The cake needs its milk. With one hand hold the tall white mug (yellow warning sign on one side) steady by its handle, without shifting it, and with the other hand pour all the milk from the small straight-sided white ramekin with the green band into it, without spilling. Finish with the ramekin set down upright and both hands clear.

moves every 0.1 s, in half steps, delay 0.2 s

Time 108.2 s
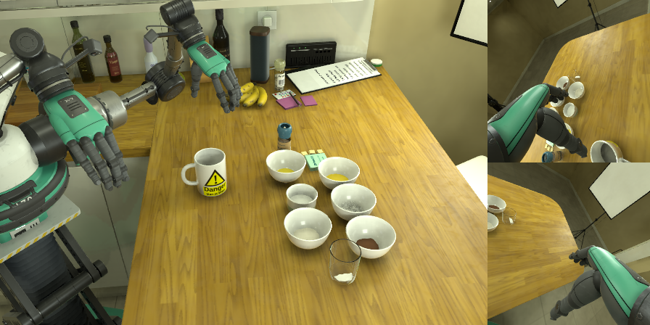C537 R433618404500600499576500434096t515488623i521606624m504606625r487607622l472604602e352604374 L477632487500600501424500565096t515512623i521394624m504394625r487393622l472396602e437649550

hold
R498492501 L498492501
R497478502e499484503 L497478502e498480501
R497460502499500498500e496466505 L497460502499500498500e495462503
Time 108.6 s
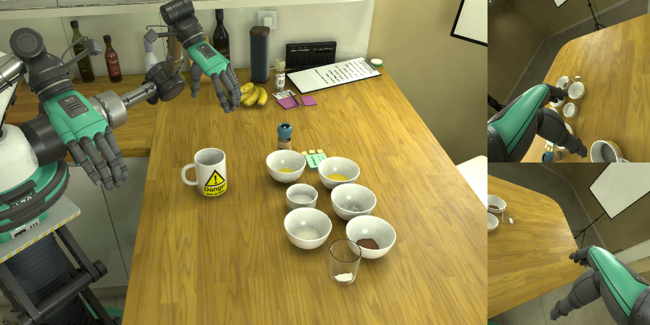C537 R433618404500600499576500434096t515488623i521606624m504606625r487607622l472604602e352604374 L477632487500600501424500565096t515512623i521394624m504394625r487393622l472396602e437649550

R497446502e494454509 L497446502e492446506
R497448502e498458511 L497450502e492444506
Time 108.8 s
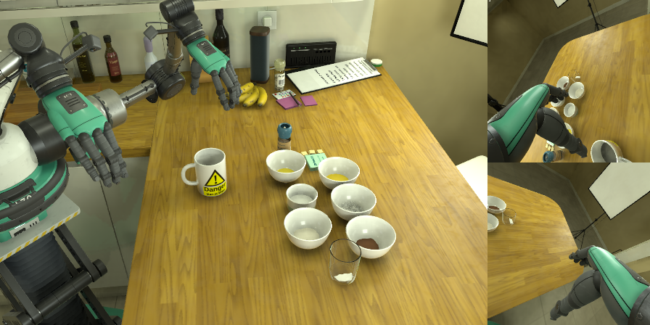C537 R433615404500600499575500434096t515488623i521606624m504606625r487607622l472604602e352603374 L477629487500600500424500565096t515512623i521394624m504394625r487393622l472396602e437647550

R500456500e498462508 L500456500e493450504
R503464498e498464504 L503464498e493456504
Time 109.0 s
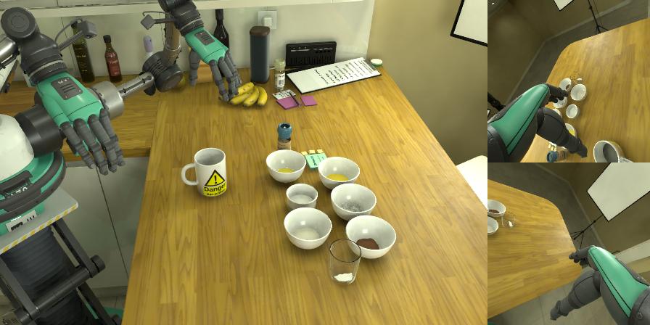C537 R433609404500600499575499434096t515488623i521606624m504606625r487607622l472604602e351598375 L477623488501600500424501565096t515512623i521394624m504394625r487393622l472396602e436642550

R504470495e497464502 L503468498e493460504
R502478496501500502500e496468498 L503476498501500502500e496470505
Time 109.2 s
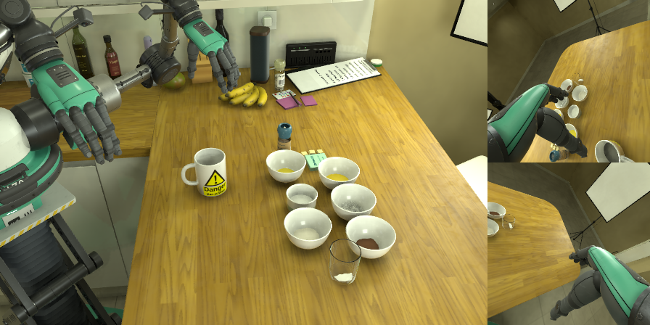C537 R433604404500600499576499434096t515488623i521606624m504606625r487607622l472604602e351593377 L477618488501600500424501565096t515512623i521394624m504394625r487393622l472396602e436636551

R501492497 L502492499e500486500
L500498500e501500497
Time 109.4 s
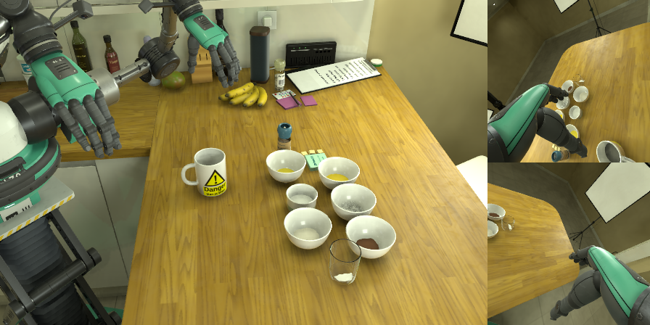C537 R433601404500600499575499434096t515488623i521606624m504606625r487607622l472604602e350590377 L477615487501600500424500565096t515512623i521394624m504394625r487393622l472396602e435631552

hold
hold
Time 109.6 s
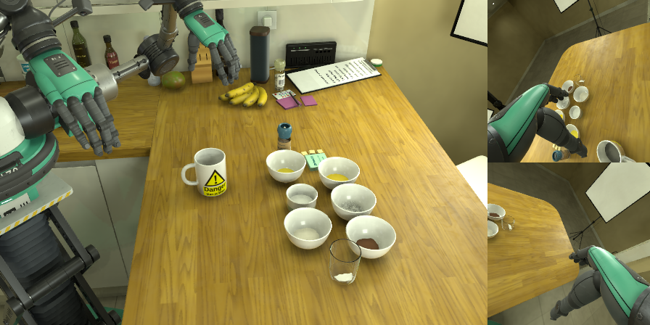C537 R433601404499600499575500434096t515488623i521606624m504606625r487607622l472604602e350587376 L477614487500600501424500565096t515512623i521394624m504394625r487393622l472396602e435629552

hold
R500506510503500498500t500504501i500497501m500496500r500496500l500497502e496496501 L503504501497496499500
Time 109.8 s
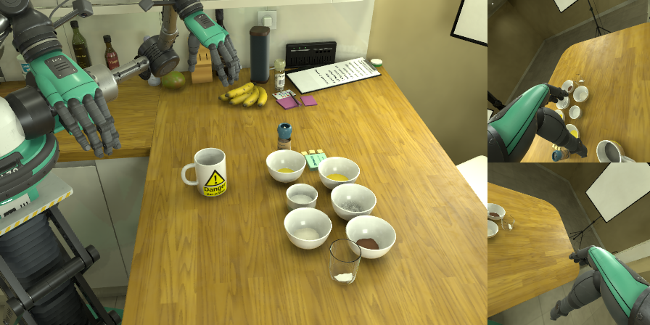C537 R433601404499600499575500434096t515488623i521606624m504606625r487607622l472604602e350588376 L477615487500600501424500565096t515512623i521394624m504394625r487393622l472396602e435630552

R502518521508498497500t500509501i500491501m500491500r500491500l500493504e491494497 L511514502497492499500
R504536534514498495500t500510501i500489501m500488500r500488500l500491504e498506489 L521530503496486501500
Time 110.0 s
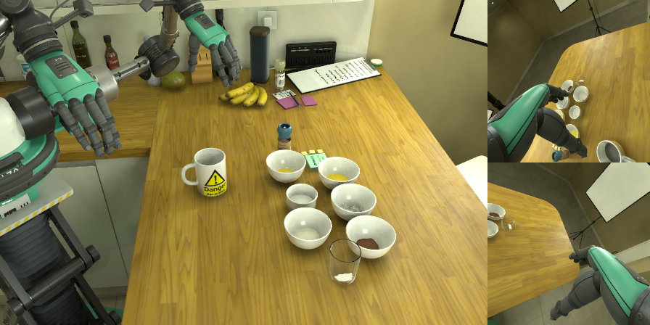C537 R434601404500600500575500434096t515488623i521606624m504606625r487607622l472604602e350588376 L478615487500600501424500565096t515512623i521394624m504394625r487393622l472396602e435630552

R507550546520496494500t500513500i500488500m500488500r500488500l501491504e505520482 L531542503494482502500
R511566555524496493500t500512500i500489500m500488500r500488500l501492503 L541556504493478500500
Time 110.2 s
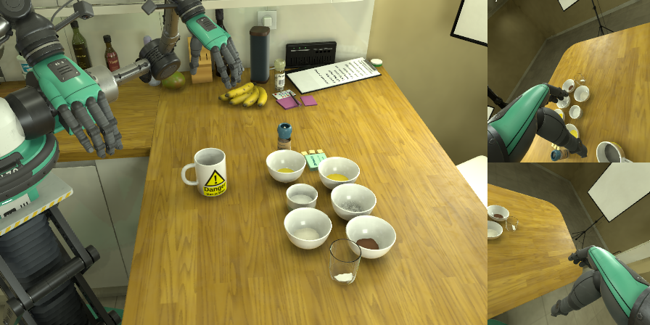C537 R434603406501600502576501435095t515492624i521601625m504602625r488602622l472601604e349587376 L478616487500600500423501563096t515512623i521394624m504394625r487393622l472396602e436632551

R512574564529496493500t500512500i500489500m500488500r500488500l500491502 L548562503491474501500
R511578570530494491500t500513500i500489500m500488500r500488500l500487501 L548566503491472501500
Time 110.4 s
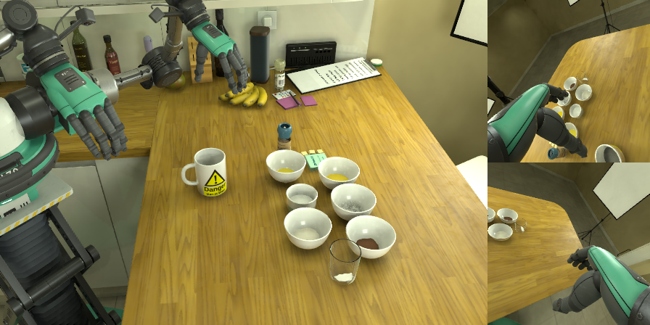C537 R435610413503599511577504436075t515502624i521592626m504592625r488592622l472594607e350589374 L483622488500600496417502556096t515512623i521394624m504394625r487393622l472396602e437638550

R510580571530494491500t500512500i500489500m500488500r500488500l500487500 L547566505491470501500
R508580569530494491500t500510500i500488500m500488500r500488500l500488500 L547566505491470501500
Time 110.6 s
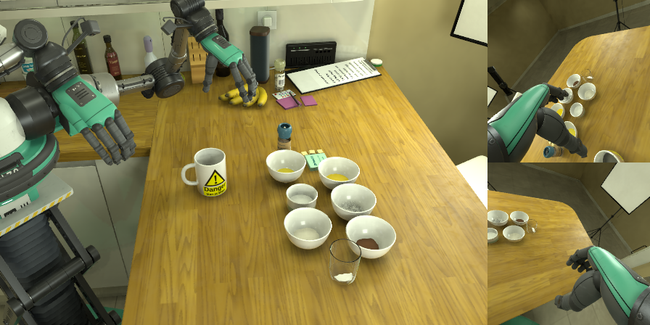C537 R436618420506597522578509438060t515509624i521584626m504584625r488584622l473587609e351593372 L488629488500600493412503547096t515512623i521394624m504394625r487393622l472396602e438645548

R511580570530496491500t500509500i500495500m500495500r500495500l500494500 L548566503491472501500
R511580570530496491500t500502500i500494500m500495500r500495500l500495500 L548566503491472501500
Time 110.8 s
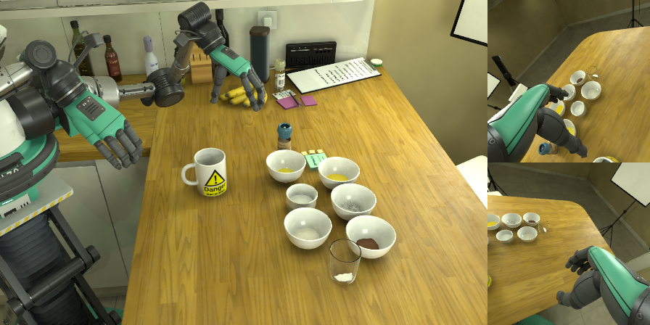C537 R437625426508595530580512441049t515515624i521579626m504579625r488579622l473580609e353598369 L492635488500600490408504540096t515512623i521394624m504394625r487393622l472396602e438652546

R511582570532494490500t500503500m500497500l500498500 L548566503491472501500
R511582570531494489500t500502499m500498499 L548566503491472501500
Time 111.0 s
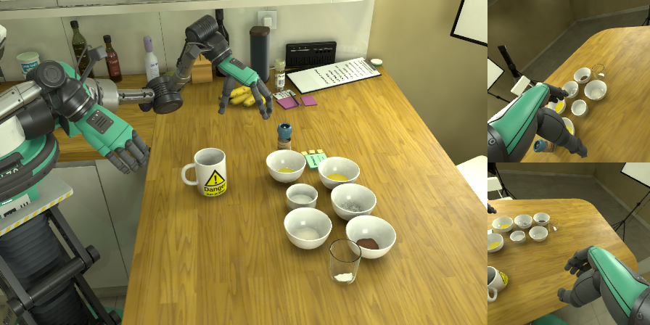C537 R439635437511590543582517444036t515522624i521573626m504573625r488573622l472574609e355603368 L498644488500599486404504527096t515512623i521394624m504394625r487393622l472396602e436658545

R511582570529494490500t501512497i500493498m500497499 L547566505491472501500
R512582571528496491500t500502500i500498500m500499500 L546566503490472500500e485526496
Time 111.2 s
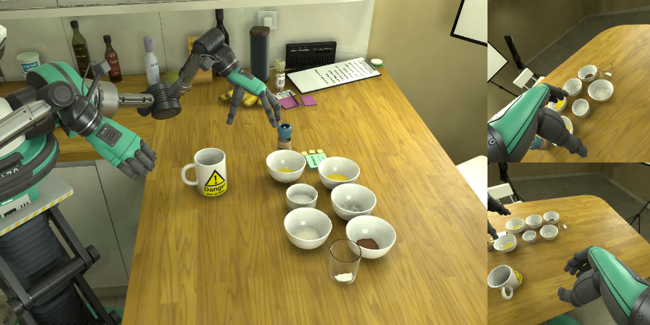C537 R440642443512585551583519448034t515522624i521570626m504571625r488571622l472572609e358609367 L502649489501599483402504520096t515512623i521394624m504394625r487393622l472396602e435662544

R512584571528496491500t500507499i500496499m500498500 L547566505490472500500
R512584571528496491500t499495502i500503501m500501501 L547566505493474500500
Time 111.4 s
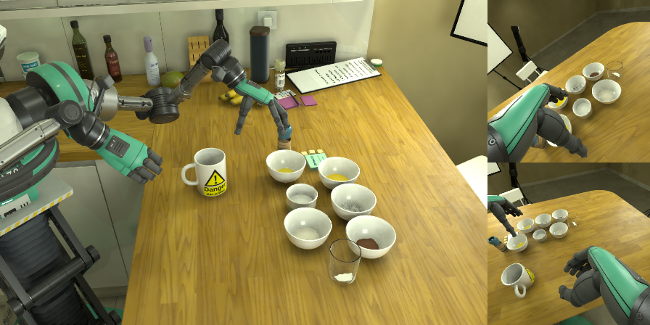C537 R441650451514579560585522452028t515526623i521568625m504570625r488570622l472572609e360616366 L507656489502598480401504509096t515512623i521394624m504394625r487393622l472396602e434666543

R514584570528496491500e528594520 L548566503493474500500
R514584570526496492500t500495501e525600526 L547566502491474501500
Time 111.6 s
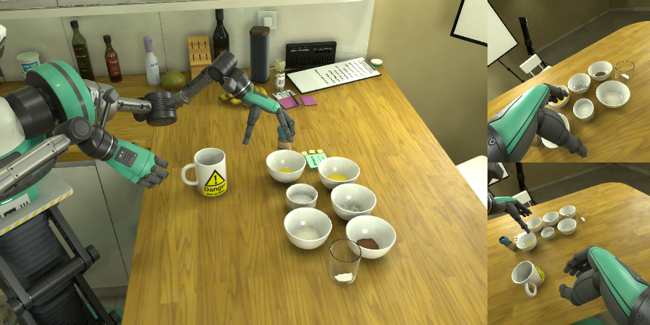C537 R442661461515570570587524457023t515529623i521566625m504568625r488570622l472572609e364622368 L513665490505597476400504496096t515512623i521394624m504394625r487393622l472396602e432668542

R514584570526496492500 L547566502491476501500
R515582572525496490500i500501500 L548564503493476500500
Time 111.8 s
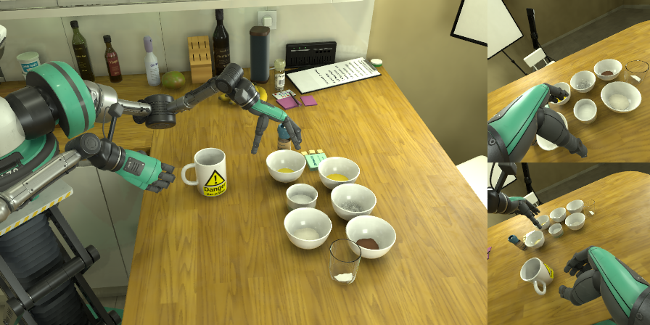C537 R444670469516562577588526461029t515525625i521568626m504569626r488570622l472572609e367631370 L519673490507596474401503487096t515512623i521394624m504394625r487393622l472396602e432671541

R512584571523496491500e504612548 L547564505493476500500
R511576563522498493500e490624553 L541558504493478500500
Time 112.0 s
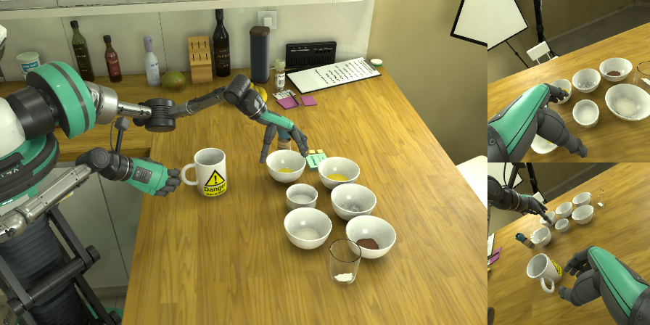C537 R445678477516554583590527465030t515524624i521569626m504570626r488570622l472572609e369642373 L524680490508596472402502478096t515512623i521394624m504394625r487393622l472396602e432673540

R510566554520498494500e478620553 L534548504493482500500
R509550538513500494500e478592546 L526534502494486499500
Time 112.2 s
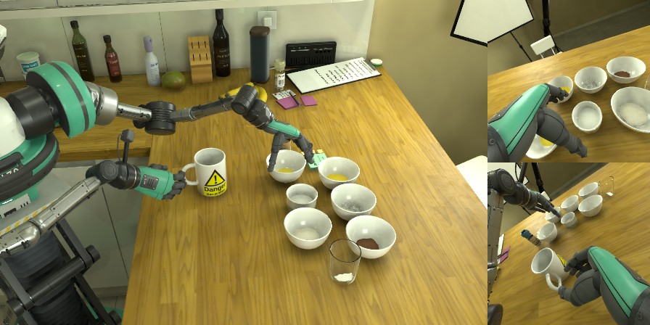C537 R446684483516548586591527468030t515524624i521569626m504570626r488570622l472572609e370653378 L528685490510595471404501472096t515512623i521394624m504394625r487393622l472396602e432674537

R506532523507500496500e484554533 L516522502497490499500
R504514509503500498500e491524516 L507508500
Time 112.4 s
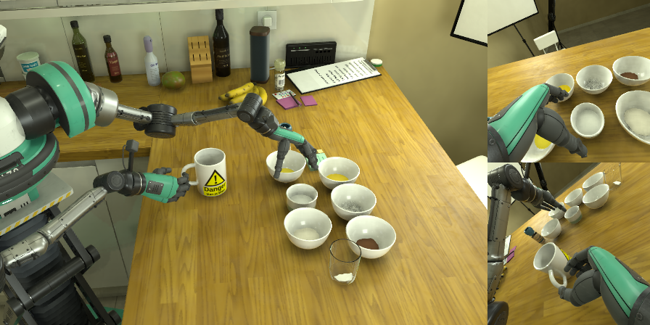C537 R447691490515541590592528472030t515524624i521569626m504570626r488570622l472572609e368665384 L531691491511594469406500465096t515512623i521394624m504394625r487393622l472396602e432675535

Re496508505
hold
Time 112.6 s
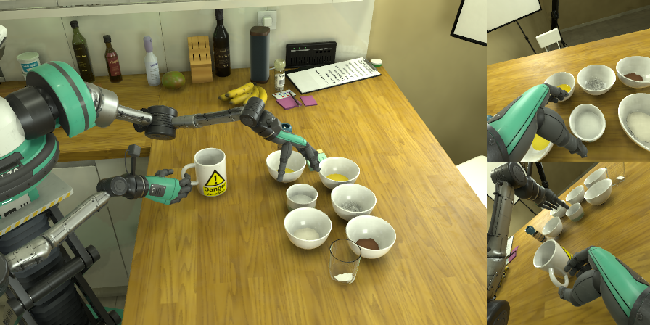C537 R448695493516537591592527473030t515524624i521569626m504570626r488570622l472572609e366672387 L534694491512594468408499461096t515512623i521394624m504394625r487393622l472396602e433676534

hold
hold
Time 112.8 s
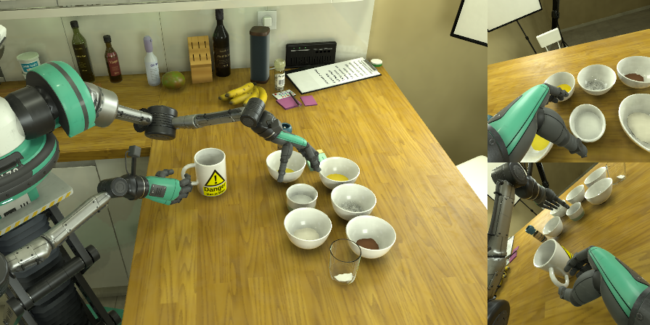C537 R448695493516537592592527473030t515524624i521569626m504570626r488570622l472572609e366673388 L534694491513594468408499461096t515512623i521394624m504394625r487393622l472396602e433676534

hold
R499504503 L501506497499502498500
R499508506 L501512494
R500512510 L500520490496504498500
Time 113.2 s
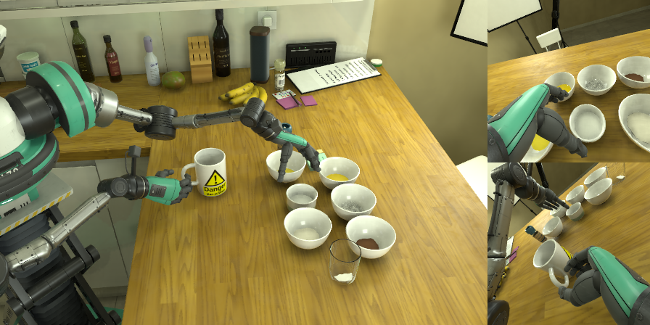C537 R448695493516537591592527473030t515524624i521569626m504570626r488570622l472572609e366673388 L534694491513594468408500461096t515512623i521394624m504394625r487393622l472396602e433676534

R500514514e495520518 L501526487496506498500
R501514519e492526524 L501532487496506498500
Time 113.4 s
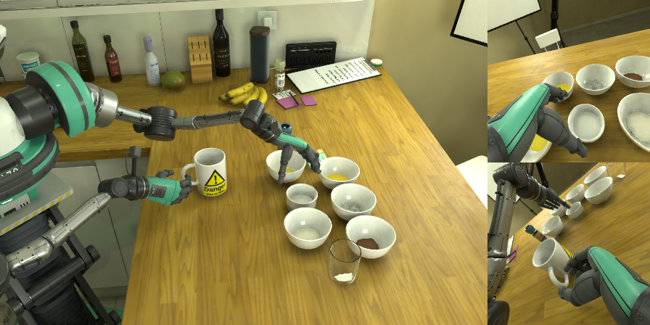C537 R448696493516537591592527473030t515524624i521569626m504570626r488570622l472572609e366673388 L534695490513594468407500462096t515512623i521394624m504394625r487393622l472396602e432677534

R502512521e494522526 L501532487
R502510521e499514523 L504530488499502498500
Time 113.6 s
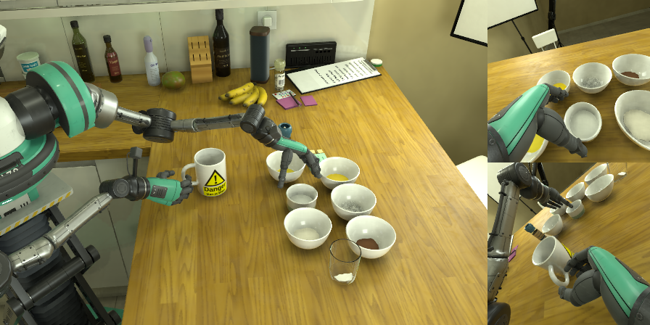C537 R448697495516537592592527473030t515524624i521569626m504570626r488570622l472572609e365675390 L534698489513593466407500464096t515512623i521394624m504394625r487393622l472396602e431678533

R502508521e503510522 L505530487
R503508522e503506522 L504532488
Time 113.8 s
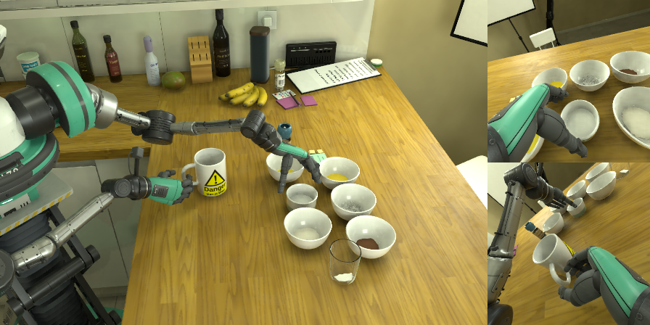C537 R448699498516537592592527473030t515524624i521569626m504570626r488570622l472572609e365677393 L534702487513593465406500466096t515512623i521394624m504394625r487393622l472396602e431679533

R503508522e503504522 L504530488
R501506516e504502517 L503522491
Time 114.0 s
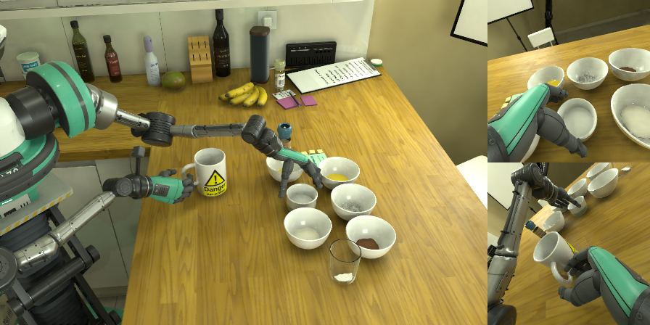C537 R448700500516537591592527473030t515524624i521569626m504570626r488570622l472572609e365678395 L535706485513593465406501466096t515512623i521394624m504394625r487393622l472396602e431680532

R501504512 L501516494
hold
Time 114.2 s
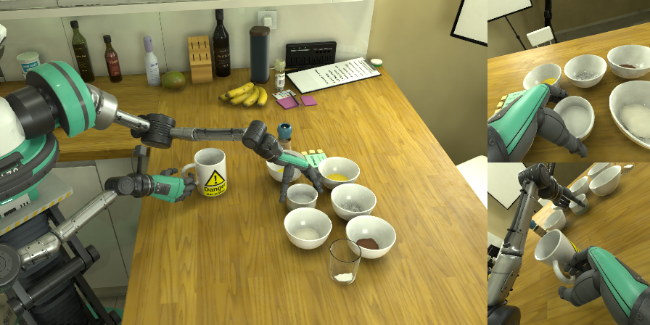C537 R449701502516537592592527473030t515524624i521569626m504570626r488570622l472572609e365679398 L535709484513593465406501466096t515512623i521394624m504394625r487393622l472396602e430681530

hold
hold
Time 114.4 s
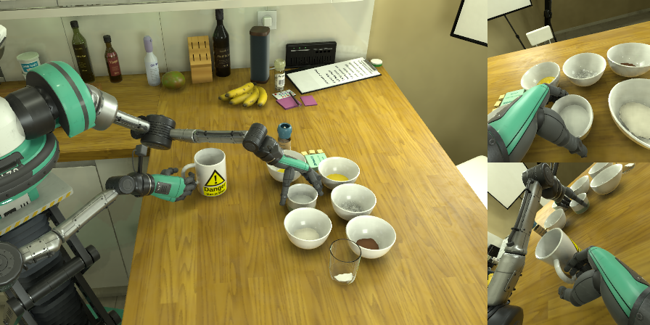C537 R449701503516537591592527473030t515524624i521569626m504570626r488570622l472572609e366679399 L535710484513593465406501466096t515512623i521394624m504394625r487393622l472396602e430682530

Rt500505500i500494500m500494500r500495500l500495500 L500500500t500495501i500505501m500506500r500506500l500504502
Lt500489501i500511501m500511500r500511500l500508504
Rt500505500i500494500m500494500r500495500l500495500 Lt500489501i500512501m500512500r500512500l500508504
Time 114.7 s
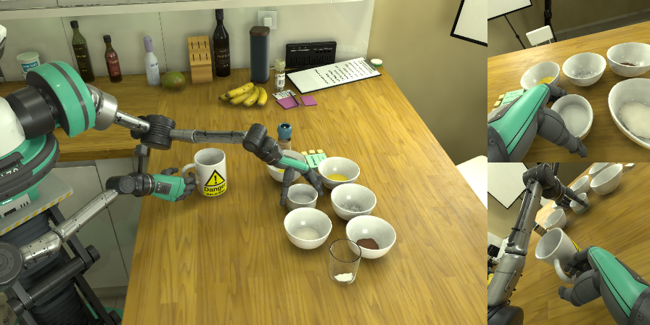C537 R449701503516537591592527473030t515524624i521569626m504569626r488570622l472572609e366679399 L535710484513593465406501466096t515512623i521394624m504394625r487393622l472396602e430682530

Rt500505500i500494500m500494500r500495500l500495500 Lt500498500i500501500m500499500r500505500l500504502
Ri500494500m500494500r500495500l500495500 Lt500493502i500501501m500497500
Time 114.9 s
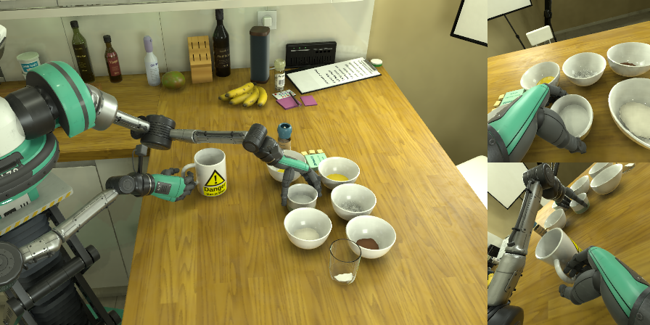C537 R449701503516537591592527473021t515528624i521564626m504564626r488566622l472568609e366679399 L535711484513593465406501466088t515505624i521402625m504402625r488402622l472401605e430682530

Rt500504500i500494500m500499500r500495500l500495500 Lt500484503i500506502m500499500
Rt500504500i500494500m500500499r500494500l500495500 Lt500478502i500511502m500504500
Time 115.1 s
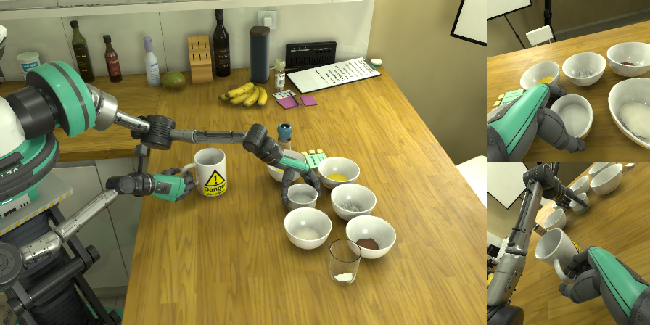C537 R449701503516537591592527473016t515531624i521561626m504562626r488563622l472565609e366679399 L535711484513593465406501466088t515505624i521402625m504402625r488405622l472404606e430682530

Rt500505500i500498499r500495500l500495500 Lt501481502i499513503
Rt500507498i500494498m500495499r500493500l500493500 Lt501482500i499516502m500504500r500502500l500502501
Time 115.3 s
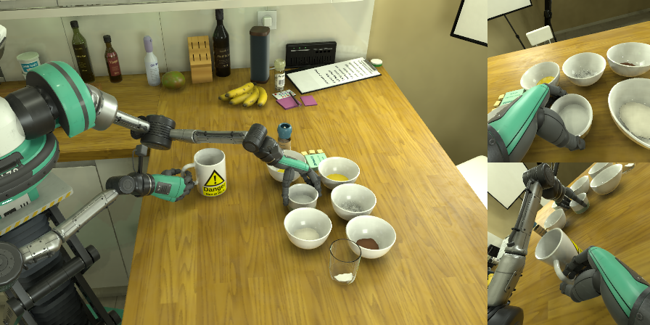C537 R449701503516537591592527473012t515533625i521559626m504561626r488560622l472562609e366679399 L535710484513593465406501466085t515501625i521400625m504402625r488404622l472404606e430682530

Rt501514495i499490496m500493498 Li499518502m500504500
Rt502520492i499486495m500492498
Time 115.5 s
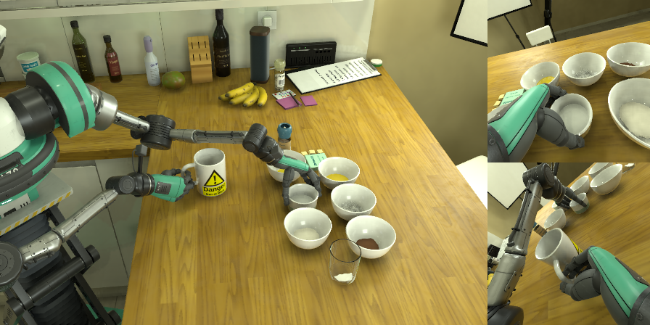C537 R449701503516537591592527473011t515534625i521558626m504561625r488556622l472558609e366679399 L535710484513593465406501466083t515499625i521399625m504404625r488404622l472404606e430682530

Rt502520492i499487495 Lt501482501i499515502
Rt502521492i499487495m501492497r500499500l501499500 L499494498
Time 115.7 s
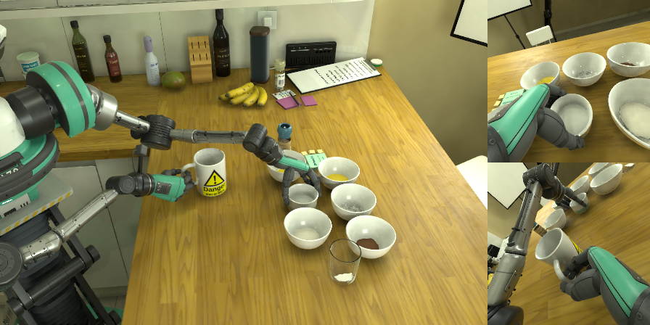C537 R449701503516537591592527473009t515534624i521557626m504559626r487552622l472555609e366679399 L536710484513593465406501466080t515499625i521403625m504405625r488406622l472405607e430682530

L499484498
L500468500
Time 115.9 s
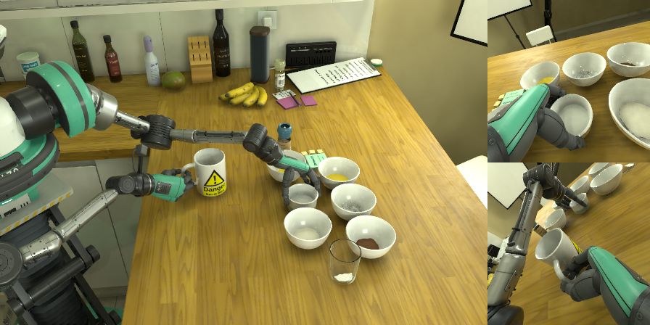C537 R449701503516537591592527473009t515535624i521557626m504559626r488552622l472554609e366679399 L535710484513593465406501466080t515499625i521403626m504406625r488406622l472406607e430682530

L498452501
L498448501
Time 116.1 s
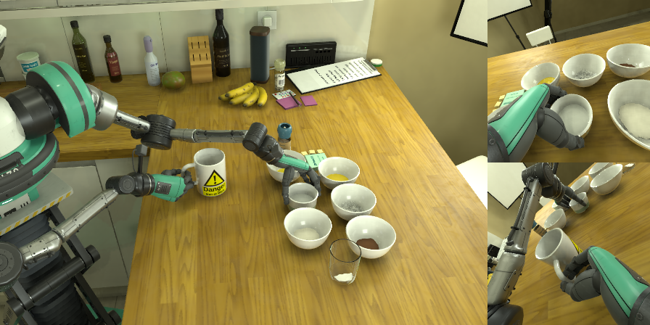C537 R449701503516537591592527473009t515535624i521557626m504559626r488551622l473553609e366679399 L535709484513593465406501466080t515499625i521403626m504406625r488406622l472406607e430682530

L500458500
L500476500
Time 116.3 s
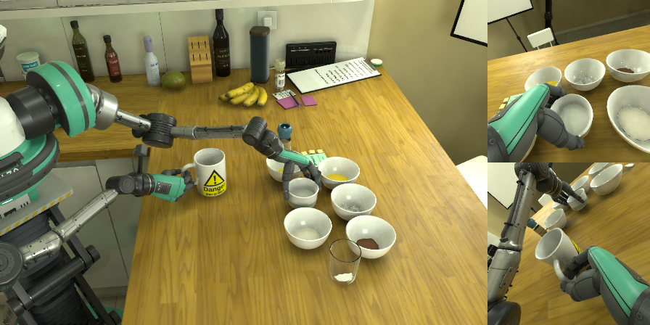C537 R449701503516537591592527473008t515535624i521557626m505559626r488551622l473553609e366679399 L535703484513593465406501466080t514500625i521403626m504406625r488406622l472406607e431680530

L500490500
hold
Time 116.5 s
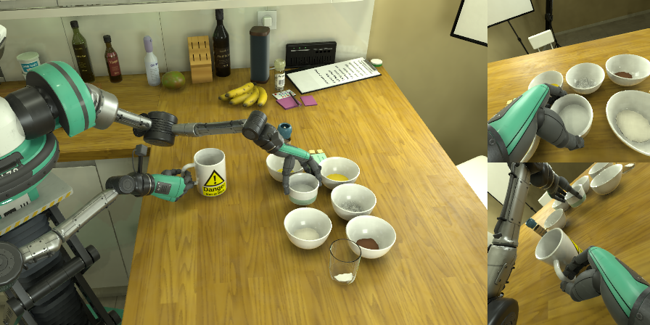C537 R449701503516537591592527473008t515535624i521557626m505559626r488551622l473553609e366679399 L535700484513593465406501466080t514499625i521403626m504406625r488406622l472406607e432679530

hold
hold
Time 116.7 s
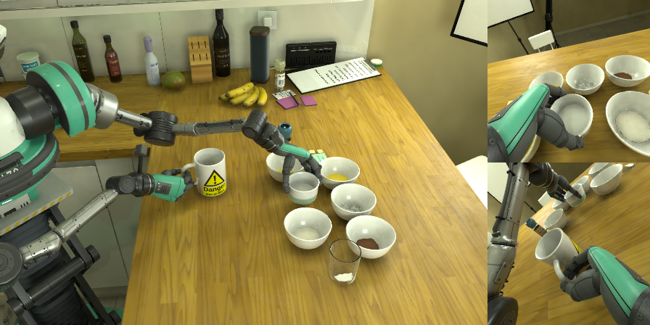C537 R449701503516537591592527473008t515535624i521557626m505559626r488551622l473553609e366679399 L535699484513593465406501466080t514500625i521403625m504405625r488406622l472406607e433679530

L494492502500506500500
L487488506500512500500
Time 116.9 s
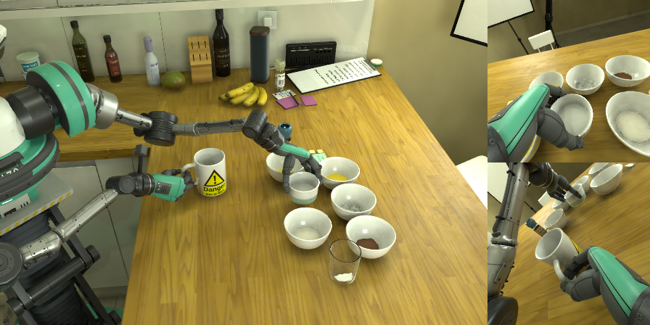C537 R449701503516537591592527473008t515535624i521557626m505559626r488551622l473553609e366679399 L536699484513593465406501466081t514500625i521403625m504405625r488406622l472406607e433679530

L481480511500522500500
L472472512500532500500
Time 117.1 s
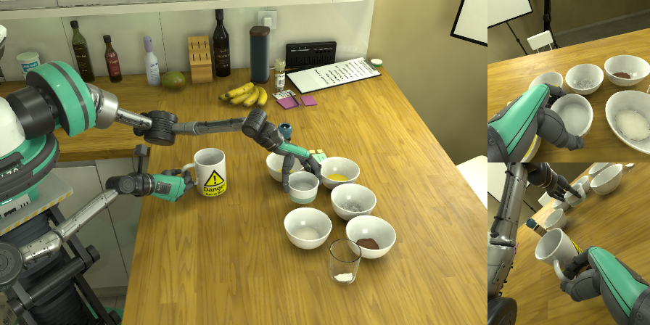C537 R449701503516537591592527473008t515535624i521557626m505559626r488551622l473553609e366679399 L535698484512593465405501469081t514500625i521403625m504405625r488406622l472406607e433679531

L465464516500540500500t503481501
L459460518500546500500
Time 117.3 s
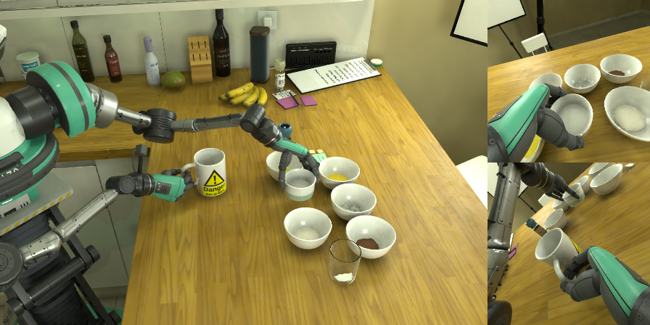C537 R449701503516537591592527473008t515535624i521557626m505559626r488551622l473553609e366679399 L532696485509593464403500478081t514500625i521403625m504405625r488406622l472406607e432678533

L457458519500548500500
L457458519500550500500
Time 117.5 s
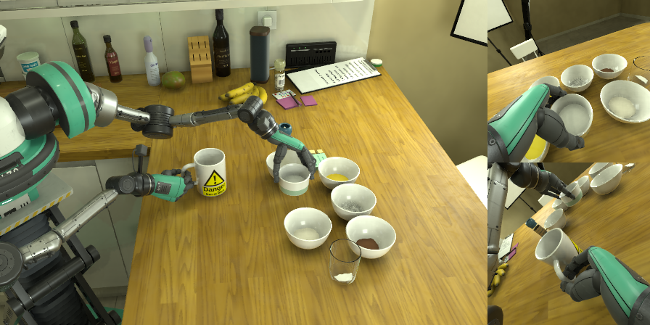C537 R449701503516537591592527473008t515535624i521557626m505559626r488551622l473553609e366679399 L528693487503593463400500493081t515500625i521403625m504405625r488406622l472406607e430677537

L459458521500550500500
L459458521500548500500
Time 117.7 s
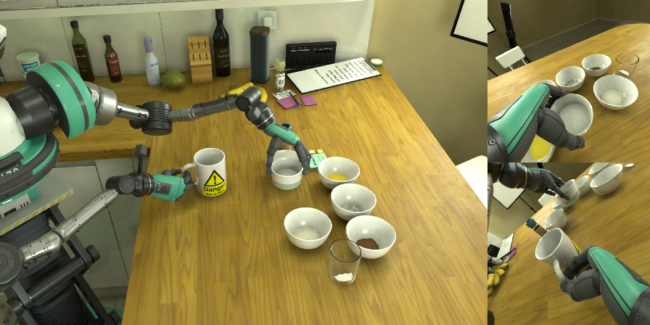C537 R449701503516537591592527473008t515535624i521557626m505559626r488551622l473553609e366679399 L524688489497593463401501511081t515500625i521403625m504405625r488406622l472406607e429676540

L457458519500548500500
L457460519500550500500
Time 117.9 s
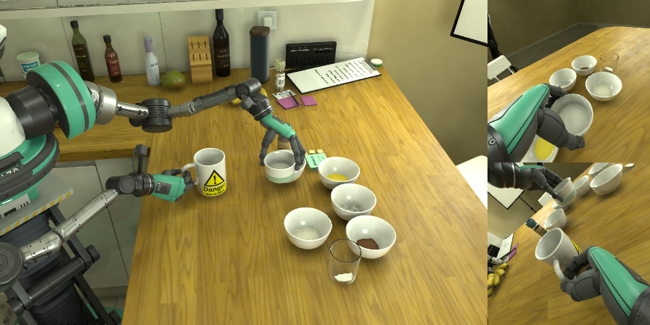C537 R449701503516537591592527473008t515535624i521557626m505559626r488551622l473553609e366679399 L520685491491593464403501524081t515500625i521403625m504405625r488406622l472406607e428674542

L456464520502548499500
L453468520502548496500
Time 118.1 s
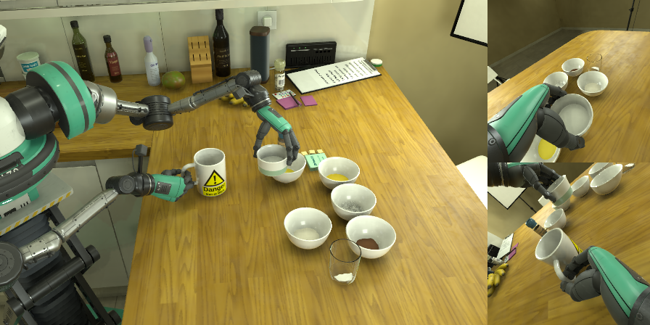C537 R449701503516537591592527473008t515535624i521557626m505559626r488551622l473553609e366679399 L514680493484593467411501545081t515500625i521403625m504405625r488406622l472406607e429672543

L450478522501548494500
L448486523500548490500
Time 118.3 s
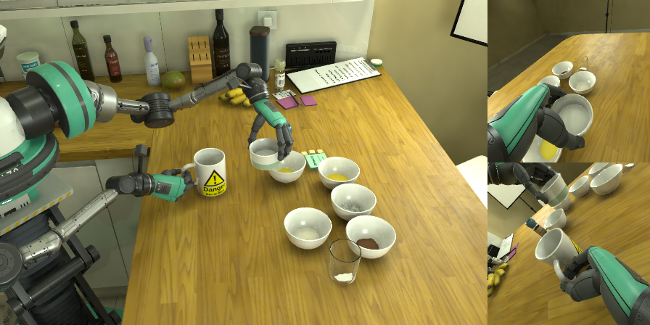C537 R449701503516537591592527473008t515535624i521557626m505559626r488551622l473553609e366679399 L509677496480593471420501560081t515500625i521403625m504405625r488406622l472406607e429671544

L445492523501546487500
L444494521501546487500t501482501e485506510
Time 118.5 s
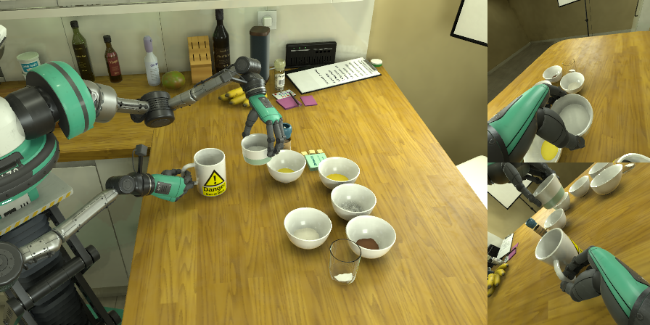C537 R449701503516537591592527473008t515535624i521557626m505559626r488551622l473553609e366679399 L505675497478594474429503570081t516500625i521403625m504405625r488406622l472406607e429670544

L450496519502542489500e486502512
L458498516503534491500e486498515
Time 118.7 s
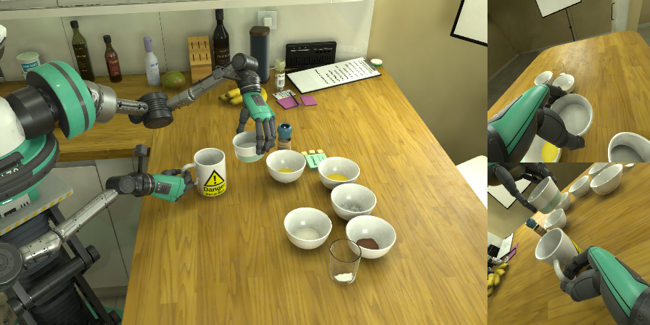C537 R449701503516537591592527473008t515535624i521557626m505559626r488551622l473553609e366679399 L500674500478595478442506581081t516500625i521403625m504405625r488406622l472406607e428671545

Rm500491496 L469498511503526493500e488494515
L478498507501518497500e490492514
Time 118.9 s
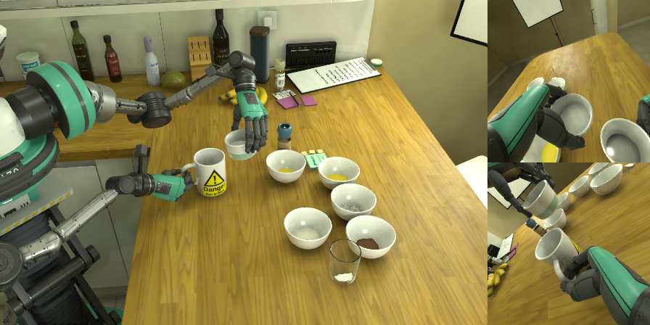C537 R449701503516537591592527473008t515535624i521557626m505559626r488551622l473553609e366679399 L493674503480596482458508591081t515500625i521403625m504405625r488406622l472406607e426672546

L491498504499508498500e496494508
hold
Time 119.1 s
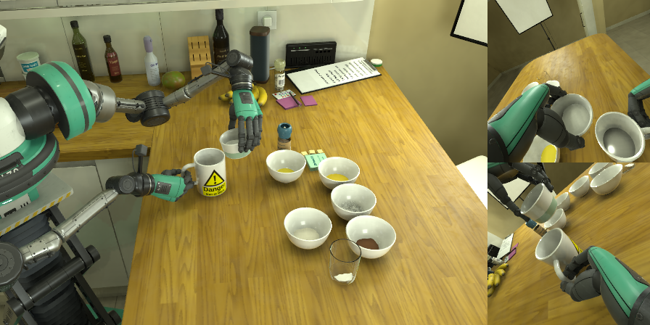C537 R449701503516537591592527473008t515535624i521557626m505559626r488551622l473553609e366679399 L490674504481597485467508594081t515500625i521403625m504405625r488406622l472406607e425671548

hold
L496498501499500496500
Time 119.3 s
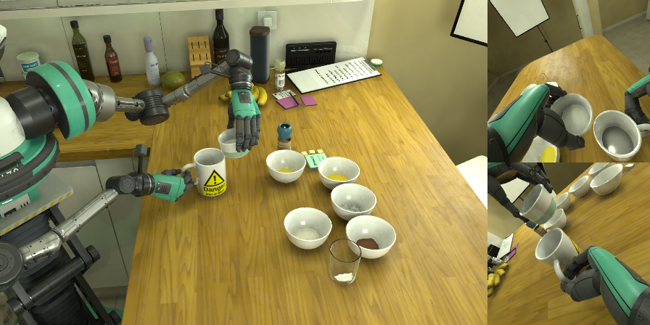C537 R449701503516537591592527473008t515535624i521557626m504559626r488551622l473553609e366679399 L490673504482597485469509595081t515500625i521403625m504405625r488406622l472406607e424670549

L491496501498500487500
L485496503495500475500
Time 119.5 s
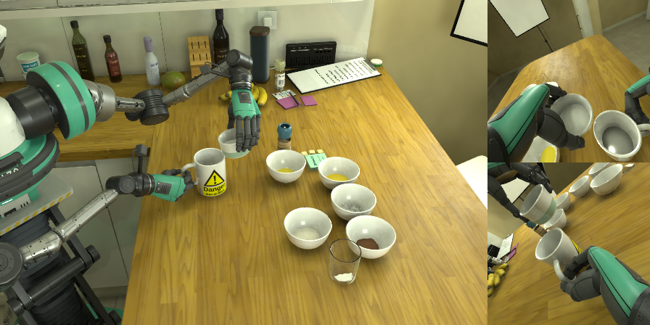C537 R449701503516537591592527473008t515535624i521557626m504559626r488551622l473553609e366679399 L490674504481597485469509594081t515500625i521403625m504405625r488406622l472406607e424670549

L481494504492500464500
L476494504492500460500
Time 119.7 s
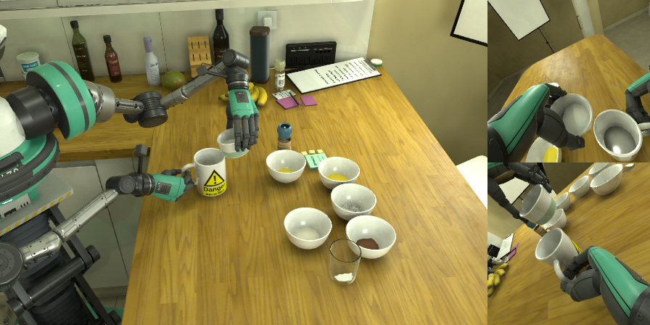C537 R449701503516537591592527473008t515535624i521557626m504559626r488551622l473553609e366679399 L489673505488598484469512594081t515500625i521403625m504405625r488406622l472406607e422672549

L476494504492500460500
L476498504492500460500t500482501i500514502
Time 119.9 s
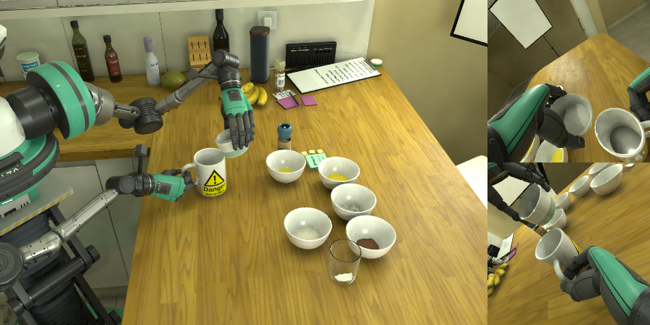C537 R449701503516537591592527473008t515535624i521557626m504559626r488551622l473553609e366679399 L487673505502598481471519594081t515500625i521403625m504405625r488406622l472406607e418677548

L478500503492500460500
L479502502493500461500
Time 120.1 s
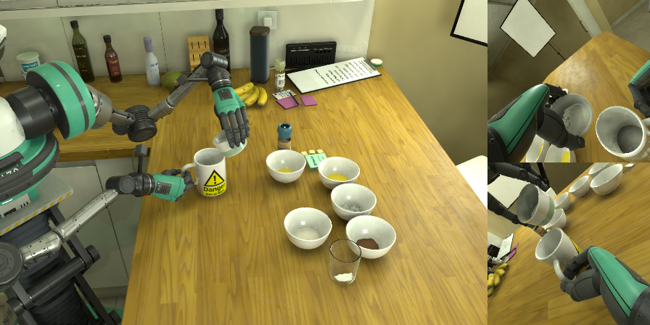C537 R449701503516537591592527473008t515535624i521557626m504559626r488551622l473553609e366679399 L485672505517596478475526593081t515500625i521403625m504405625r488406622l472406607e413683546

L481502504494500466500
L482504502493502468500
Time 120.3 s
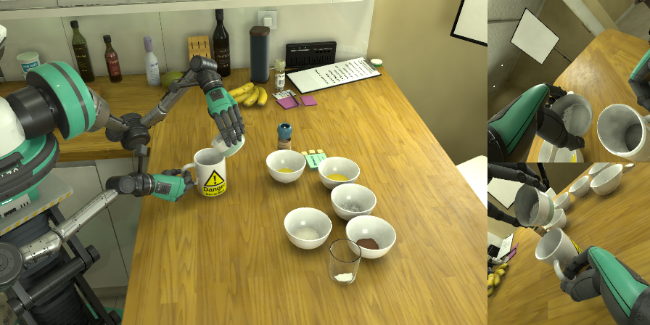C537 R449701503516537591592527473008t515535624i521557626m504559626r488551622l473553609e366679399 L484672506532592475479532592081t515500625i521403626m504405625r488406622l472406607e407689543

L485504503493502468500
L487504502493500468500
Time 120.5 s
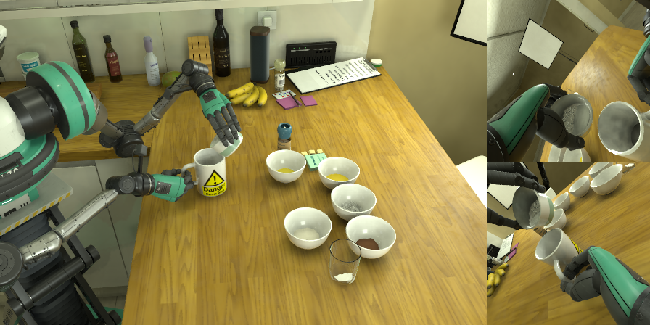C537 R449701503516537591592527473008t515535624i521557626m504559626r488551622l473553609e366679399 L482673506543586473484537592081t515500625i521403626m504405625r488406622l472406607e401693539

L485504503493500468500
L485504503493500468500
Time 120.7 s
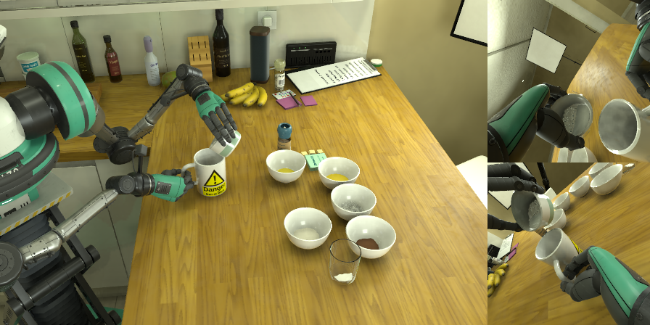C537 R449701503516537591592527473008t515535624i521557626m504559626r488551622l473553609e366679399 L481673506550581471488540591081t515500625i521403626m504405625r488406622l472406607e397697536

L485506503493500468500
L487506502493500468500
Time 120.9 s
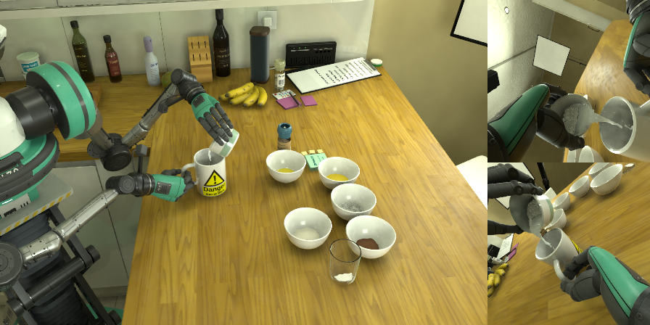C537 R449701503516537591592527473008t515535624i521557626m504559626r488551622l473553609e366679399 L480673506562572469494544590081t515500625i521403626m504405625r488406622l472406607e392700531

L487506502493500468500
L485506503495500467500
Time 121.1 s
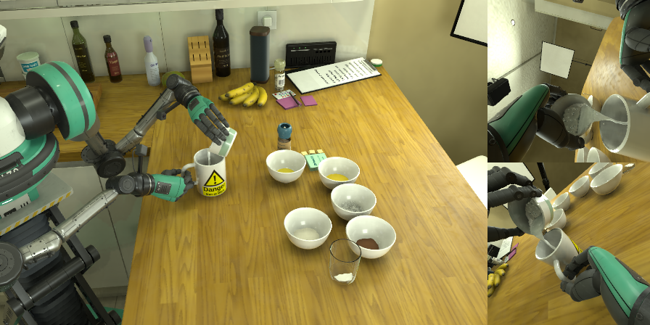C537 R449701503516537591592527473008t515535624i521557626m504559626r488551622l473553609e366679399 L479674507570564467499547588081t515500625i521403626m504405625r488406622l472406607e387703526

L483506504495500467500
L483504504493500468500e468508456
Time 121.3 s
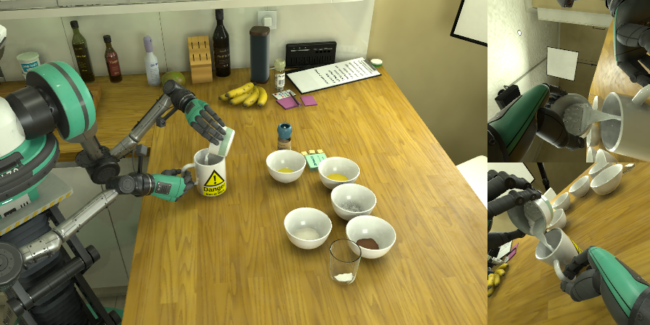C537 R449701503516537591592527473008t515535624i521557626m504559626r488551622l473553609e366679399 L477674507577554466505548587081t515500625i521403626m504405625r488406622l472406607e384704521

L483504504492500467500e461502468
L482504502492500464500e453498484
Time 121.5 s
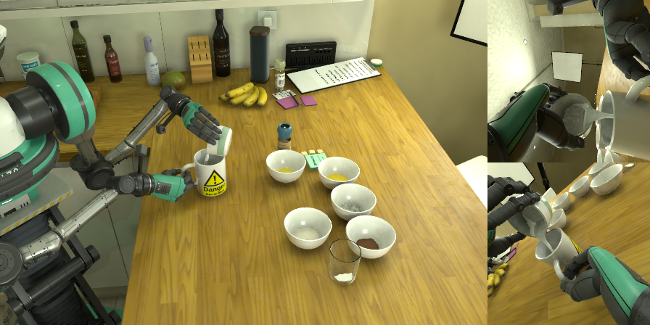C537 R449701503516537591592527473008t515535624i521557626m504559626r488551622l473553609e366679399 L476675507581546465510549587081t515500625i521403626m504405625r488406622l472406607e380706515

L482504505492500464500e452494494
L482502505492500464500e459494494
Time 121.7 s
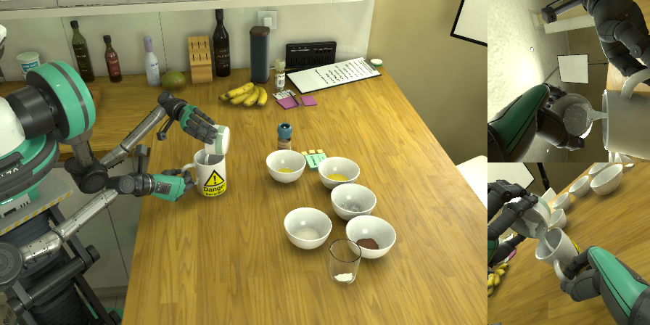C537 R449701503516537591592527473008t515535624i521557626m504559626r488551622l473553609e366679399 L474675507588532463517550585081t515500625i521403626m504405625r488406622l472406607e376706512

L482500505494500466500e467496491
L483500504495500467500e474496494
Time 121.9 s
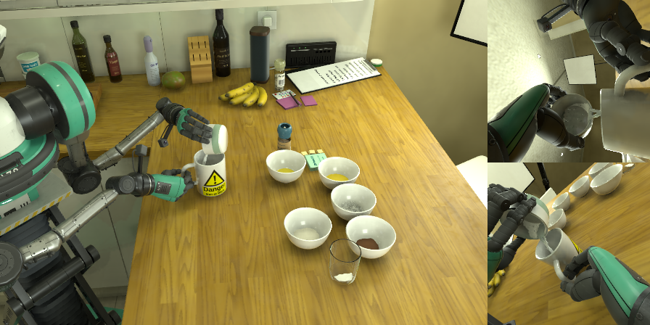C537 R449701503516537591592527473008t515535624i521557626m504559626r488551622l473553609e366679399 L472674508591519463524549584081t515500625i521403626m504405625r488406622l472406607e371706511

Rt503520493m500490495 L485500503494500470500e479496497
L485500503494500473500e481496501
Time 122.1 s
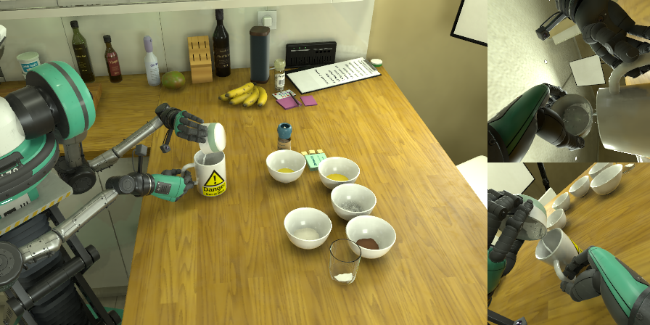C537 R449701503516537591592527473008t515535624i521557626m504559626r488551622l473553609e366679399 L470674508593506463530548582081t515500625i521403626m504405625r488406622l472406607e367705510

L487500502495500475500e485496503
L491498501495500479500e489498505
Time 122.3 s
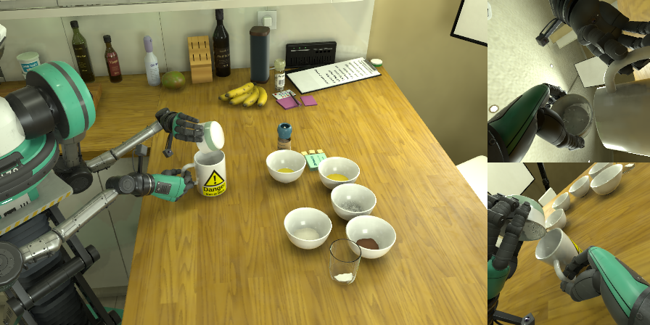C537 R449701503516537591592527473009t515535624i521557626m504559626r488551622l473553609e366679399 L469674508593495462535546581081t515500625i521403626m504405625r488406622l472406607e365704510

R500500500501500502500 L494498502498500487500t502482501m500502501e493498507
L496498501500500493500
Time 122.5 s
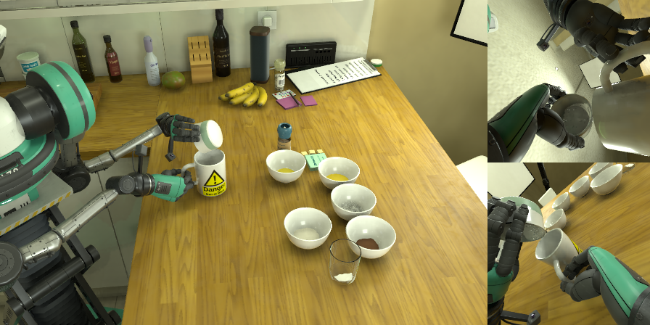C537 R449701503516537591592527473009t515535624i521557626m504559626r488551622l473553609e366679399 L467673509592486463539544580081t515500625i521403626m504405625r488406622l472406607e363704510

Ri500488496
hold
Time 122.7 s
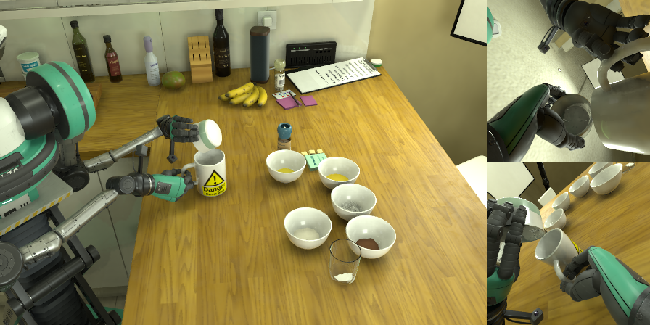C537 R449701503516537592592527473009t515534624i521557626m504559625r488551622l473553609e366679399 L467673509591482463541543580081t516500625i521403626m504405626r488406622l472406607e363704511

hold
L504500499502500511500e488492525
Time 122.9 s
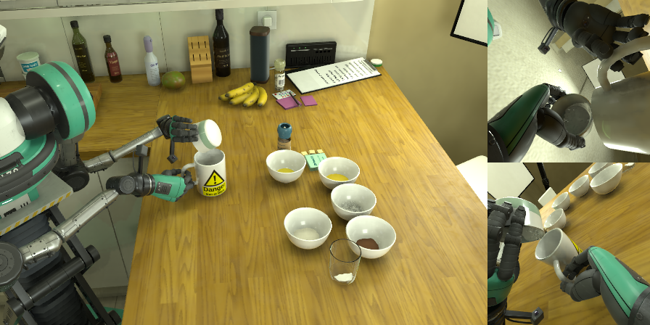C537 R449701503516537592592527473009t515534624i521557626m504559625r488551622l473553609e366679399 L467673509591482463541543580081t516500625i521403626m504406626r488406622l472406607e363704511

L511498498503500522500e475480556
L519498496507500539500e466462596
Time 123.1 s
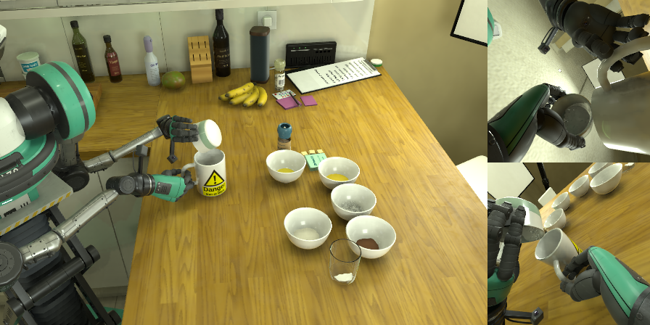C537 R449701503516537592592527473009t515534624i522557626m504559625r488551622l473553609e366679399 L467673509591482463541543580081t516500625i521403626m504406626r488406622l472406607e363704511

L527498494511500555500e470438630
L530498491512502564500t499482501e491424639
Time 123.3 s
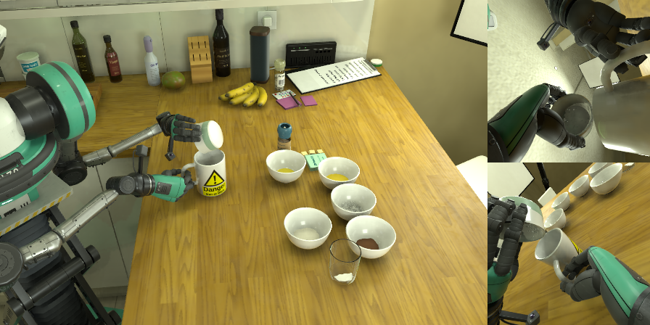C537 R449701503516537592592528473009t516534624i522557626m504559625r488551622l473553609e366679399 L468673509592489463538545581081t516500625i521403626m504406626r488406622l472406607e360702516

L530496491513502569500e518420630
L530492491514500570500e543416621
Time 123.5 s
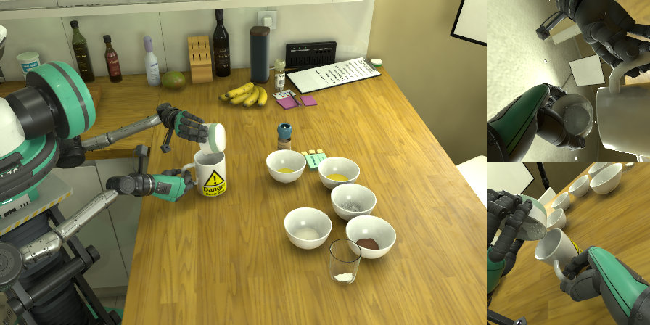C537 R449701503516537592592528473009t516534624i522557626m504559625r488551622l473553609e366679399 L471674508592509463529548583081t516500625i521403626m504406626r488406622l472406607e357696530

L532486490514500570500e566418608
L532484490513500569500e589432582
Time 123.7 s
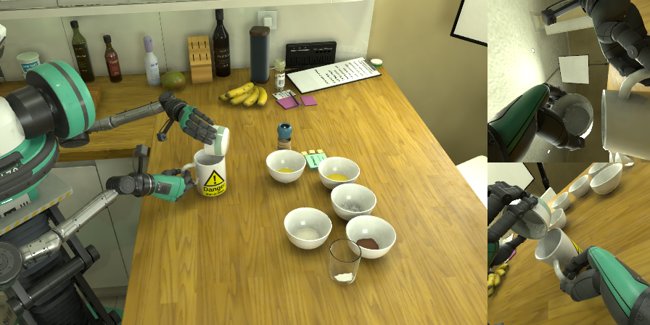C537 R449701503516537592592527473009t516534624i522557626m504559625r488551622l473553609e366679399 L474675508587533463517550585081t516500625i521403626m504406626r488406622l472406607e359687544

L532486490514500568500e606452553
L533486492514500568500e618458536
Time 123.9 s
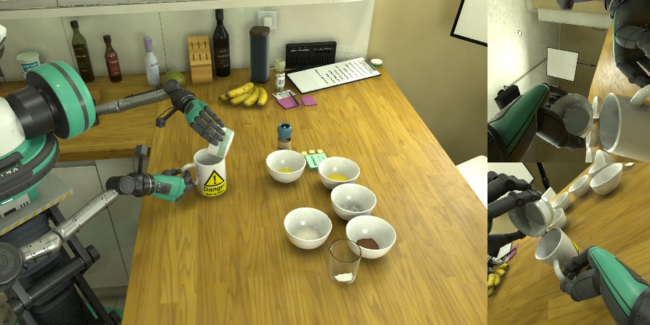C537 R449701503516537592592527473009t516534624i522557626m504559625r488551622l473553609e366679399 L478674507571561466501547588081t515500625i521403626m504406626r488406622l472406607e366678556

L534486494514498568500e624456522
L536490492513496566500e620450513
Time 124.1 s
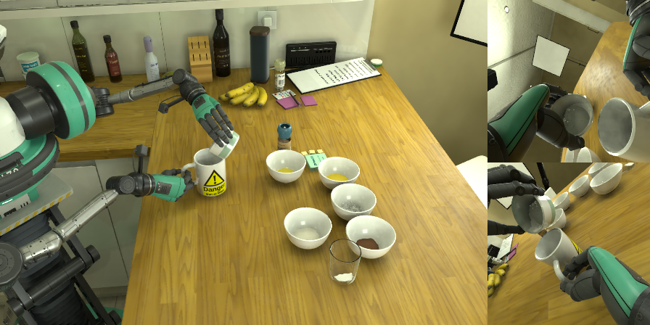C537 R449701503516537592592527473009t516534624i522557626m504559625r488551622l473553609e366679399 L480674506558575469493543590081t515500625i521403626m504406626r488406622l472406607e377673562

L539492490509492564500
L549496486505482557500
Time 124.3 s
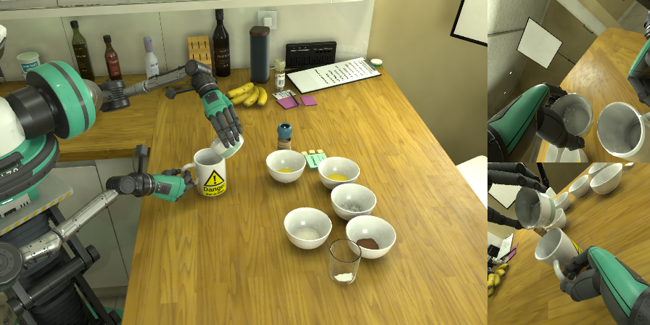C537 R449701503516537592592527473009t516534624i522557626m504559625r488551622l473553609e366679399 L483673506538589473482535592081t515500625i521403626m504406626r488406622l472406607e390668564

L557498481502470549500
L562504477500462543500
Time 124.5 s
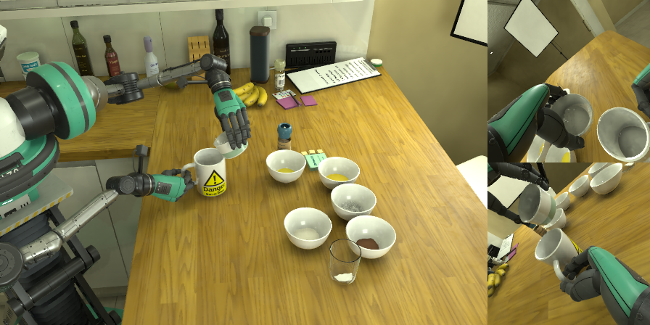C537 R449701503516537592592528473009t516534624i522557626m504559625r488551622l473553609e366679399 L488673504511597478470524592081t515500625i521403626m504406626r488406622l472406607e402662565

L565506475498456540500e559468479
L568506476496452537500t502483501i499514502e555468477
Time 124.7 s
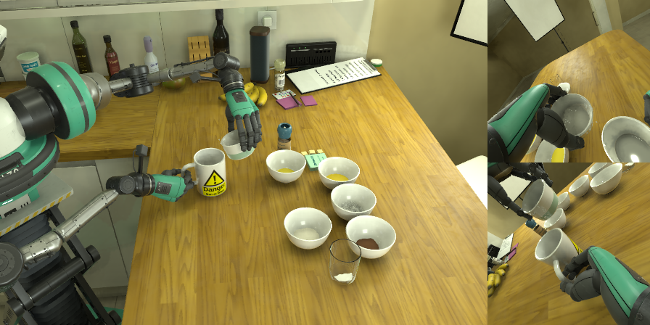C537 R449701503516537592592528473009t516534624i522556626m504559625r488551622l473553609e366679399 L494673502496598479455517588081t514500625i521403626m504406626r488406622l472406607e411655564

L568510476497450531500
L562522474497446521500
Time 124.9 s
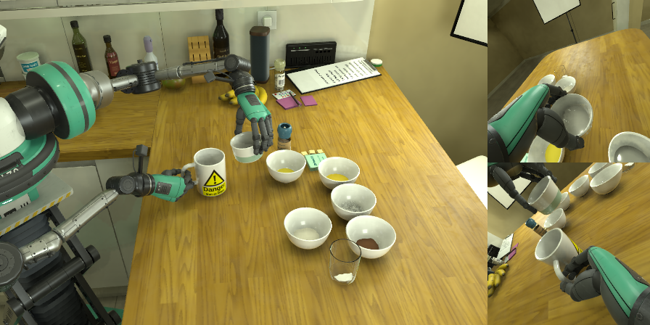C537 R449701503516537592592528473009t516534624i522556626m504559625r488551622l473553609e366679399 L500674499485596477439510579081t514500625i521403626m504406626r488406622l472406607e418651562

L558532475496444512500
L555542477497440507500
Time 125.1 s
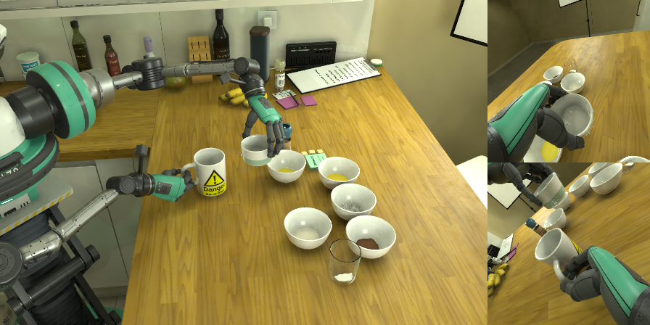C537 R449701503516537592592528473009t516534624i522556626m504559625r488551622l473553609e366679399 L505675497480594474428504570081t515500625i521403626m504406626r488406622l472406607e424647560

L552548477498438501500
L551550475501438497500
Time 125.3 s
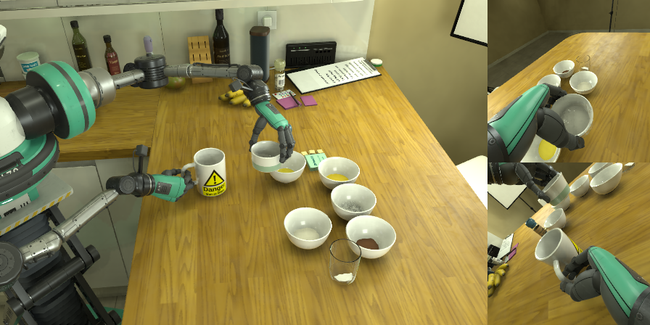C537 R449701503516537592592528473009t516534625i522556626m504559625r488551622l473553609e366679399 L513679494481593468413499549081t515500625i521403626m504406626r488406622l472406607e426645558

Rt502516495i499492497m500493497 L551550475501440497500
Rt501505499i500497499m500498499 L550548473499440498500
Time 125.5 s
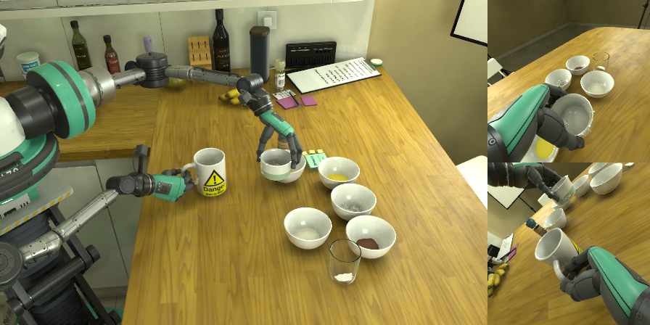C537 R449701503516537592592528473009t516534625i522556626m504559625r488551622l473553609e366679399 L518683492487593465406499533081t515500625i521403626m504406626r488406622l472406607e428643558

Rt500499500i500501500m500501500r500501500 L547550473499440498500
Rt500499500i500501500m500502500r500502500l500502500 L543552478501446497500
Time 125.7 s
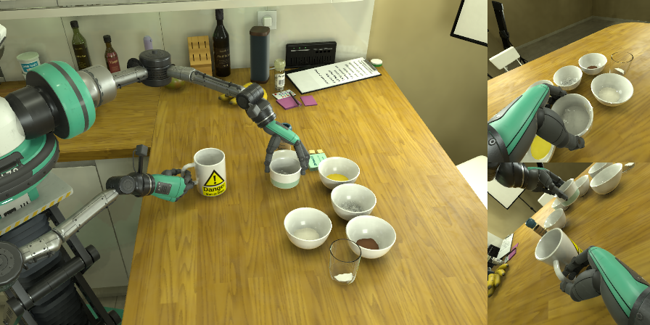C537 R449701503516537592592528473009t516534625i522557626m504559625r488551622l473553609e366679399 L524688489495593464401499511081t515500625i521403626m504406626r488406622l472406607e430641556

Rt500498500i500502500m500503500r500503500l500503500e500502500 L536554482501456497500e549452445
Rt500498500i500502500m500503500r500503500l500504500 L523556487499470498500
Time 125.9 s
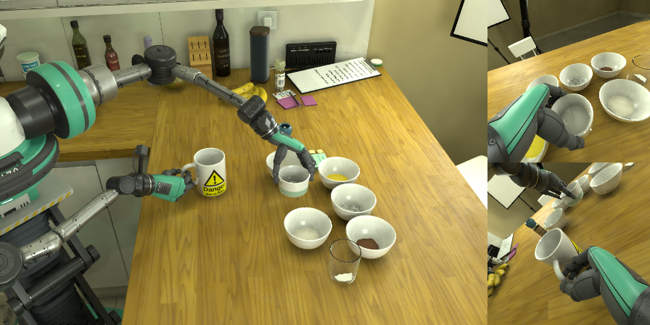C537 R449701503516537592592528473011t516532625i522558626m504559625r488552622l473553609e366679399 L531695486505593463401499484081t515500625i521403626m504406626r488406622l472406607e435637552

Rt500495499i500507499m500505500r500507500l500507500 L511552495499484498500
Rt500492499i500511499m500509500r500516500l500515500 L500548500e519480468
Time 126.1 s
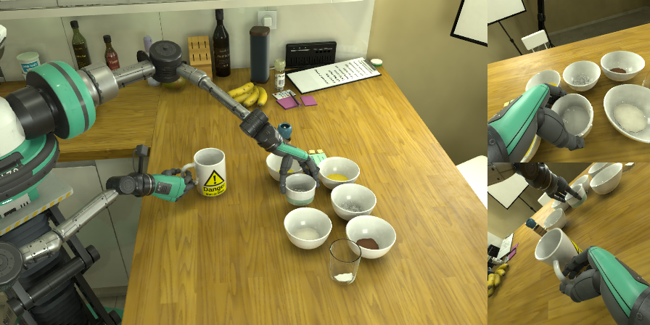C537 R449701503516537592592528473014t515531625i522559626m504561625r488553622l473555609e366679399 L535701484511593464405500470081t515500625i521403626m504406626r488406622l472406607e440632546

Rt500494500m500506500 L498532501500498500500e515482475
Rl500509500 L500516500
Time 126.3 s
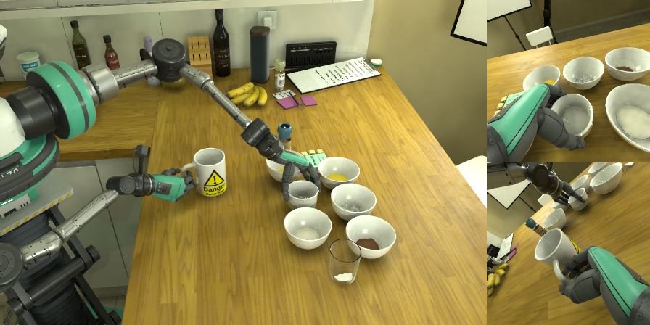C537 R449701503516537592592528473020t515529624i522562626m504564625r488558622l473560609e366679399 L535707484513593465406500466081t515500625i521403626m504406626r488406622l472406607e444629541

Ri499501500 L498510501
hold
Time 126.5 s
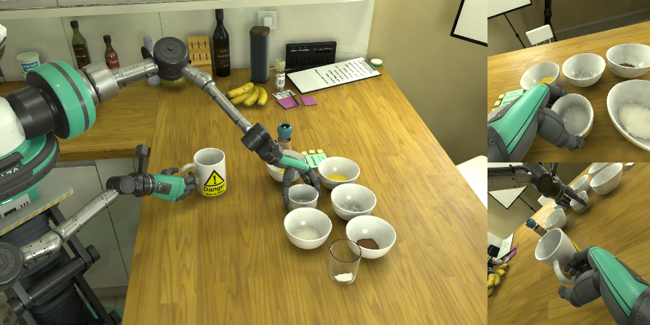C537 R449701503516537592592528473030t515524624i522569625m504569625r487568622l473570609e366679399 L536710484513593464406500466081t515500625i521403626m504406626r488406622l472406607e445627538

hold
hold
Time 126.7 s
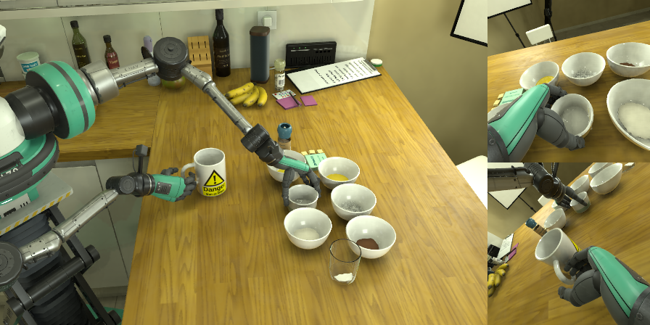C537 R449701503516537592592528473031t515524625i521570625m504569625r487570622l473571609e366679399 L536710483513593464406500466081t515500625i521403626m504406626r488406622l472406607e446626538

L498504501t501491501i499507501m500501500
Lt500499500i500500501m500500501
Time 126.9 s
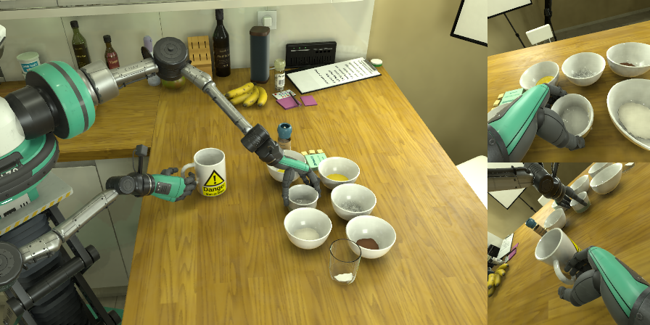C537 R449701503516537592592528473031t515524625i521569625m504569625r487570622l473571609e366679399 L536710484513593464406500466081t515500625i521403626m504406626r488406622l472406607e446626538

Lt500501500i500499500m500499500r500499500l500499500
Lt500501500i500499500m500498500r500498500l500498499
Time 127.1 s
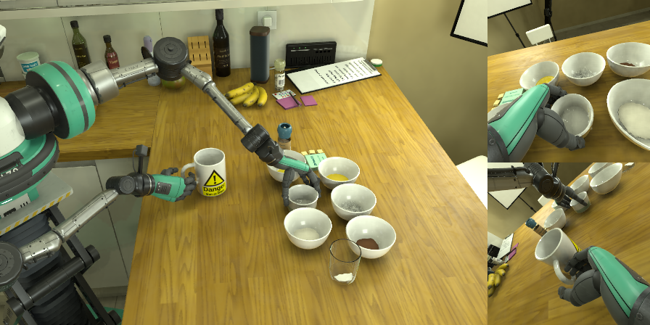C537 R449701503516537592592528473031t515524625i521569625m504569625r487570622l473571609e366679399 L536710484513593464406500466082t516500625i521402625m504405626r488406622l472406607e446626538

Lt500502500m500497499r500497500l500498499
Lt500502501i500499501m500497500r500496500l500497498
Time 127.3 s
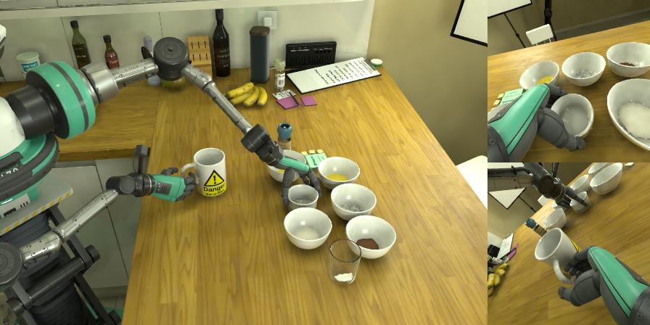C537 R449701503516537592592528473031t515524625i521569625m504569625r487570622l473571609e366679399 L536710484513593465406500466085t515502625i522400625m504405627r488406622l472405607e446626538

Lt500507499i499496499m500493499r500490500l499491496
Lt500507499i499495499m500493500r500492500
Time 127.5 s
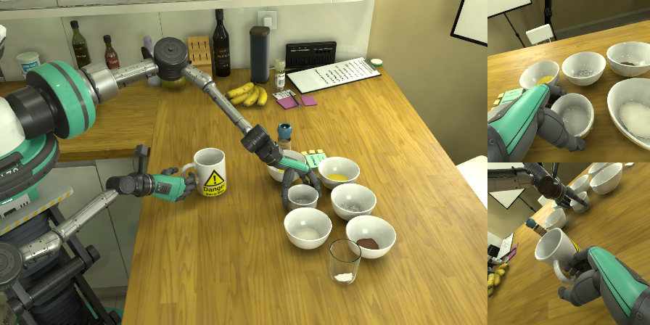C537 R449701503516537592592528473031t515524625i521569625m504569625r487570622l473571609e366679399 L536710484513593465406500466088t515504625i522399625m504403626r487404622l472406607e446626538

Lt500507498i499496499m500495499l500493497
Lt500503499l500496498
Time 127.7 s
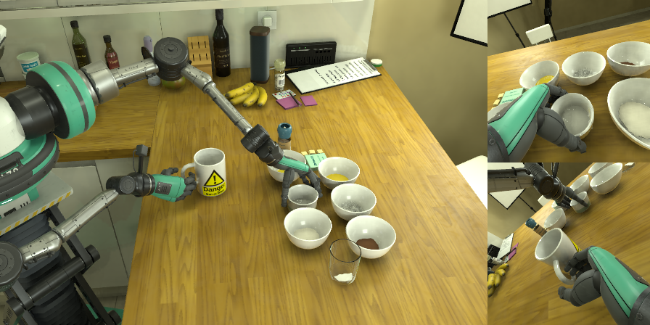C537 R449701503516537592592528473031t515524625i521569625m504569625r487570622l473571609e366679399 L535710484513593465406500466096t515508624i521396625m504399626r487398622l472402606e446627538

Lt499500500i500501500r500499500
Lt500499501m500499500
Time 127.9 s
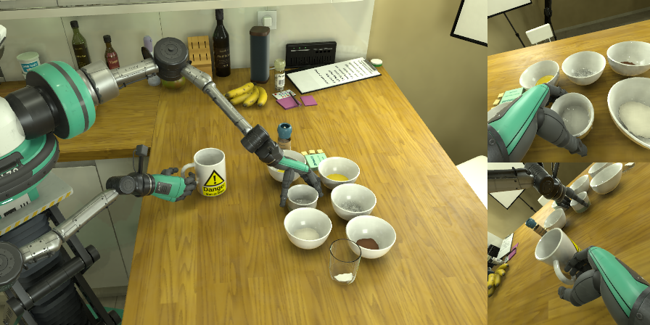C537 R449701503516537592592528473031t515524625i521569625m504569625r487570622l473571609e366679399 L535711484513593465406500466096t515512623i521393624m504396626r487395622l472398604e446627538

R498498497 L498494501t500501500m500498500r500498500l500499499
R497494488 L498486504
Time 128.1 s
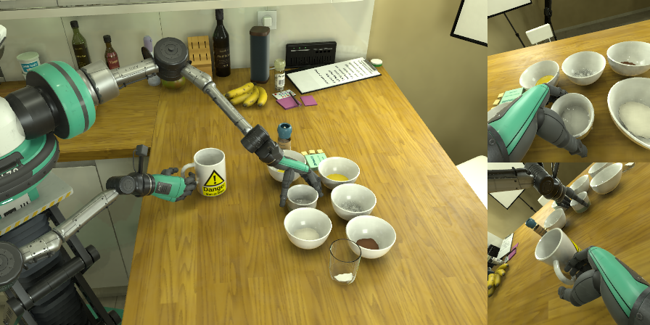C537 R449701503516537592592528473031t515524625i521569625m504569625r487570622l473571609e366679399 L536710484513593465406500466096t515512623i521395624m504396625r487395622l472396603e446627538

R495488475 L495472511
R493484461 L492456517
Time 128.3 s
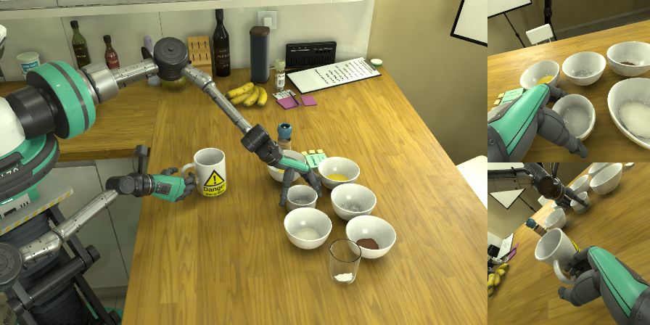C537 R449701503516537592592528473031t515524625i521569625m504569625r487570622l473571609e366679399 L535710484513593465406500466096t515513623i521397625m504395625r487394622l472397603e445627538

R491476451 L492442520
R491468444 L490432521t500499500
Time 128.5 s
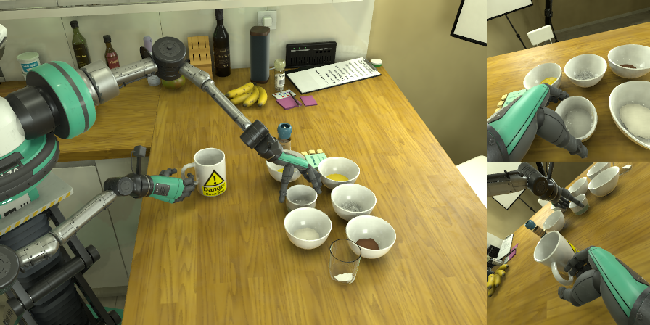C537 R448700500516537592592528473031t515524625i521569625m504569625r487570622l473571609e365679397 L535706485513593465406500466096t515513623i521398625m504394625r487393622l472399604e444627540

R490460439 L489426522
R488456440 L491422523500502500500
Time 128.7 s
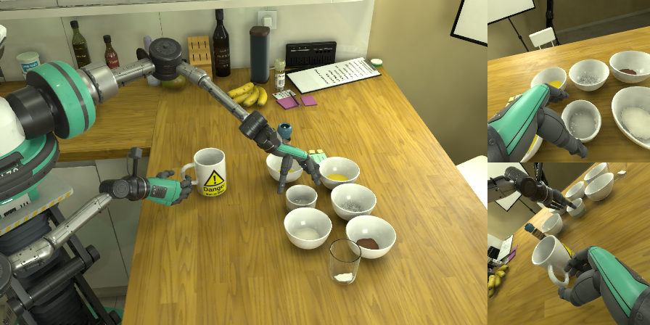C537 R447698495516537592592528473031t515524625i521569625m504569625r487570622l473571609e364677392 L534702487513593465406500466096t515513623i521398625m504394625r487393622l473399604e441630545

R490460449 L494430519
R494470463 L495448513
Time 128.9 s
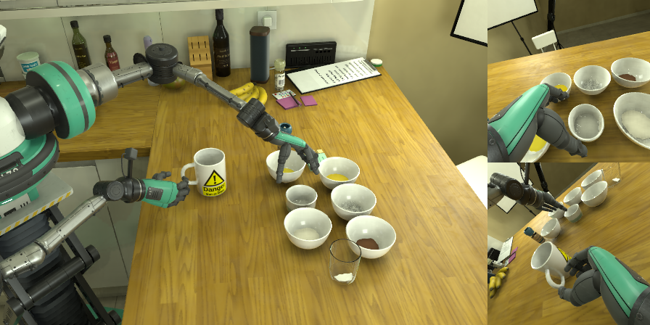C537 R446694489516537591592528472031t515524625i521569625m504569625r487570622l473571609e363675385 L533694490513593465406500466096t515512623i521398625m504394625r487393622l473399604e437635550

R497482478 L496470508
R499492491
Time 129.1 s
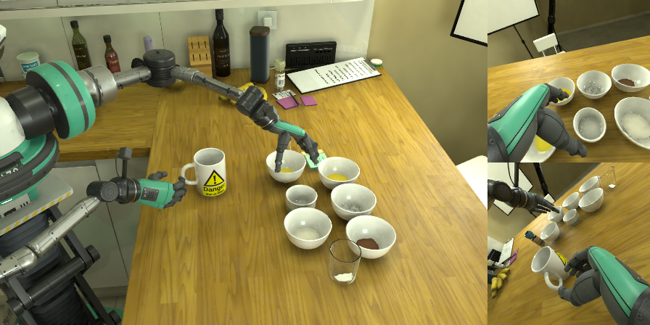C537 R445689482516537592592528472031t515524625i521569625m504569625r487570622l473571609e361672380 L532685492513593464406500466096t515512623i521398625m504394625r487393622l473399604e434639552

hold
hold
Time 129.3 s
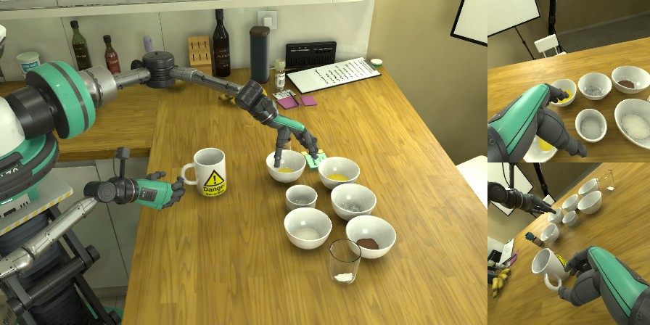C537 R445687480516537592592528473031t515524625i521569625m504569625r487570622l473571609e360671378 L532682493513593464406500466096t515512623i521398625m504394625r487393622l473399604e434641553

hold
L500498500
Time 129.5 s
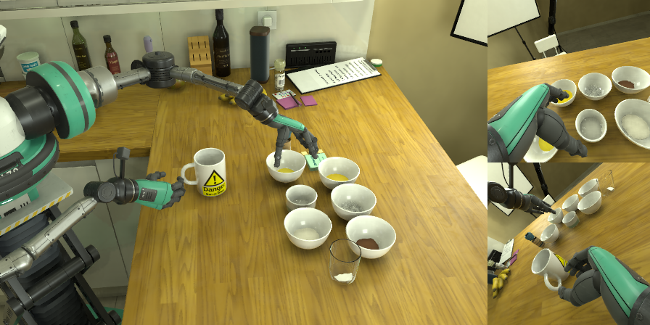C537 R445687480516537592592528473031t515524625i521569625m504569625r487570622l473571609e360670377 L532682493513593464406500466096t515512623i521398625m504394625r487393622l473399604e434641553

hold
hold
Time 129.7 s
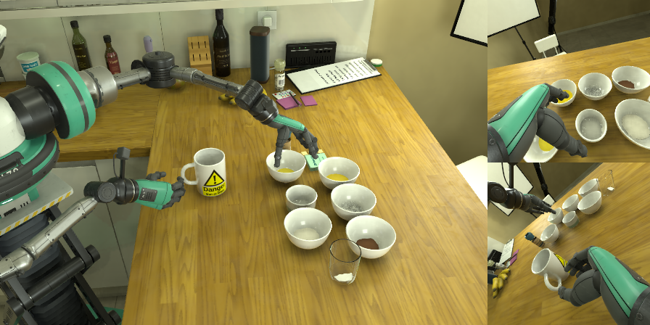C537 R445687480516537592592528473031t515524625i521569625m504569625r487570622l473571609e360670377 L532682493513593464406500466096t515512623i521398625m504394625r487393622l473399604e434641553

hold
hold
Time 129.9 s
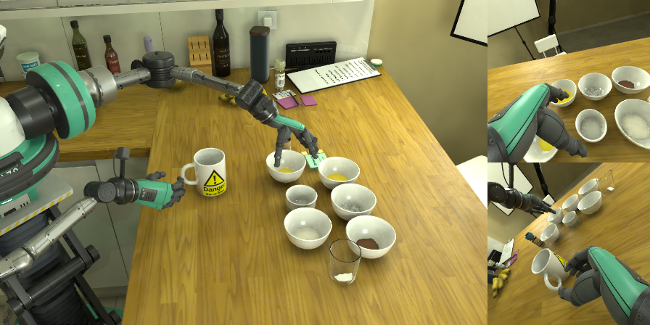C537 R445687480516537592592528473031t515524625i521569625m504569625r487570622l473571609e360670377 L532682493513593464406500466096t515512623i521398625m504394625r487393622l473399604e434641553

hold
hold
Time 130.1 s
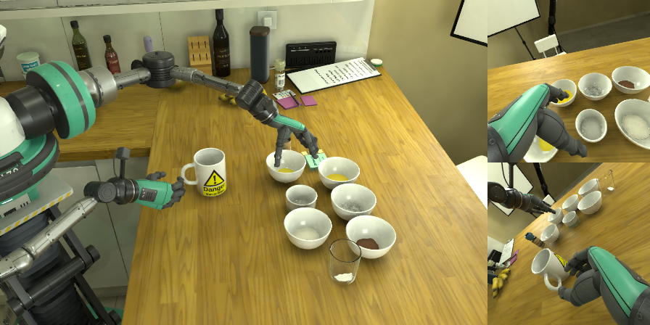C537 R445687480516537592592528473031t515524625i521569625m504569625r487570622l473571609e360670377 L532682493513593464406500466096t515512623i521398625m504394625r487393622l472399604e434641553

hold
hold
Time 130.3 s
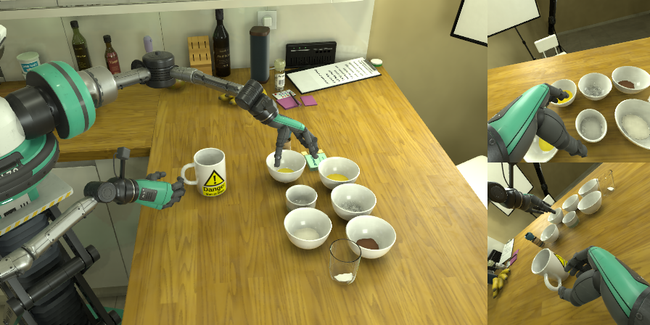C537 R445687480516537592592528473031t515524625i521569625m504569625r487570622l473571609e360670377 L532682493513593464406500466096t515512623i521398625m504394625r487393622l472399604e434641553

hold
hold
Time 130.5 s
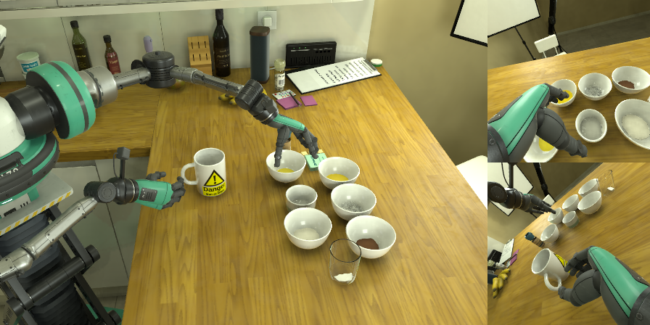C537 R445687480516537592592528473031t515524625i521569625m504569625r487570622l473571609e360670377 L532682493513593464406500466096t515512623i521398625m504394625r487393622l472398604e434641553

hold
hold
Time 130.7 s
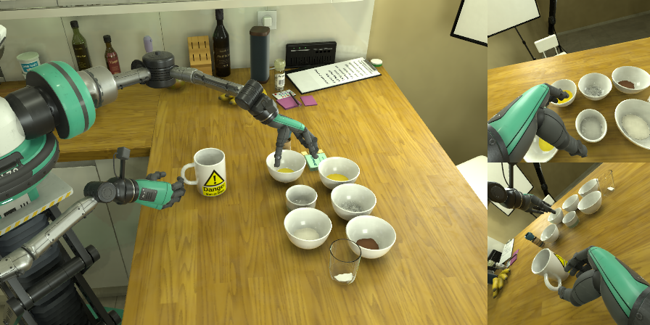C537 R445687480516537592592528473031t515524625i521569625m504569625r487570622l473571609e360670377 L532682493513593464406500466096t515512623i521398625m504394625r487393622l472398604e434641553

hold
hold
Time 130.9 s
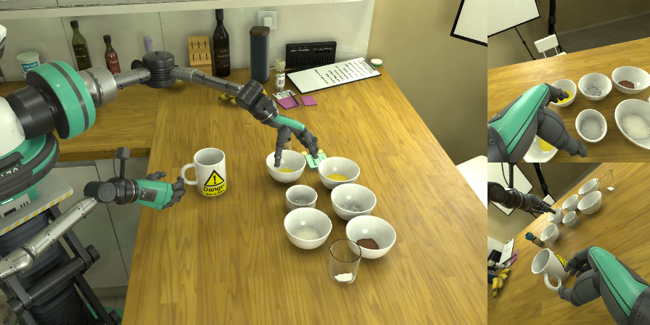C537 R445687480516537592592528473031t515524625i521569625m504569625r487570622l473571609e360670377 L532682493513593464406500466096t515512623i521398625m504394625r487393622l472398604e434641553

hold
hold
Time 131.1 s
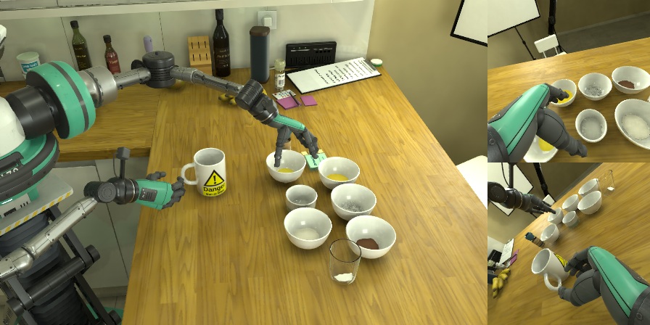C537 R445687480516537592592528473031t515524625i521569625m504569625r487570622l473571609e360670377 L532682493513593464406500466096t515512623i521398625m504394625r487393622l472398604e434641553

hold
hold
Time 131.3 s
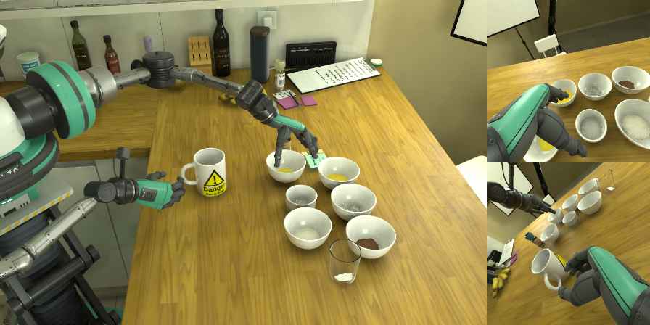C537 R445687480516537592592528473031t515524625i521569625m504569625r487570622l473571609e360670377 L532682493513593464406500466096t515512623i521398625m504394625r487393622l472398604e434641553

hold
hold
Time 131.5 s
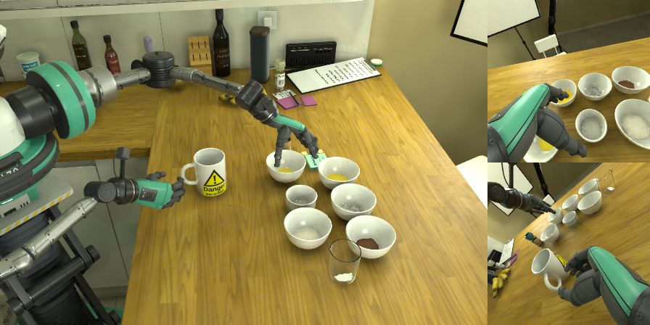C537 R445687480516537592592528473031t515524625i521569625m504569625r487570622l473571609e360670377 L532682493513593464406500466096t515512623i521398625m504394625r487393622l472398604e434641553

hold
hold
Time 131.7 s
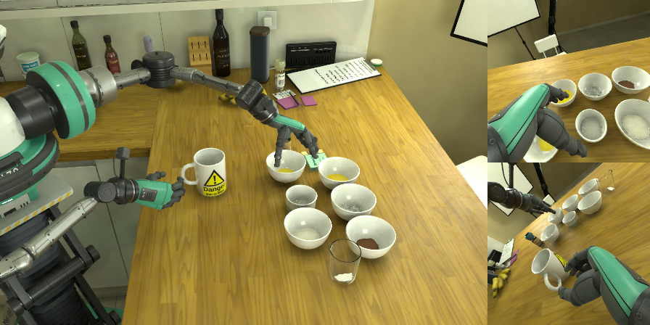C537 R445687480516537592592528473031t515524625i521569625m504569625r487570622l473571609e360670377 L532682493513593464406500466096t515512623i521398625m504394625r487393622l472398604e434641553

hold
hold
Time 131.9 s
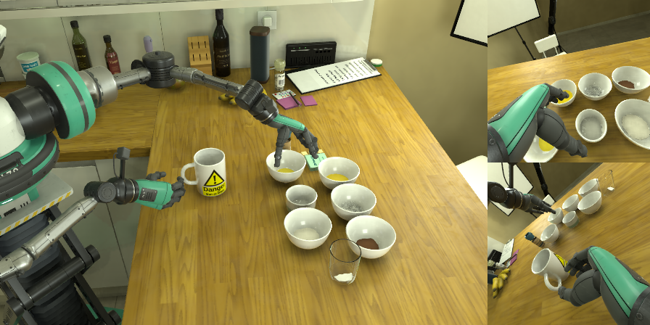C537 R445687480516537592592528473031t515524625i521569625m504569625r487570622l473571609e360670377 L532682493513593464406500466096t515512623i521398625m504394625r487393622l472398603e434641553

hold
hold
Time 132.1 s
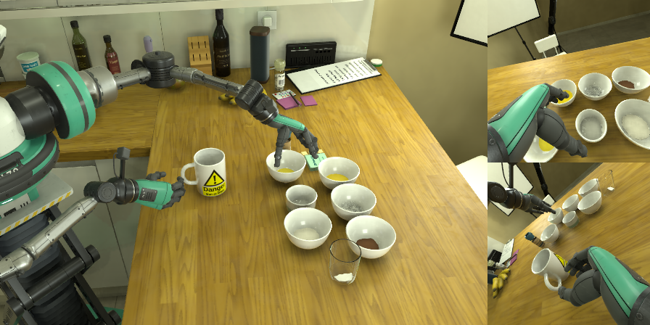C537 R445687480516537592592528473031t515524625i521569625m504569625r487570622l473571609e360670377 L532682493513593464406500466096t515512623i521398625m504394625r487393622l472398603e434641553

done
